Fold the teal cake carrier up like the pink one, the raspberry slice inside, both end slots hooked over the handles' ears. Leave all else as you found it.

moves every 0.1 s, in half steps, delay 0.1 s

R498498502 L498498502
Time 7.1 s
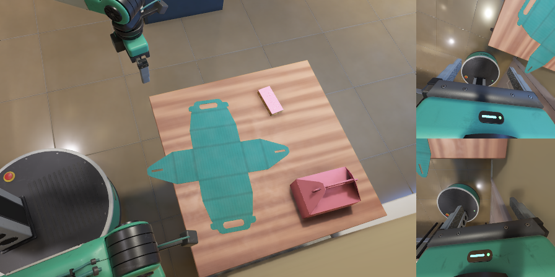C566 R476694261499600500546501411110e389657233 L460694386499600501546501411110e375647422

B501501499
B502504495
B504509490
B507514485
B510518481
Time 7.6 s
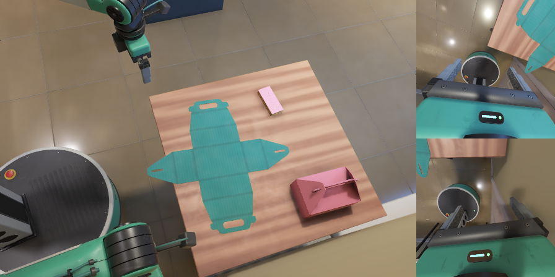C566 R474695261499600500543501410110e387657236 L462693387499600501544501410110e378647425

L497500503 B512522476
B514526472
B516531467
B518534462
B520538458
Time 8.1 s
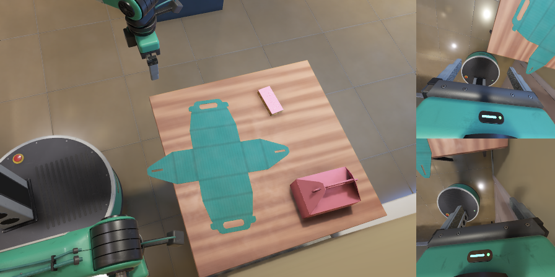C566 R468695264499600500533501405110e377657248 L469694390499600501533501406110e390647438

B523541455
B525544451
B527547447
B528551444
B530554441
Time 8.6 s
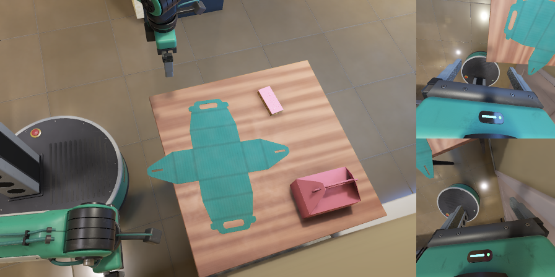C566 R456695271499600501512501401110e365657272 L484694394499600501512501401110e414647455

B531555438
B533557436
B534559434
B535561432
B536562430
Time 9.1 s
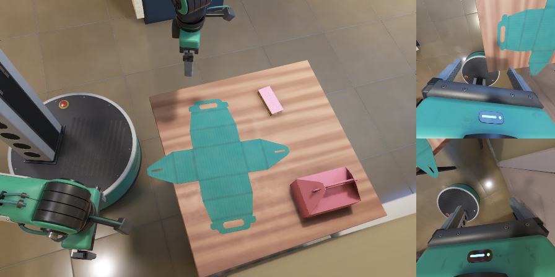C566 R445694281500600501489501401110e356657305 L500694394500600501490501401110e449647470

B537563429
B537563429
B537564428
B537565428
B537565428
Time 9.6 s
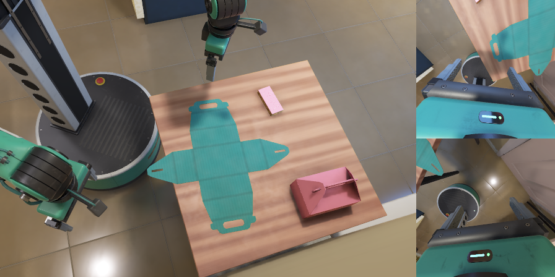C566 R435694295500600501463501407110e356657342 L518694389500600501463501407110e490647476

B537564429
B537562430
B537562430
B535560432
B534559434
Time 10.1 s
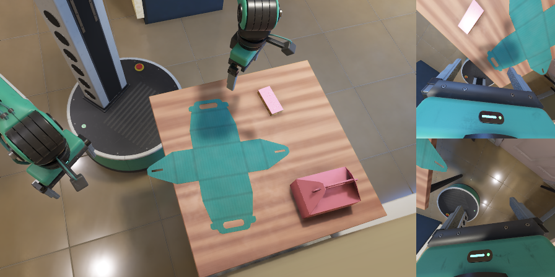C566 R430694311500600501440501420110e366657377 L535694380500600501440501420110e530647472

B533558436
B531555438
B530553440
B528550444
B526547448
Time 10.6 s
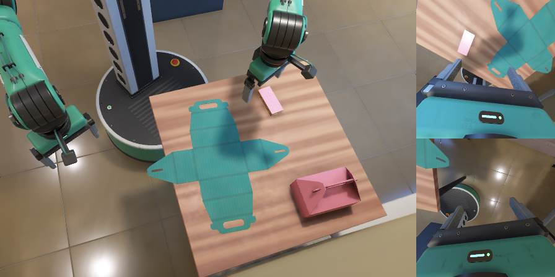C566 R429694326500600501423501436110e382657405 L547694369500600501423501436110e564647459

B525544451
B523542455
B520538459
B518534462
B516530466
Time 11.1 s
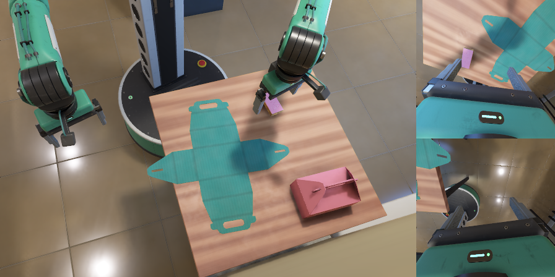C566 R430694337500600501413500450110e397657423 L554694359501600501414501450110e585647445

B514526471
B512522476
B509518481
B507513486
B505509490
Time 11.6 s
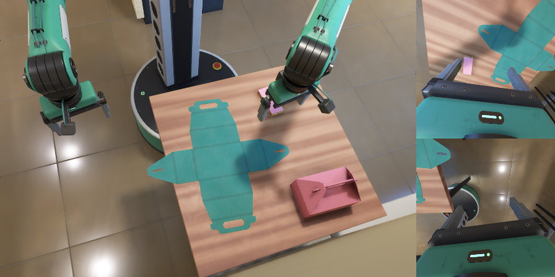C566 R432694342500600501409500458110e406657431 L557694354501600501410501457110e596647437

hold
hold
hold
hold
hold
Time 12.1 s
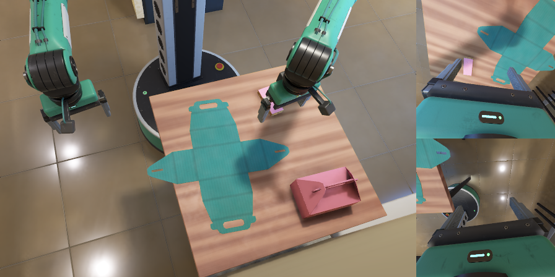C566 R431695343500600501409501459110e407657431 L556693353501600501409501458110e596647436

hold
hold
R506500499500498498500
R522502493499494496500
R542506485500488492500
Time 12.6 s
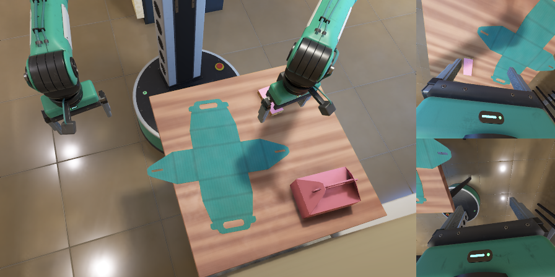C566 R433695342502600501410502457110e408657430 L557694353501600501409501458110e596647436

R565508476499480487500e512504464
R585508468498474483500e515504452
R600508463498468479500e521504441
R615508460497464477500e525504432
R628504459495462474500e529500425
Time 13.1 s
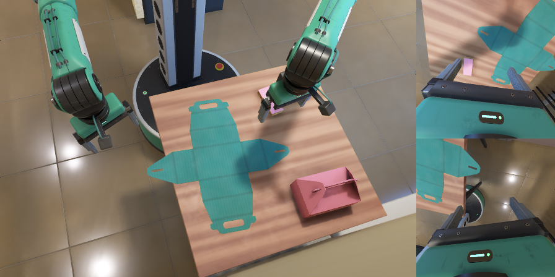C566 R461698331520598503428516432110e412658417 L557694353501600501409501458110e596647436

R638498459495458474500e533496417
R642492460495456474500e536488410
R642488462493454474500e537482406
R637486465493454474500e538476404
R630482467493456476500e538470404
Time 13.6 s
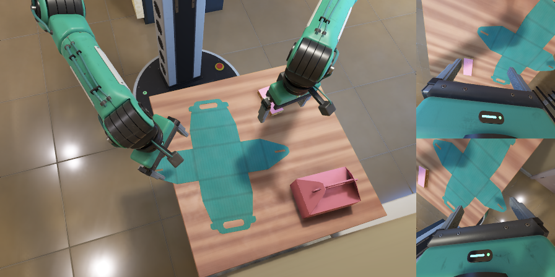C566 R494697320538592510463525410110e421655392 L557694353501600501409501458110e596647436

R618480467490460479500e538464404
R604478464490462481500e537456406
R588478462489466483500e535450409
R571476458489472487500e531446415
R556478453488476491500e530442421
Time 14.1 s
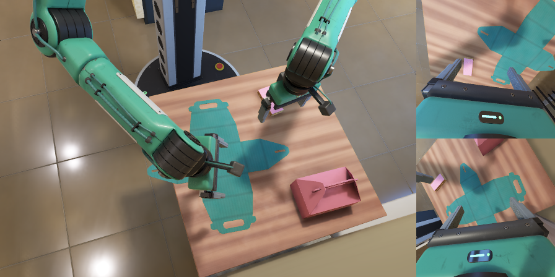C566 R522692308547586517502519402110e430642368 L557694353501600501409501458110e596647436

R542476448487478493500e528440428
R529476445487484493500e526442436
R519476443487488495500e522444446
R510476445486490497500e519448451
R503476448488492497500e517452459
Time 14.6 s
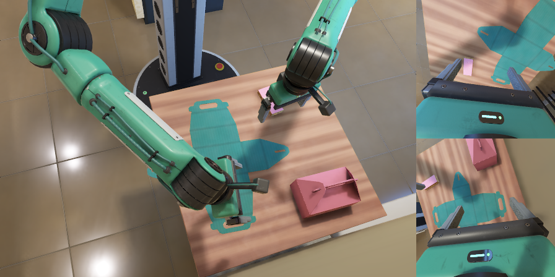C566 R528687294549586514515508401110e435627352 L557694353501600501409501458110e596647436

R498478452488496497500e513460468
R498482461490498500500e513466476
R498486473494498501500e514476483
R500488484496500499500e511484488
R499494494
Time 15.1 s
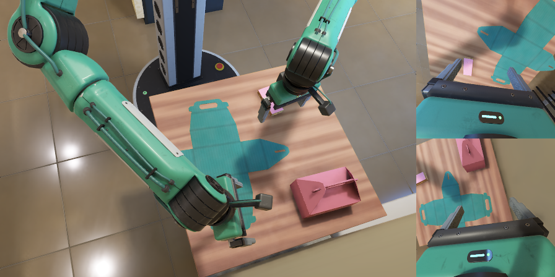C566 R528683284550586509517500402110e437619346 L557694353501600501409501458110e596647436

hold
hold
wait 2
R501496504
R501494506
R501494506
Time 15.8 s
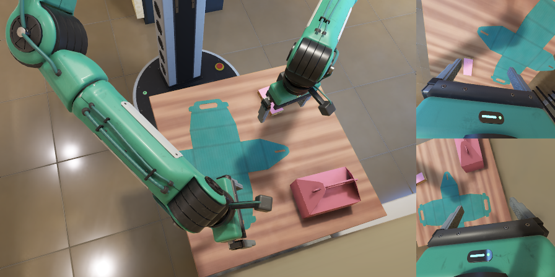C566 R528682284550586509517500402110e436619345 L557694353501600501409501458110e596647436

hold
hold
R499498504500500502470 L503494525500500500492
R501498504500500502460 L508488549500500500476
R501496504498500500460 L511484572
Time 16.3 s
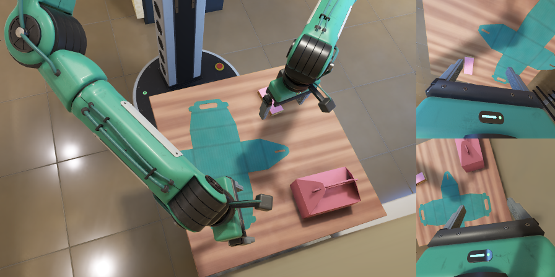C566 R527682284549587509517501402078e436619345 L557693358501600501409501458086e599648440

R501496504498500500460 L511480589498502502486
R499496504500500500460 L512478595
L513480589500502500493
L511484570
L507488551
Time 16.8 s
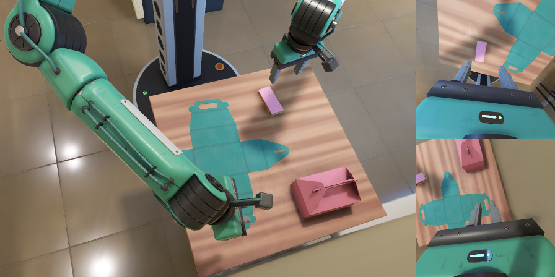C566 R528682284549587509517500402020e436619345 L561687381500600500409500460065e607651458

L503494525
L500498508
hold
R500498502
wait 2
L499498504
hold
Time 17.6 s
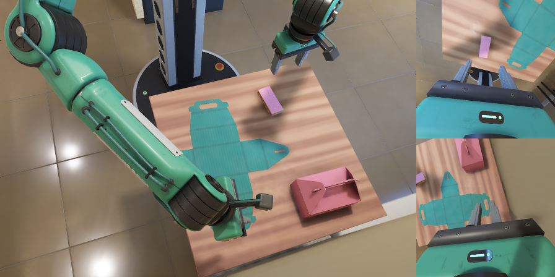C566 R528682284549587509517500402020e436619345 L561687383500600500409500460065e608651461

L501498504
hold
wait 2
R502502502 L500502502
R502510502e509512498 L500510502e505510495
R499524504e506526499 L500524502e505524495
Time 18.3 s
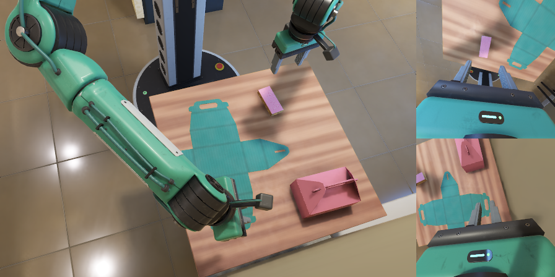C566 R528683284549587509517500402020e437620345 L561687383500600500409500460065e608652461

R500536502e506538499 L500536502e502536498
R500546502e510544500 L500546502e500542500
R500548502e510546500 L500550502e500544502
R499544504e510544500 L500548502e500542500
R501538504e508542500 L500542502e500540500
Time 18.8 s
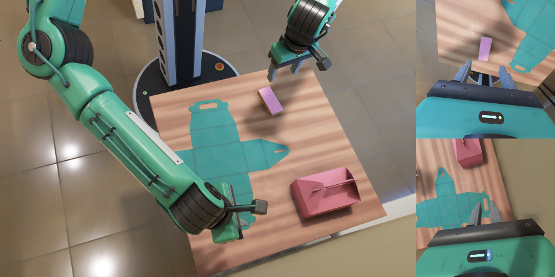C566 R528695284549587509517500402020e437631346 L561699383500600500409500460065e608663461

R501534504e507538497 L502534502e500540498
R500538502e509540498 L502536502e500540498
R500540502e508540500 L500540502e500540498
R502538502e508540500 L500540502e500540498
R500536502e506540499 L500538502e500540498
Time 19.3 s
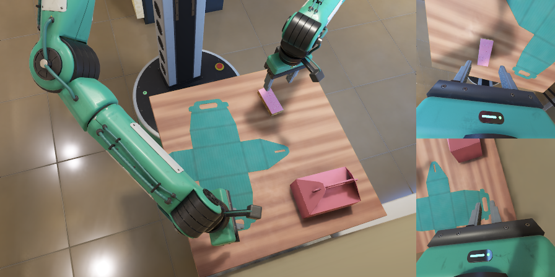C566 R528706284549587509517500402020e437642346 L561710383500600500409500460065e608674461

R500534502e506540499 L500536502e500540498
R499534504e506538499 L500536502e500540498
R499534504e507538497 L500534502e501538496
R500526502e503534497 L500526502e503538495
R500512502e503522497 L500512502e501524494
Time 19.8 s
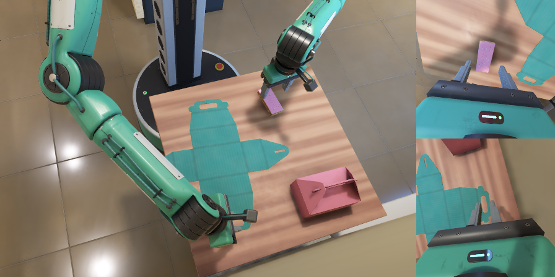C566 R528716284549587509517500402020e437653346 L561721383500600500409500460065e609685461

hold
hold
hold
hold
L502504502500500502492
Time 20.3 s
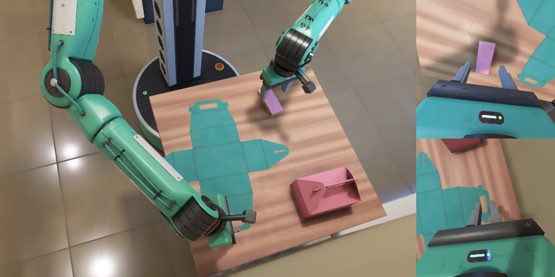C566 R528717284549587509517500402020e436654346 L561721383500600500409500460065e609686461

L503516505500502502500
L503530507500504500494
L503538507500504500500
L501540504500504500500
L502536502
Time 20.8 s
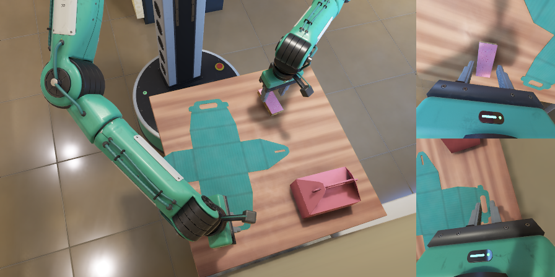C566 R528717284549587509517500402020e436654346 L561728384500600500408500462053e609686463

L500528502
L500516502
hold
hold
hold
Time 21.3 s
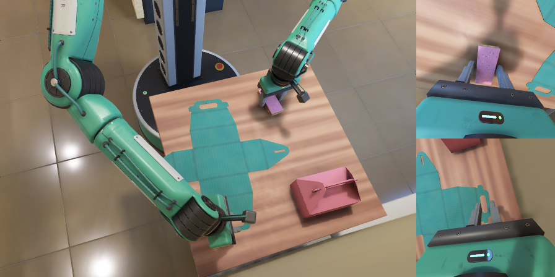C566 R528717284549587509517500402020e436654346 L561734384500600500407500463053e608687464

L500498502500500500497
L500498502500500500496
hold
L500498502500500500497
hold
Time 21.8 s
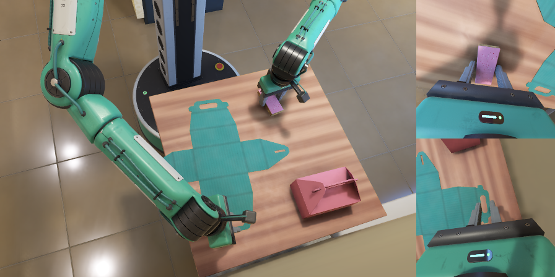C566 R528717284549587509517500402020e436654345 L561734384500600501407500463046e608687464

L502500502498500500497
hold
L500498502500500500497
L500498502
hold
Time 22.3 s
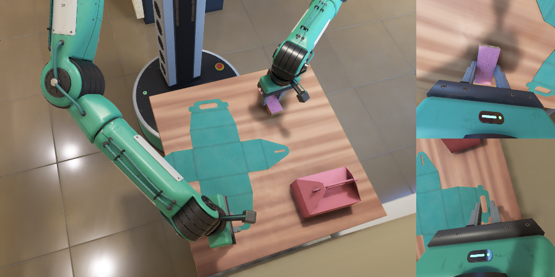C566 R528717284549587509517500402020e436654346 L561734384500600500407500463041e608687464

L500498502500500500497
hold
hold
hold
L500488502
L498474500
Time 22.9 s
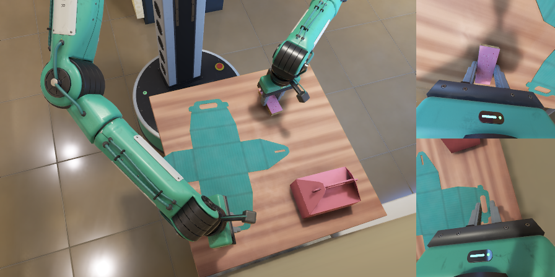C566 R528717284549587509517500402020e436654345 L561733384500600500407500463039e608687464

L489462487500510500500
L474456470500522500500
L461464452500542500500
L452476440500560500500
R500500502 L447488435500570500500
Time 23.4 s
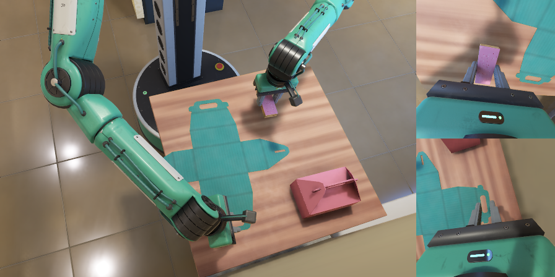C566 R528717284549587509517500402020e436654346 L553724374500600501400500492039e606684449

R500502502 L447496435500570500500
R500506502 L447498435498570502500
R500506502 L447498435498570502500
R500506502 L446498437498570500500
R500506502 L447498435498570500500
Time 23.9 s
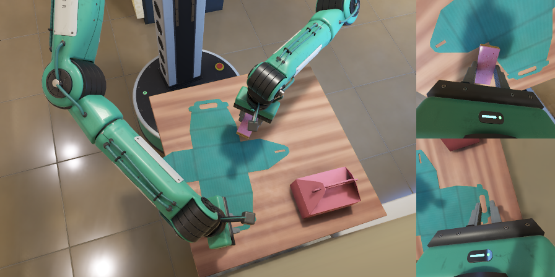C566 R527719284549587509517500402020e437654346 L537724354500600501421500561039e598675427

R498508502 L447498435500570502500
R498510502 L445498434500570502500
R500510502 L445498434498570500500
R500508502 L450500440498566500500
R498506502 L462512457498550502500
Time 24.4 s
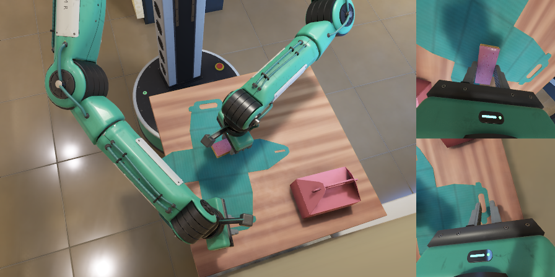C566 R527722283549587509517500402020e438655346 L524725338500600501468499595039e584664408

R500506502 L479528475498532502500
R500504502 L492532490498516500500
R500504502 L498526500
R500502502 L502518502
R499502504 L502512502
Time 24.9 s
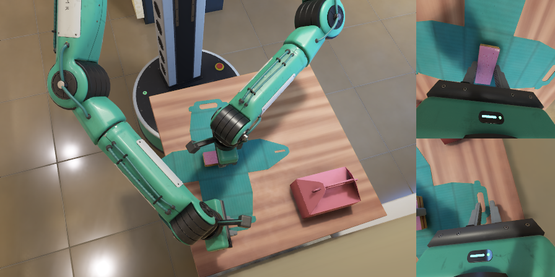C566 R526724283549587509517500402020e439656347 L521732334501600501482499598039e578663406

L499506504
hold
R502496502
L502498502
L502498502500500500514
hold
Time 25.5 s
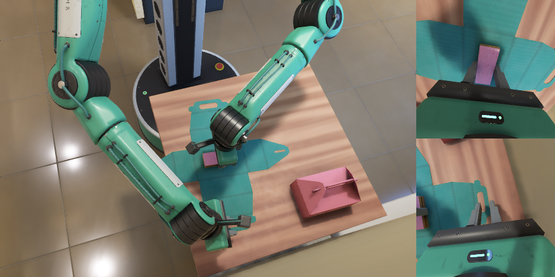C566 R526725283549587509517500402020e439656347 L521733334500600501482500598050e578664406

hold
hold
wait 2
L502484502
L501466504500500502497
L499448512499500506500
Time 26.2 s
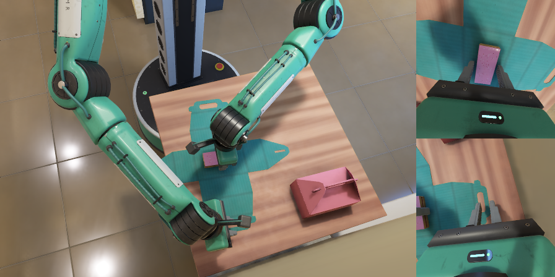C566 R526725283549587509517500402020e439656347 L521731334500600501482500598052e579663406

L498442528498500510493e539496507
L493460560496500518500
R502498502 L488488592497498524492
L484502607496498528500
R502496502 L484502609493500529492
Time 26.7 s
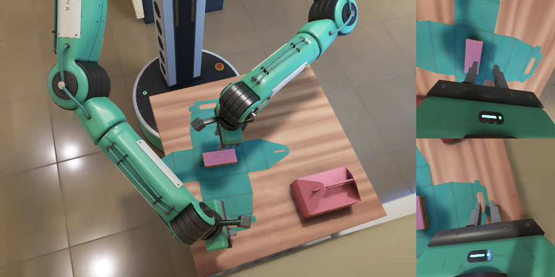C566 R527725283549587509517500402020e439656347 L519722349485599498482500598035e594670418

L484502609493500529500
L484502607495500530494
L483504603495500530500
L486506591495500530500
L491518559497500522500
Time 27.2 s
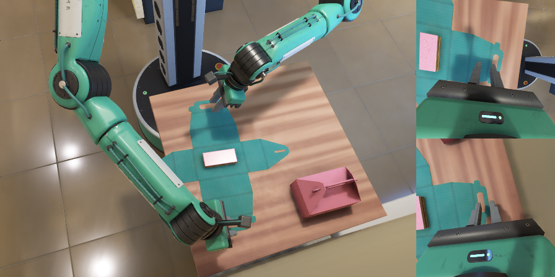C566 R527725283549587509517500402020e439656347 L514723377459591492482500598021e607681445

L495530523499500512500
L497524505499500506500
hold
hold
hold
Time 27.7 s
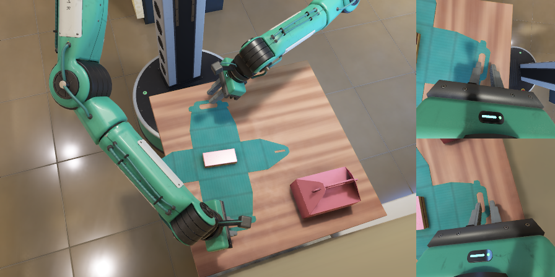C566 R527725283549587509517500402020e439656347 L513728382451587491481500598021e608683450

R503512503 L499512504
R505526503500498500500 L499524506500502500500
R503528503 L499526506
R502522502 L501522504
R502516502 L501518504
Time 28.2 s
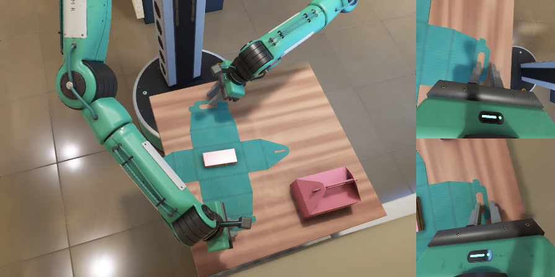C566 R527731283549586510518501402020e443658348 L513733383451587491482500598021e607684451

R500512502 L499514504
R498506502 L500510502
hold
hold
L500506502
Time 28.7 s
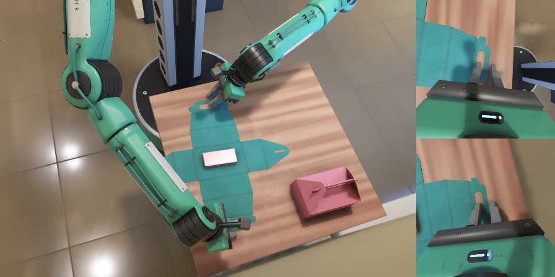C566 R528732283550586509518500402020e445658348 L513734383451587491482500598022e607684451

R500504502500500502494 L500504502500500500494
hold
R500504502498500502494 L500504502500500498494
R498502500498500500495
L500504500500500500496
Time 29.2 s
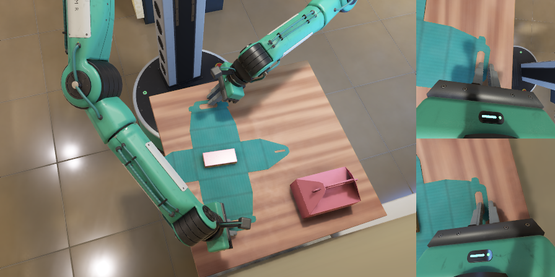C566 R528732283549586509518500402011e444658348 L513734383451587492482500598011e607684451

R500504502500500500497
hold
R499504504500500502497
R499502504500500502497
R499502504500500500497
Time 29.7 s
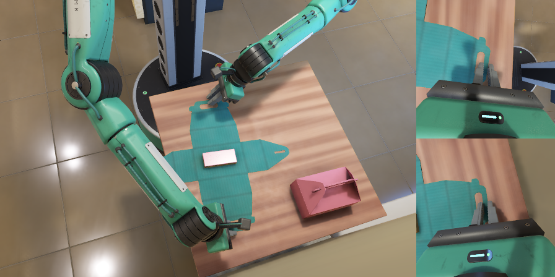C566 R528732283549587509518500402011e445658348 L513734383450586492482500598011e607684451

R499502504500500500497
R499502504500500500497
R499502504500500502497
R499502504500500502497
R499502504500498500497
R499502504500498500497
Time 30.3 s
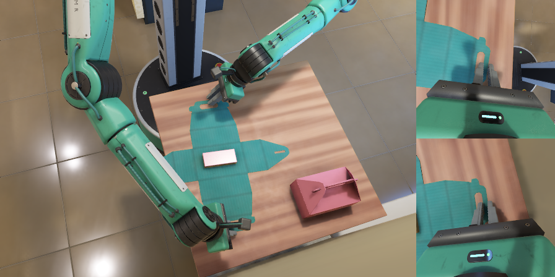C566 R528732283549587509518500402011e444658348 L513734383450586492482499598011e607684451

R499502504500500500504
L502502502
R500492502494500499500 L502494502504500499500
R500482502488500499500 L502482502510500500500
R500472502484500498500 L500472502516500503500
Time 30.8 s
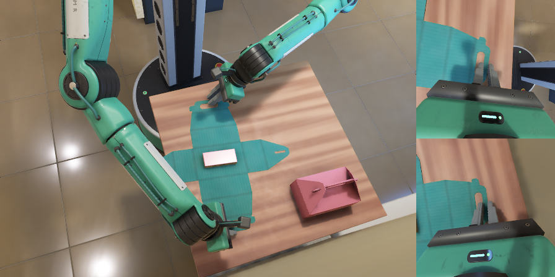C566 R528731283549587505518496402011e441659348 L513733383450587495482496598011e607683450

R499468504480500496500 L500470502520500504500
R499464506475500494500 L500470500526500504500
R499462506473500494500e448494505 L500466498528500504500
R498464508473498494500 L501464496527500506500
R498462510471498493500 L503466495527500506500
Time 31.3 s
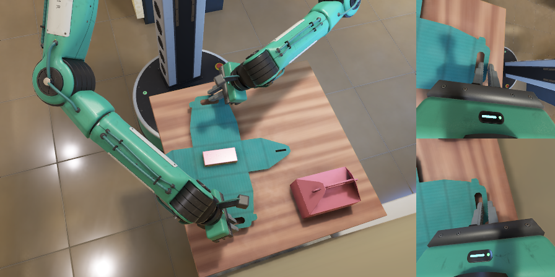C566 R527722284553584486518473405012e427658350 L513724382447583515483472594011e606681442

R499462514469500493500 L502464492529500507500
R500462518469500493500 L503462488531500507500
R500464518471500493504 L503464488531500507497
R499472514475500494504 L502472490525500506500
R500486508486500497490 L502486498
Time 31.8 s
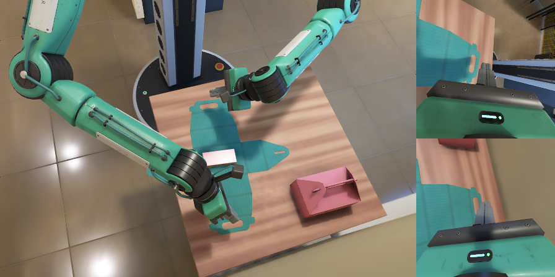C566 R526713287557574464515447417000e416659354 L514715379442573536485446583000e601678433

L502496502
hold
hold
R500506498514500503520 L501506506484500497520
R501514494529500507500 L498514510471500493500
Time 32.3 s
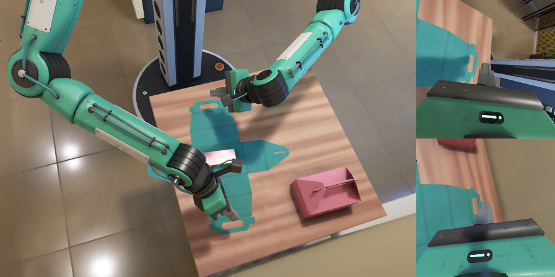C566 R526714287557575465515449415006e417658354 L514715379443575534484449585006e602678433

R504514493535500508500 L499516514464500494500
R502514492535500508500 L499516514464500494500
R502514492535500508500 L499514512465498492500
R502514492535500508500 L500514510465498492500
R501516494536500506500 L498516510464500494500
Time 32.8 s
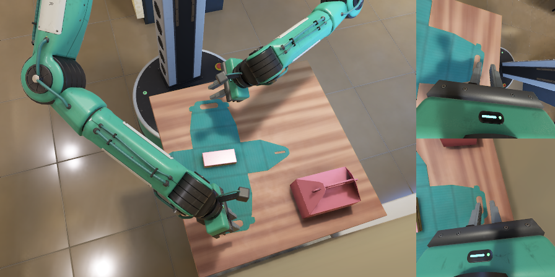C566 R527718284551586496518484403020e429655348 L513720382448586504482484597020e608680443

R501518496534500505500 L500518510466500495500
R502524498523500505500 L500526510477500495500
R502528500511502505500 L499530506486500497500
R500520502 L499520504
R498506502500500500500 L500506502
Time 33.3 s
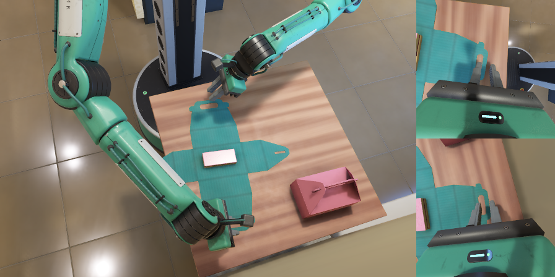C566 R527724283549587509518500402020e440655346 L513726383451587491482500598020e609682450

hold
hold
R498508502 L503508503
R496518499 L506520501
R496522499500502500500 L506524501500502500500
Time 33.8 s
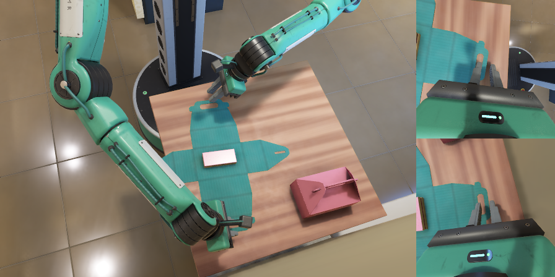C566 R527727283549587509518500402020e441656346 L513729383451587491482500598020e609683450

R496522501 L503522503
R496518501 L503518503
R500512502 L502514502
R500510502 L500512502
R500508502 L500510502
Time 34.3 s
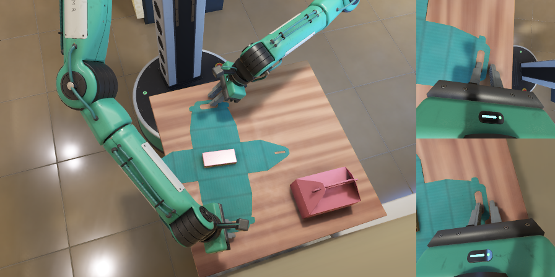C566 R526732282549586509517500401020e443658348 L514734383451587492483500599020e609683451

R500504502
hold
R500504502500500502500
R500504502500500502494 L500504502500500500494
hold
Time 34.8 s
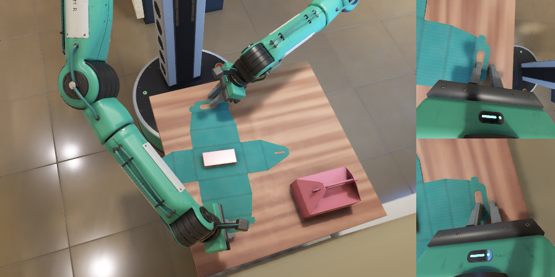C566 R526732282549587509517500401016e443658347 L514734383450586492483500599017e608683451

R500504502500500500494 L502504502500500500494
L502504500500500498495
R500504500498500500496
L500504500498500500496
hold
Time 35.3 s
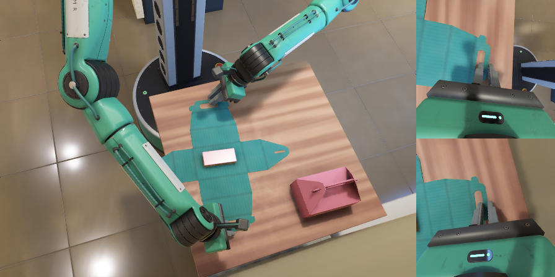C566 R526732283550586509517500402011e443658348 L514734383450586491483500599011e609683451

hold
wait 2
R500494500494500501500 L502494500506500499500
R500484498488500499500 L502484500512500501500
R502472500484500497500 L498474502518500504500
R499466504480500496500 L497470503521500505500
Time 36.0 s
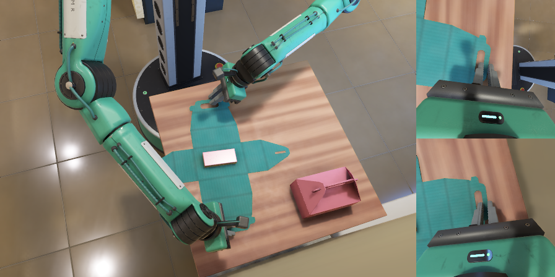C566 R527730282550587504517495402011e438658348 L514732382450586496483494598011e608682449

R499462506475500494500e450494503 L500468502525500506500
R499460506471500493500e448492505 L500466500528500504500
R498460508471500493500 L500466498528500504500
R498462510473500494500 L501466494527500506500
R499462512471498493500 L504464493529500507500
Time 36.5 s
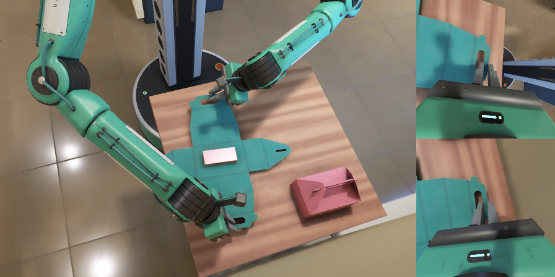C566 R526721284553583482516470406011e423657350 L514724382446582518483469594011e606680440

R501460515468498495500 L502462490529500507500
R498464518468500495500 L503464488529500507500
R498468518473500494500 L502468490525500506500
R498476516480498496500 L504476493520500502500
R502482511486498497500 L503484495512500501500
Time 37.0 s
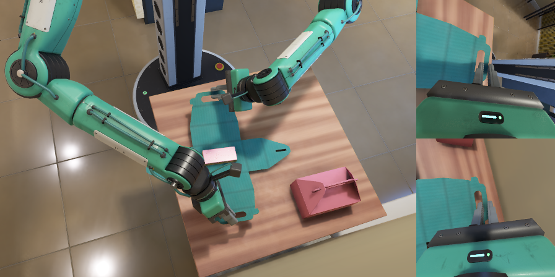C566 R525712287557572460514443419011e414658355 L515714378442571539485443581011e602677431

R501490506492500498500 L502492498506500501500
R501496504
R502500502502500500500 L501502504498500500500
R502506498508500502500 L501508506492500498500
R502518492518500504500 L499518512482500498500
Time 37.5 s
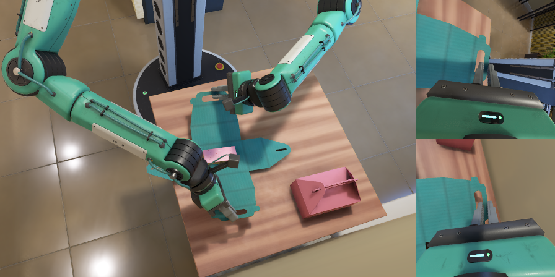C566 R525712287558571460514443419011e414658355 L515714378442571540485443581011e602677431

R503528488525500506500 L498528516474500496500
R503532488529500507500 L498534516469500493500
R503532488531502507500 L499534514469500493500
R502530490529502507500 L497530514470500495500
R501526494525500506500 L498528510474500496500
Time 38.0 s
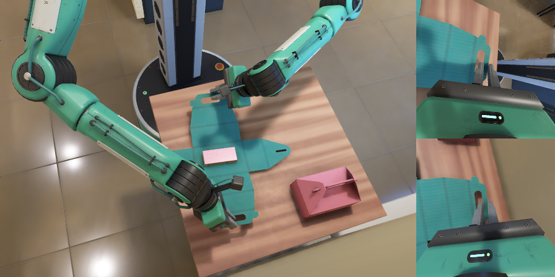C566 R526721284554582481516468407011e424656350 L514723381446582518483468593011e606680440

R501524494521500505500 L500528510476500497500
R501526496520502504500 L500526508479500495500
R501526496520502504500 L500526508480500496500
R501522496518500504500 L498524508482500496500
R500512498 L501514506490500498500
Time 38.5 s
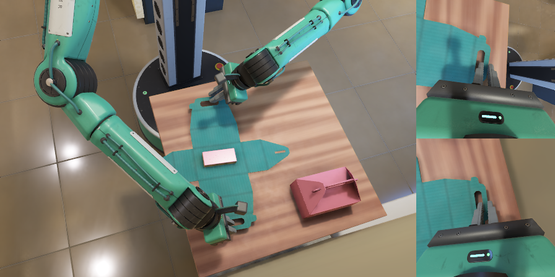C566 R526727283551586498517487402011e435657348 L514730382449586502483487598011e608682447

hold
R498498500
hold
R498498500500502500510 L499500504500500500510
hold
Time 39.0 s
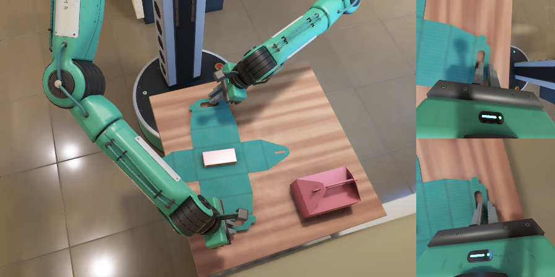C566 R526729283551586500517490402011e436657348 L514731383449586499483490598011e608682448

L501498504502500500500
hold
hold
R499502504 L500504500498500500500
R499506504502500500500 L500506500
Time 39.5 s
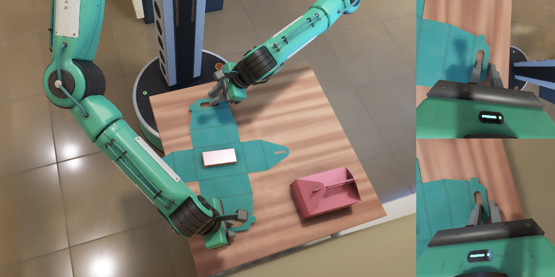C566 R526729282551586500517490402021e436657348 L514731383449586500483490598021e608682448

R500508502 L500508502498500500500
R502508502502500500500 L500508502496500499500
R501508504502500500500 L502508502
R499506504502500500500 L502506502498500500500
R500502502 L500502502498500500500
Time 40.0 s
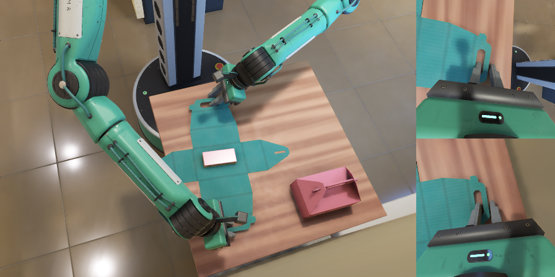C566 R526731283551586502517492402021e438658348 L514734383450586498483492598021e608683449

hold
hold
R500500502500500502493 L500500502500500500493
hold
R500500502500500500493
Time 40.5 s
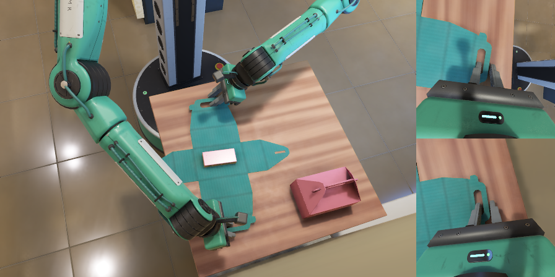C566 R526732283550587502517493402015e439658348 L514734383450587497483493598014e608683449

R500498500500500500494 L500500502500500500494
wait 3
R502498502500500500496 L500500502500500500496
hold
hold
R502482502486500497500 L500490502514500503500
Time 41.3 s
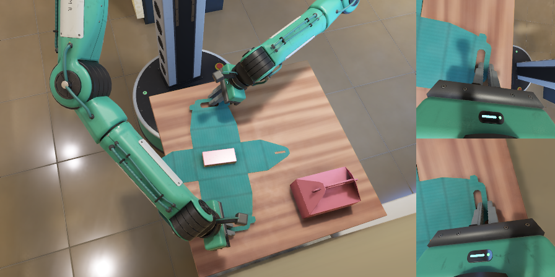C566 R526731283550587502517492402011e439658348 L514734383450586498483492598011e608683449

R501468504473500494500e448494503 L500478502525500506500
R497462505469500493500 L500470500529500507500
R496462507469498493500 L500468498531500507500
R500462510469498493500 L501466496533500507500
R499464512468498495500 L501466494534500505500
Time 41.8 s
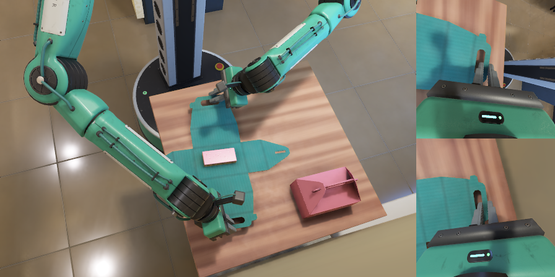C566 R526722284554580476515462409011e424657350 L514726382445580524484462591011e605680440

R498464516466498495500 L502466492532500505500
R498464518467498493500 L504466491531500507500
R499466522471498493500 L503466486527500506500
R499468522477500495500 L503466484523500505500
R499470522480500496500 L506468483520500504500
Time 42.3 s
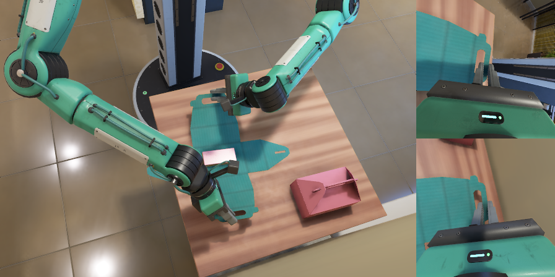C566 R525714287558569457513439422011e413659356 L514718379442569543486439578011e600678431

R497472524484500497500 L506472481516500503500
R498474526488498497500 L504476480512500503500
R498478528490498500500 L505476479510500502500
R498480528492498500500 L505478477506500501500
R497484530496500499500 L508480475504500501500
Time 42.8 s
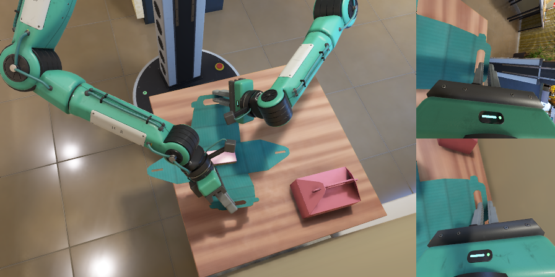C566 R524706294560561447512429431011e408662361 L516710373440561552488429569011e597674424

R497486530498500500500 L508482475
R497488530 L508484475
R497490532506498501500 L508486475494500499500
R497494532510498502510 L507488477494500499510
R499500524507498504503 L503492486496500499504
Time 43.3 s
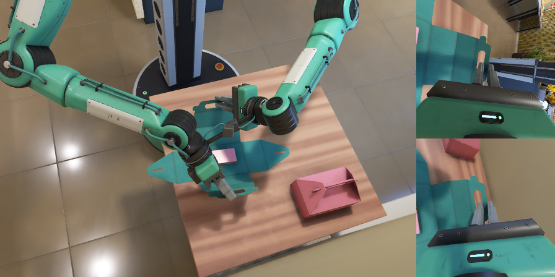C566 R523703300560561448512429430021e405662363 L517707366440562551488430570010e595671419

hold
hold
hold
R500500502500500500500
hold
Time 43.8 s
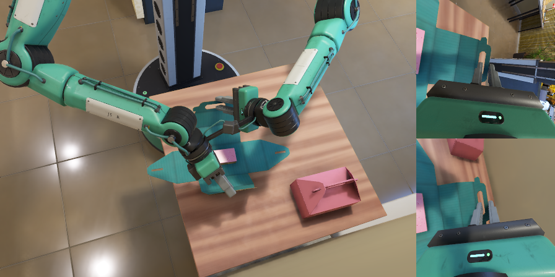C566 R523703301559562449512430429014e404662363 L517706366441562551488430571014e595671419

hold
hold
R501498504514500503500 L502500502486500499500
R501498504527502506500 L502500500470500495500
R501498506536502506500 L502500498464500494500
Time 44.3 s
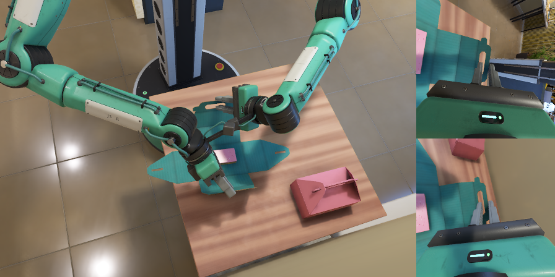C566 R523703301558568455513438423014e405659360 L517707365442568544487438578015e598671421

R503498507538500506500 L502500498464500494500
R503498507538500506500 L502500500462500494500
R501498506536500506500 L502500500462500494500
R501498506535500508500 L502500500464500494500
R501498506533500507504 L502500498468500495503e523498515
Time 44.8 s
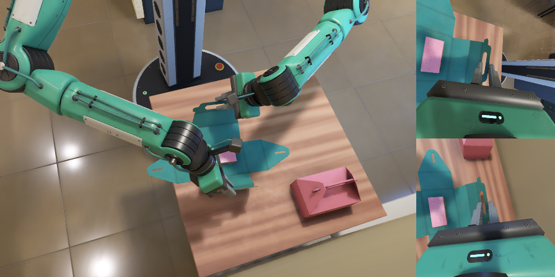C566 R523703302553582481515469406014e410653353 L517707365446582518484469594015e605672427

R500500508530500505500 L503500497471500493500
R500502510526500504504 L501502494475500494506
R500504510521500505500 L501504494478498497500
R500504510516500503500 L503504497482500498500
R500508508510500502500 L502508498488500497500
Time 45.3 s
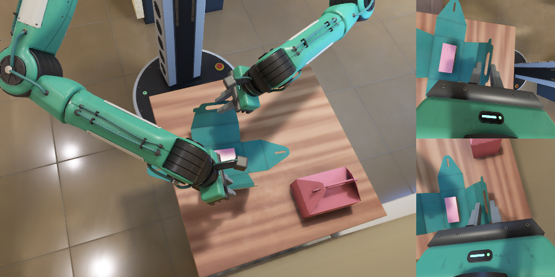C566 R523704304550586501516492402021e415652350 L518708363449586499483492598021e609672430

R501510506506500501495 L500512498494500499495
R500510502504500501500 L502512502496500499500
R500510500 L501508504
L501504504
hold
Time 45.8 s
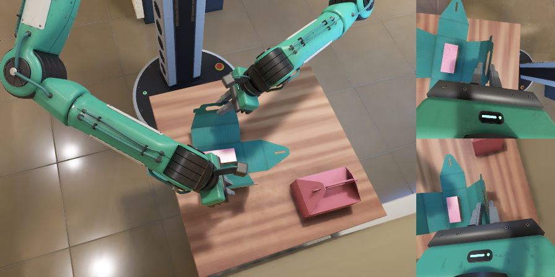C566 R523707304550587504516495401016e416653350 L518711363450587496483495599016e609673432

hold
hold
hold
hold
R499498506514500503497 L500500498488500499497
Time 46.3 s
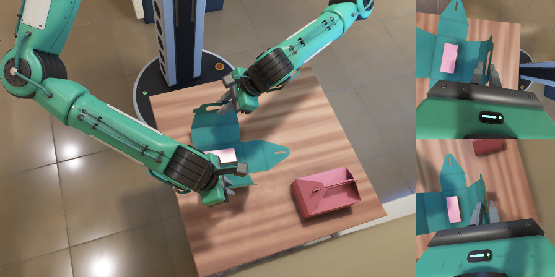C566 R523707304550587504516495401016e416653350 L518711363450587496483495598016e609673432

R498496510527500506494 L501500496476500497494
R500494510530500505500 L502502498475500494496
R502496511524500503500 L502502498480500496500
R500496508514500503500 L500500500488500499500
L500498502
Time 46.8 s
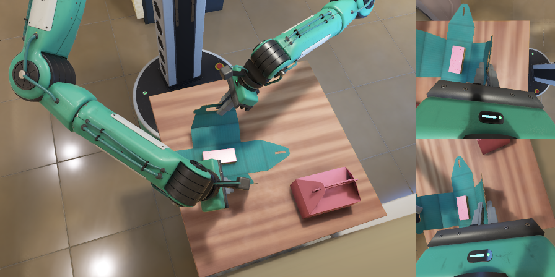C566 R523707306547585523516517403010e421653348 L518711361453586480484513598008e611674436

hold
R500498502500500500497 L502498502500500500497
hold
L500498502500500500497
R502498502500500500497
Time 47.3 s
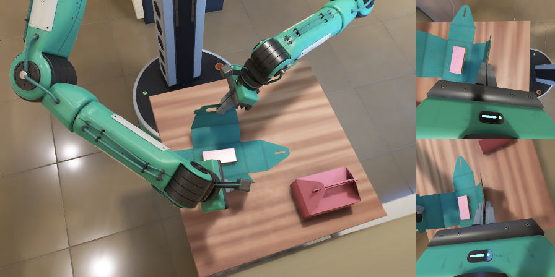C566 R522707306547585523516517403004e422653348 L518711362452586480484514598001e611674436

R501498504 L500498500
R499496512504500501500 L501494494496500499504
R498492520508500502500 L503490486490500498500
R496492526510500502500 L505488479488500497500
R495492532512500503504 L506488473486500497500
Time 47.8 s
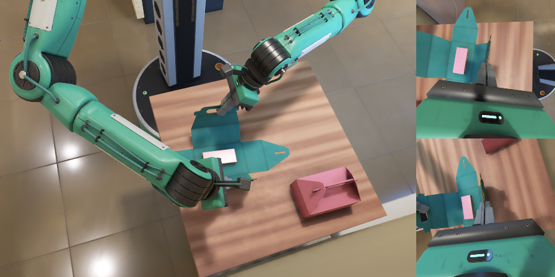C566 R522705309546584527516522404001e421653348 L518710358453585476484519597001e611674435

R494494538514500503500e496498501 L508490465484500497500
R493498541516500503500e496500501 L509492461482500496500
R494504546518500504500e497506505 L510498457480498496500
R493510548520500502500e498512508 L510502457480498496500
R494514546518500502500 L510506457480500498500
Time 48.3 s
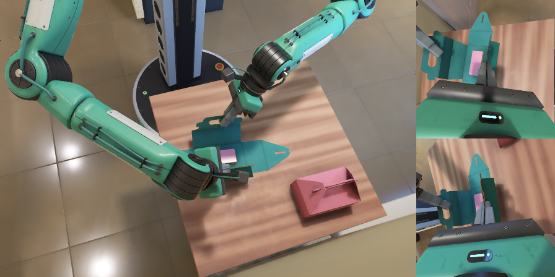C566 R520705319544581539515536408001e419654350 L520709347456581462485535593001e610673433

R493518539516500503500 L509510461482500498500
R495520534514500503500 L507514469484500497500
R496520528510500502500 L505514477488498497500
R498516520508500502500 L504512482492498498500
R499510514506500501500 L505510489492500498500
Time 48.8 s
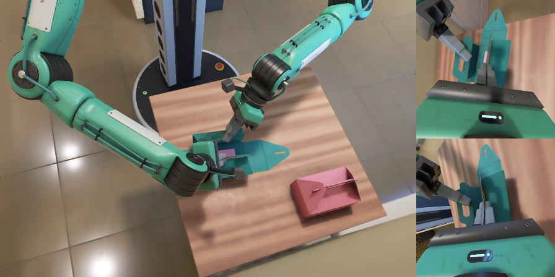C566 R519710327543577548514547413001e418657352 L522712339457577453486546588001e608674433

R500508510 L504508493
R500506508502500500500 L503504495496498499514
L503492495
L505482497500500500526
L507476495
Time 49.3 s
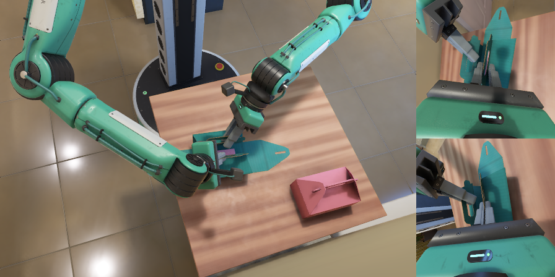C566 R519711328543576549514548414001e418657352 L522711336458576451486548586033e608674432

L508476493500500500519
R501500504496500501500 L506478491
R501498504490500500500 L507480489500500500523
R501494504482500498500 L507484487502500500500
R500492502474500496500 L505486485506500501507
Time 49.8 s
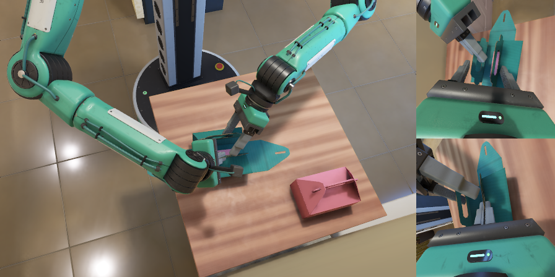C566 R519711328544579543514541410001e416657353 L524707333457576451486547587075e609671429

R500492502468498495500 L505490487510500502500
R500490502466498495500 L504496491516500503500
R501490504466500495500 L501502496524500503500
R501490504468500495500 L500506498530500505495
R502492502472500496500 L500508502529500507500
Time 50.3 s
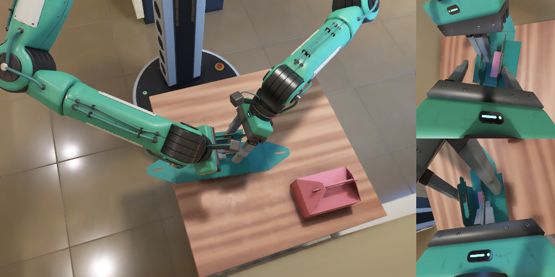C566 R519709328548586518516512402001e407655356 L525707331455583466484530594075e607667422

R502492502478500497500 L502508502527500506496
R501494504486500497500 L502508502524500503500
R501498504494500499517 L501506504520500502497
L501506504518500504500
R502498502 L501506504516500503500
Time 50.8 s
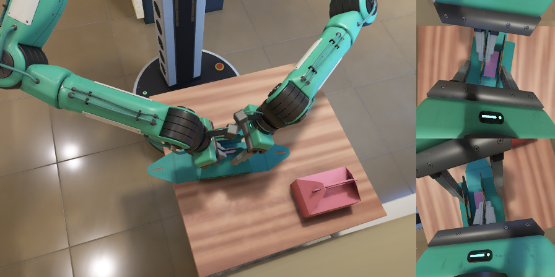C566 R519709328549587508516500401018e405655357 L525709331452586485483508598068e603665417

L501502504510502502500
hold
hold
hold
hold
hold
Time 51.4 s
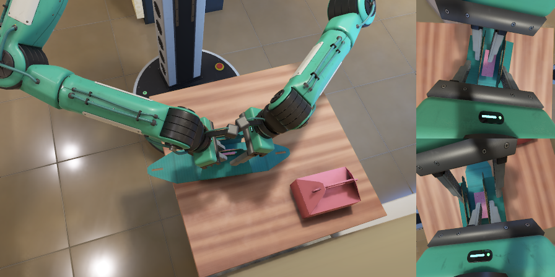C566 R519709328549587508516500401018e405655357 L525710331451586489484504599068e602664416

hold
R500494498500500500504 L499500506504500501493
R499490496500500500507 L498500510506500499487
R495480497 L500500510
R490472498500500500510 L500500510502500500494
R488462499 L500500510
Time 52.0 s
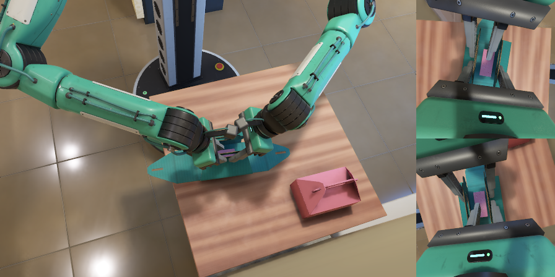C566 R518705327549587508516500401028e404653356 L524710333451587492484500599049e602664416

R484456500e483474492 L500498508500500500490
R476456497 L501498506
R470460497 L501500504500500500490
R459466501498500498500 L502502502500500500490
R445472506499500494497 L500502502500500500490
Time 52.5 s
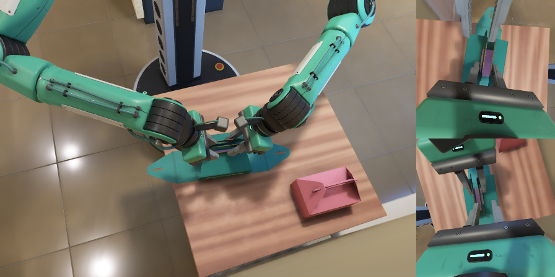C566 R510695326550586508516500401028e396646357 L524711333451587492484500599030e602664416

R428476511502500490500 L499502504500500500490
R418480510503498488495 L499502504500500500490
R421488505503498488500 L502502502500500500490
R427496498503500488496 L502502502
R432506493502500490500 L502504502
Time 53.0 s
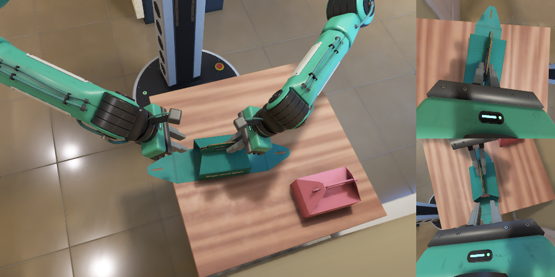C566 R489691328559580510516500401018e377634367 L524711333451587492484500599010e602665416

R435516490502500490495 L502502502500500500497
R437526490500500490500 L502500502
R434536492500500492495
R436544492502500492500 L502498502498500500495
R438554492502500492493
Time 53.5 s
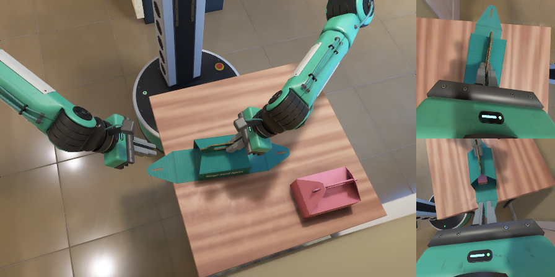C566 R472699325566574511516500401007e368628375 L524712333451587492484500599003e602665416

R440562493502500492500 L502498502
R444564494501500494500
R466542498 L502496502
hold
hold
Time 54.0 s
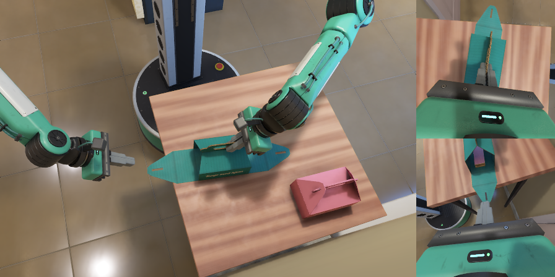C566 R461711323570571512516500401000e367631379 L524712333451587492484500599003e602665416

hold
R501538504e513524495 L502500502500500500504
R501580504e524548495
R501588504
R501576504
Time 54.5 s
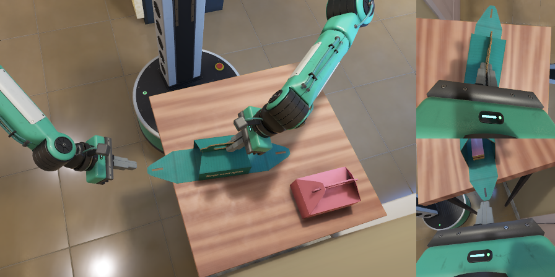C566 R461725323570571512516500401000e370638378 L524712333451587492484500599003e602665416

R503560505
R503546505
R505536505
R507528504
R511516505
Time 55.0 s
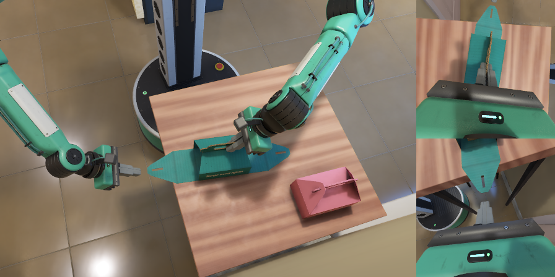C566 R462738324570571512516500401000e375648379 L524712333451587492484500599003e602665416

R517506506
R527500506
R533498507
R531494507
R523488505
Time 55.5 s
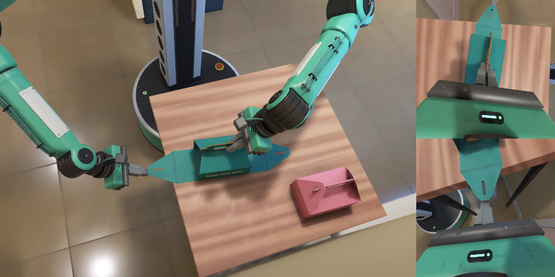C566 R469739325570571512516500401000e378650378 L524712333451587492484500599003e602665416

R515472505
R511458505
R512448503e490472490
R516442503e490470488
R521436505e490472490 L500498502
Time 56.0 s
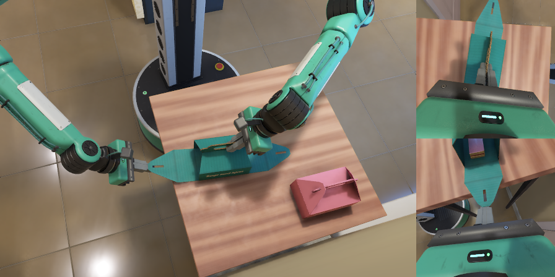C566 R472728325569571511516500401000e375644376 L524712333451587492484500599003e602665416

R525436508500498498510e492476490
R529444507500498498509
R529454507500500500513
R533460507
R537462508500500500509
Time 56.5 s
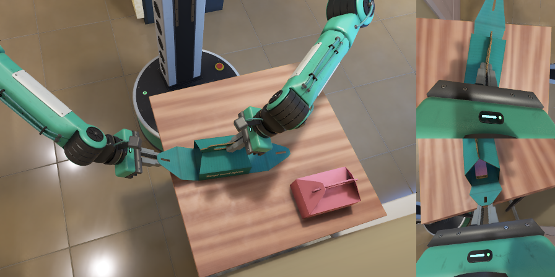C566 R480714327569571512517500401017e374639373 L524712333451587492484500599003e602665416

R541466511
R543470510
R545476510
R547480510498500498500
R543486510
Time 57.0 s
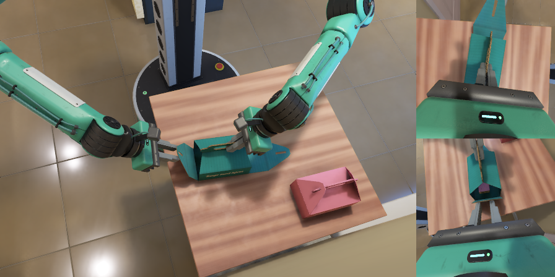C566 R491707329569571512517500401020e378641370 L524712333451587492484500599003e602665416

R537490510
R531492509
R525494508
R520496504
R515496505
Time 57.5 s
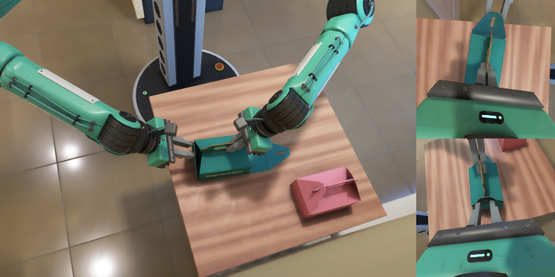C566 R499706330570571511517500401020e382644368 L524712333451587492484500599003e602665416

R509498504
R503498503
hold
hold
L500498502502500500500
L500498502504500501500
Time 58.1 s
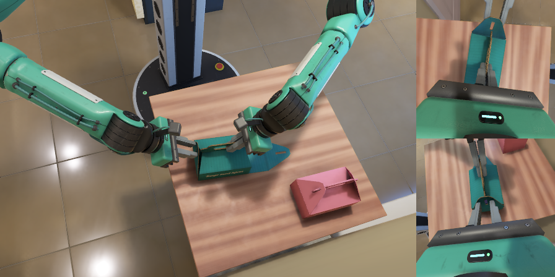C566 R500706330570571511517500401020e382645367 L524712333451587492484500599003e601665416

L500498502504500501500
L502498502504500501500
hold
hold
hold
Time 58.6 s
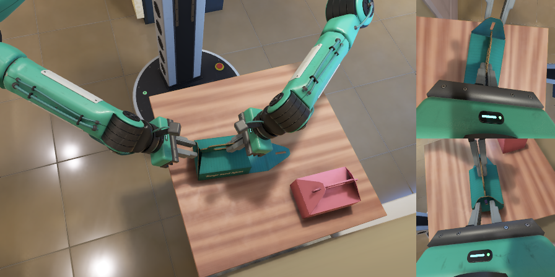C566 R500706330570571511517500401020e382645367 L524712333451587495484497599003e601664415

hold
hold
L502500502
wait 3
R506498501
R510498502
R514500503
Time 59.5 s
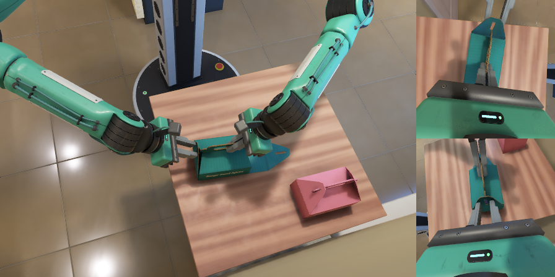C566 R501706330570571511517500401020e383645367 L524712333450587495484497599003e601664415

R514500503
R512500503
R511500505
R513500505
R513502505
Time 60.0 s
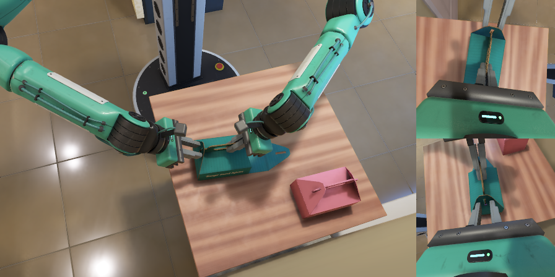C566 R504706330570571511517500401020e385647366 L524712333450587495484497599003e601665415

R513502505
R513502505
R509502504
hold
hold
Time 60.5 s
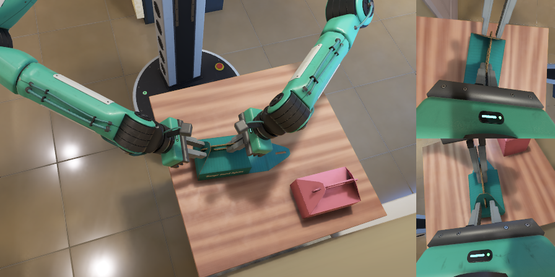C566 R506707331570571511517500401020e387648366 L524712333451587495484497599003e601664415

R505500503
R507502504
hold
R507502504
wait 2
R498496502500500500503 L502496502496500501519
R490490500500500500506e493484496 L501494504494500501527
R488480499500500502500e493482494 L503490503494500499500
R493472503499500504503 L507486504498500500504
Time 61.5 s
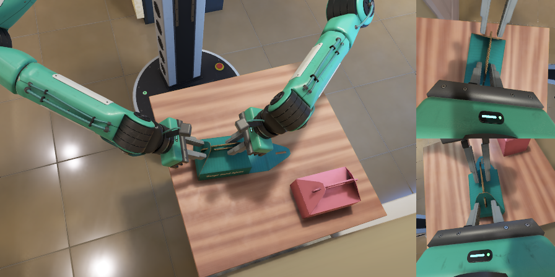C566 R505705330569571512517500401026e386646365 L525711333450587492484500599030e602665416

R503464505498500508500 L513474505
R512456503497500514500 L519462506
R518460504498500516500 L523450507
R519472506498500516500 L529446507500500502500
R523480507497500514500 L535452508499500504500
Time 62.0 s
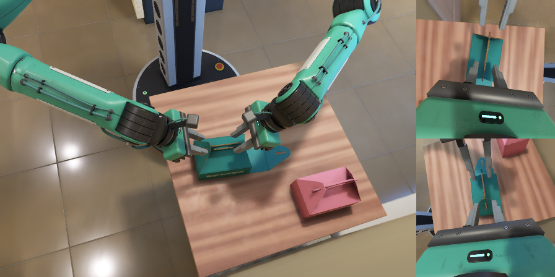C566 R507697331562578511517500401029e389643360 L529702334450586492484500599033e607661417

R527484508497500514500 L541464511499500504497
R531490509497500514500 L550472513499500506500
R531494509497500512500 L561476513498500510494
R531502509498498508500 L566482515497500512500
R529512508499498506497 L566488515498500510495
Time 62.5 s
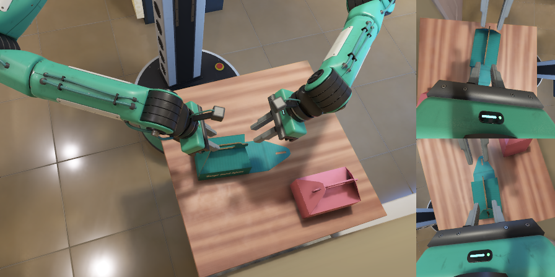C566 R514695332552585508517500401029e398645355 L543694336445583491483500599024e617660424

R525520508499500504500 L565498512498500510500e534494532
R521526507499500504497 L565506512498500510495
R519526506502500502500 L562516514498500508500
R515524505504500501496 L562526514498500508495
R511522505506500501500 L563536512498500510500
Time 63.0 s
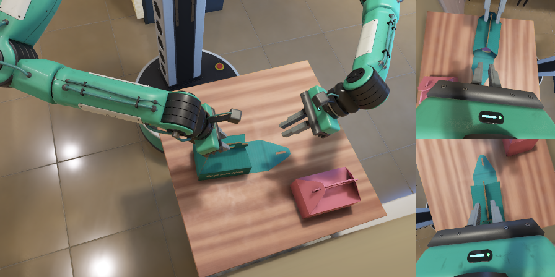C566 R520701333549587509517501401019e404650354 L560695339438578489483500599009e625661434

R509522504506500501500 L562544514498500510500
R508518502506500501500 L562554514498500510500
R503512503506500501481 L563558512498500508491
R500506502 L549550509499500506500
L533538507499500504500
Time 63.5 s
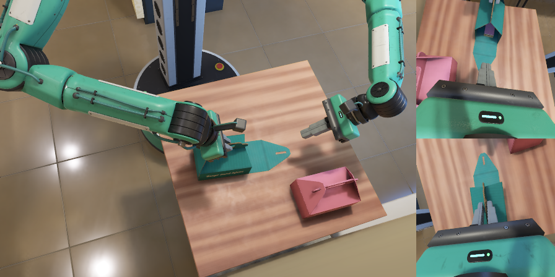C566 R522706333548587514517507402003e407652353 L577709342431572488483500599000e627664441

L517522506500500502500
hold
hold
hold
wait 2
L498498500
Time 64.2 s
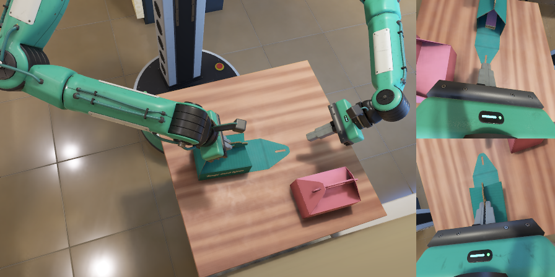C566 R522706333548586515517507402002e407652353 L580713343430571488484500599000e626665442

hold
L498498500
hold
hold
R500500500500502500504 L499520506500498500500
L498540508
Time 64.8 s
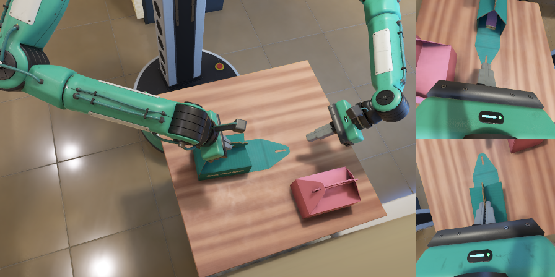C566 R522706333548586514517507402002e407652353 L580715343430571488483500599000e626666442

R496498501500500498500 L496548509500498500500
R492496500501500494500 L496544507500498500500
R488494499502500490500 L497540505
R486492499501500488500 L497534503
R484492498501500488500 L496532501
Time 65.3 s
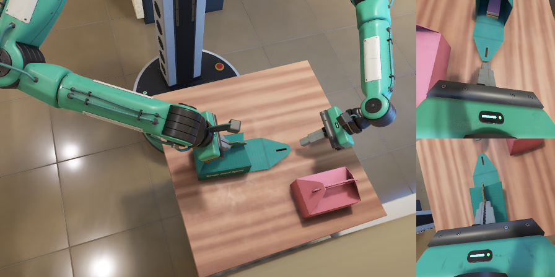C566 R521705333554583516518507402002e403651355 L579727344430571487482500598000e622670443

R486494497502502490500 L492528498
R490496498501502494500 L488518497
L484508498
R496500501500500500500 L476502497
L468500497e492502490
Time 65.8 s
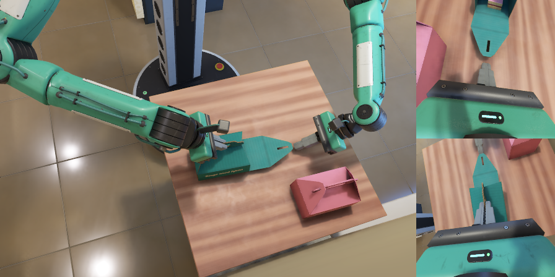C566 R519703333559579516518507402002e400651357 L576732343430571487482500598000e619672441

R498502502 L468496497e494500490
R500502502499500504500 L474494496
R505506503498500508500 L482488498
R511508505497500512500 L486482499
R515510505497500514500 L486476499
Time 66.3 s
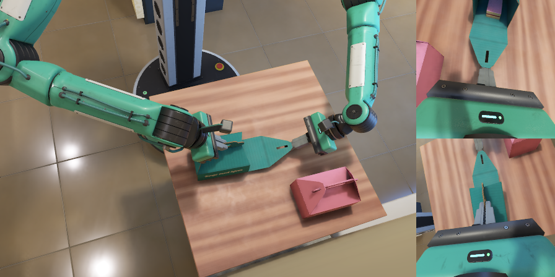C566 R520705333554583515517507402002e403651356 L569730342431571487482500598000e618672440

R513508505499500514500 L486470499
R507506504 L484464500
R503502503499500504500 L482458500500500500510
L476456499500500500509
L472458496500500500516
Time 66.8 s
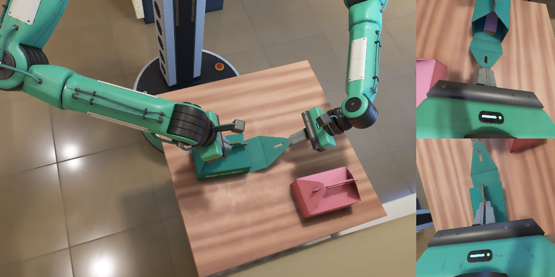C566 R522706333548586514517507402002e407652354 L564720341431571487482500598009e619670439

L468462495
L464466496500500502504
L460468495
L461470493500500500500
L457474492
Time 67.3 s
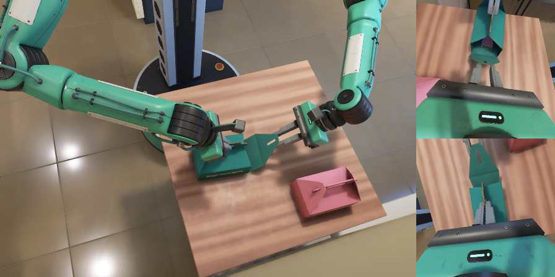C566 R522706333548586514517507402002e407652354 L554711339431571487482500598020e618669436

L454480494
L460486495
L466490495e489496483
L472494496
L476496499
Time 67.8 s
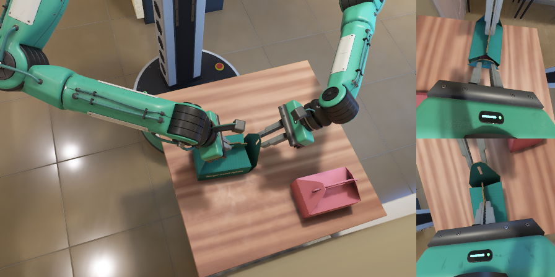C566 R522706333548586514517507402002e407652354 L544708337431571487482500598020e614669432

L482498500
L486498499
L494498501
L498498502
hold
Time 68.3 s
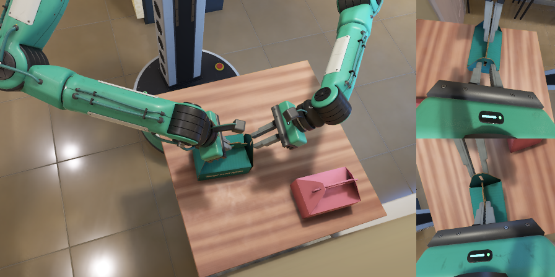C566 R522706333548586514517507402002e407652354 L540708337431571487482500598020e613670431

L502498502
hold
hold
L502498502
L503498503
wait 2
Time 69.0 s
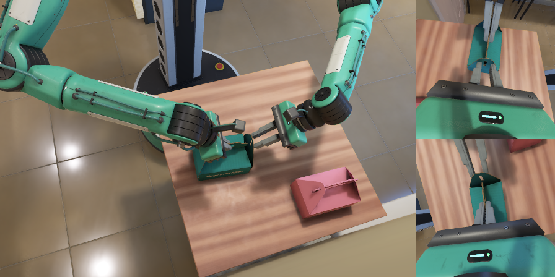C566 R522706333548586514517507402002e407652354 L541708337431571487482500598020e613669431

hold
L496500501
L492500498
L490500498
L490500498
L488500497
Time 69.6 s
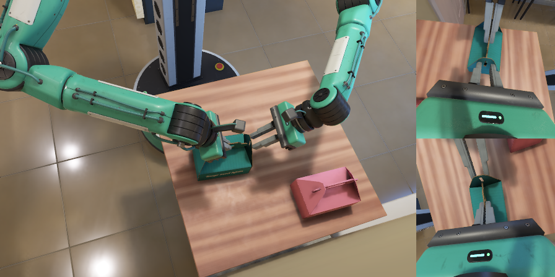C566 R522706333548586514517507402002e407652354 L539708336431571487482500598020e612670430

L488500499
L490500500
L490502500
L490504500
L490504500
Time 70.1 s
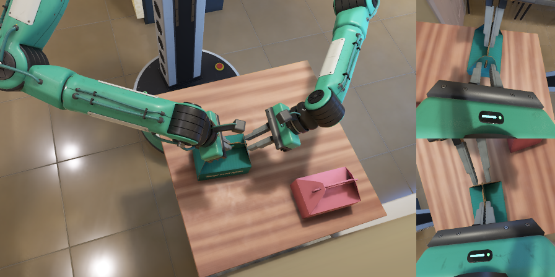C566 R522706333548587514517507402002e407652354 L536709335431571487482500598020e610670429

L492502500
hold
hold
hold
L497500503
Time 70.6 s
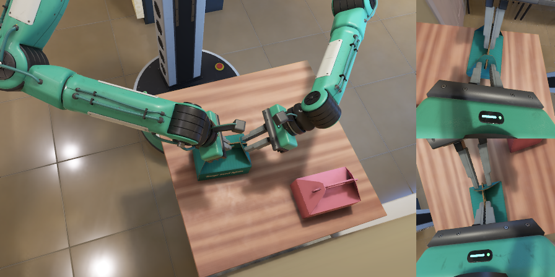C566 R522706333548587514517507402002e407652354 L535709335431571487482500598020e609670428

L495500503
L496500501
hold
hold
R503500503500500500528 L507492504500500500503
R502496502 L519484506500500500505
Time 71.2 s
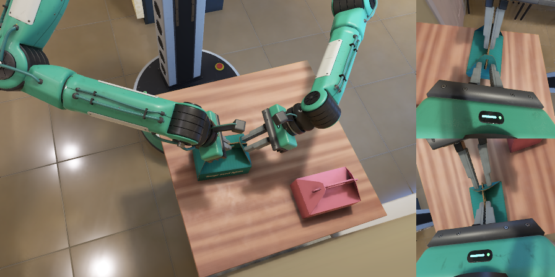C566 R522706333548587514517507402010e407652354 L535709335431571487482500598023e609670428

R500480502498500500500 L529480508500500498500
R495458503494500499504e490478492 L531476509501500496504
R489450502492500498500 L529474508
R485450501494500499503 L526472510499500496506
R480454498494500499500 L527470508499500494500
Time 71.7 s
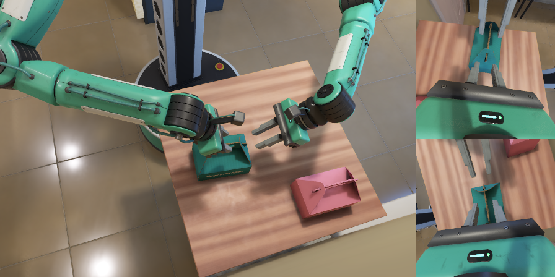C566 R520697333549587510517503401037e403647352 L543703337433573487482500598035e615667430

R478456497494500499506 L527468506501500494507
R470458497 L529466508501500494500
R462458496500500500507 L529464508501500494509
R452460493 L527462508502500492500
R443462491500500500510 L527460508502500490509
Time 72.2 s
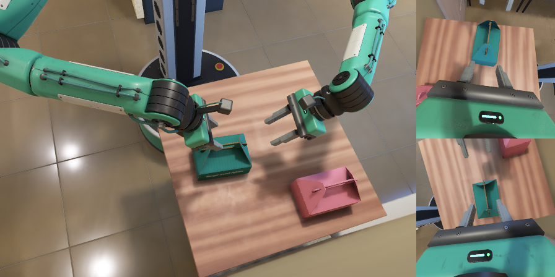C566 R510686331549587508516500401050e394640354 L550694338437577488481500598051e621662430

R437464490 L526458510502500490500
R436468492 L525458508502500492500
R460480495 L515474505
R488492499 L505490503500500498500
hold
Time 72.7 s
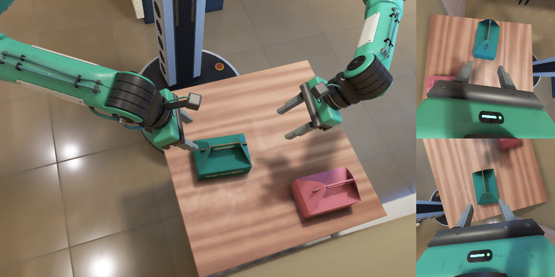C566 R498679329549587508516500401060e384632359 L555686339442581489481500598060e624657429

R503498503
hold
hold
hold
L499498504
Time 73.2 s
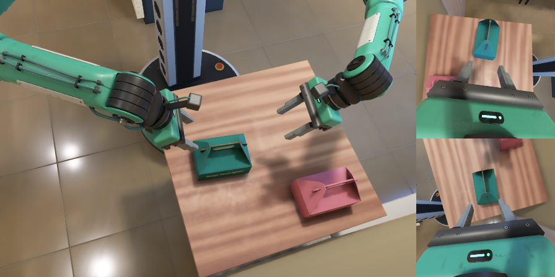C566 R498679329549587508516500401060e384633359 L555686339442581489481500598060e624657429

hold
hold
hold
hold
hold
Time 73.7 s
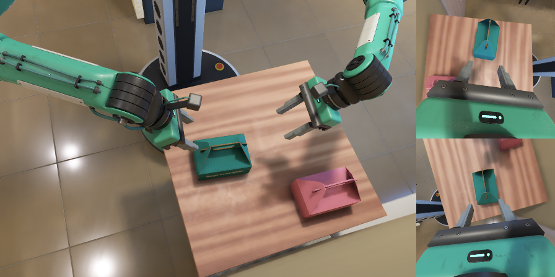C566 R498679329549587508516500401060e384633359 L555686339442581489481500598060e624657429

hold
hold
hold
hold
hold
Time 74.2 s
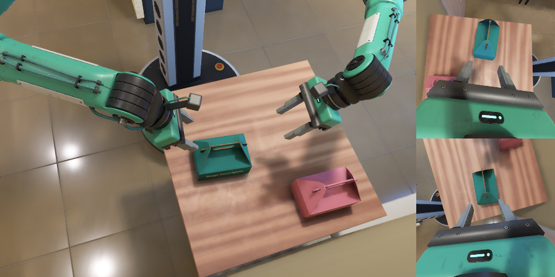C566 R498679329549587508516500401060e384633359 L555686339442581489481500598060e624657429

done
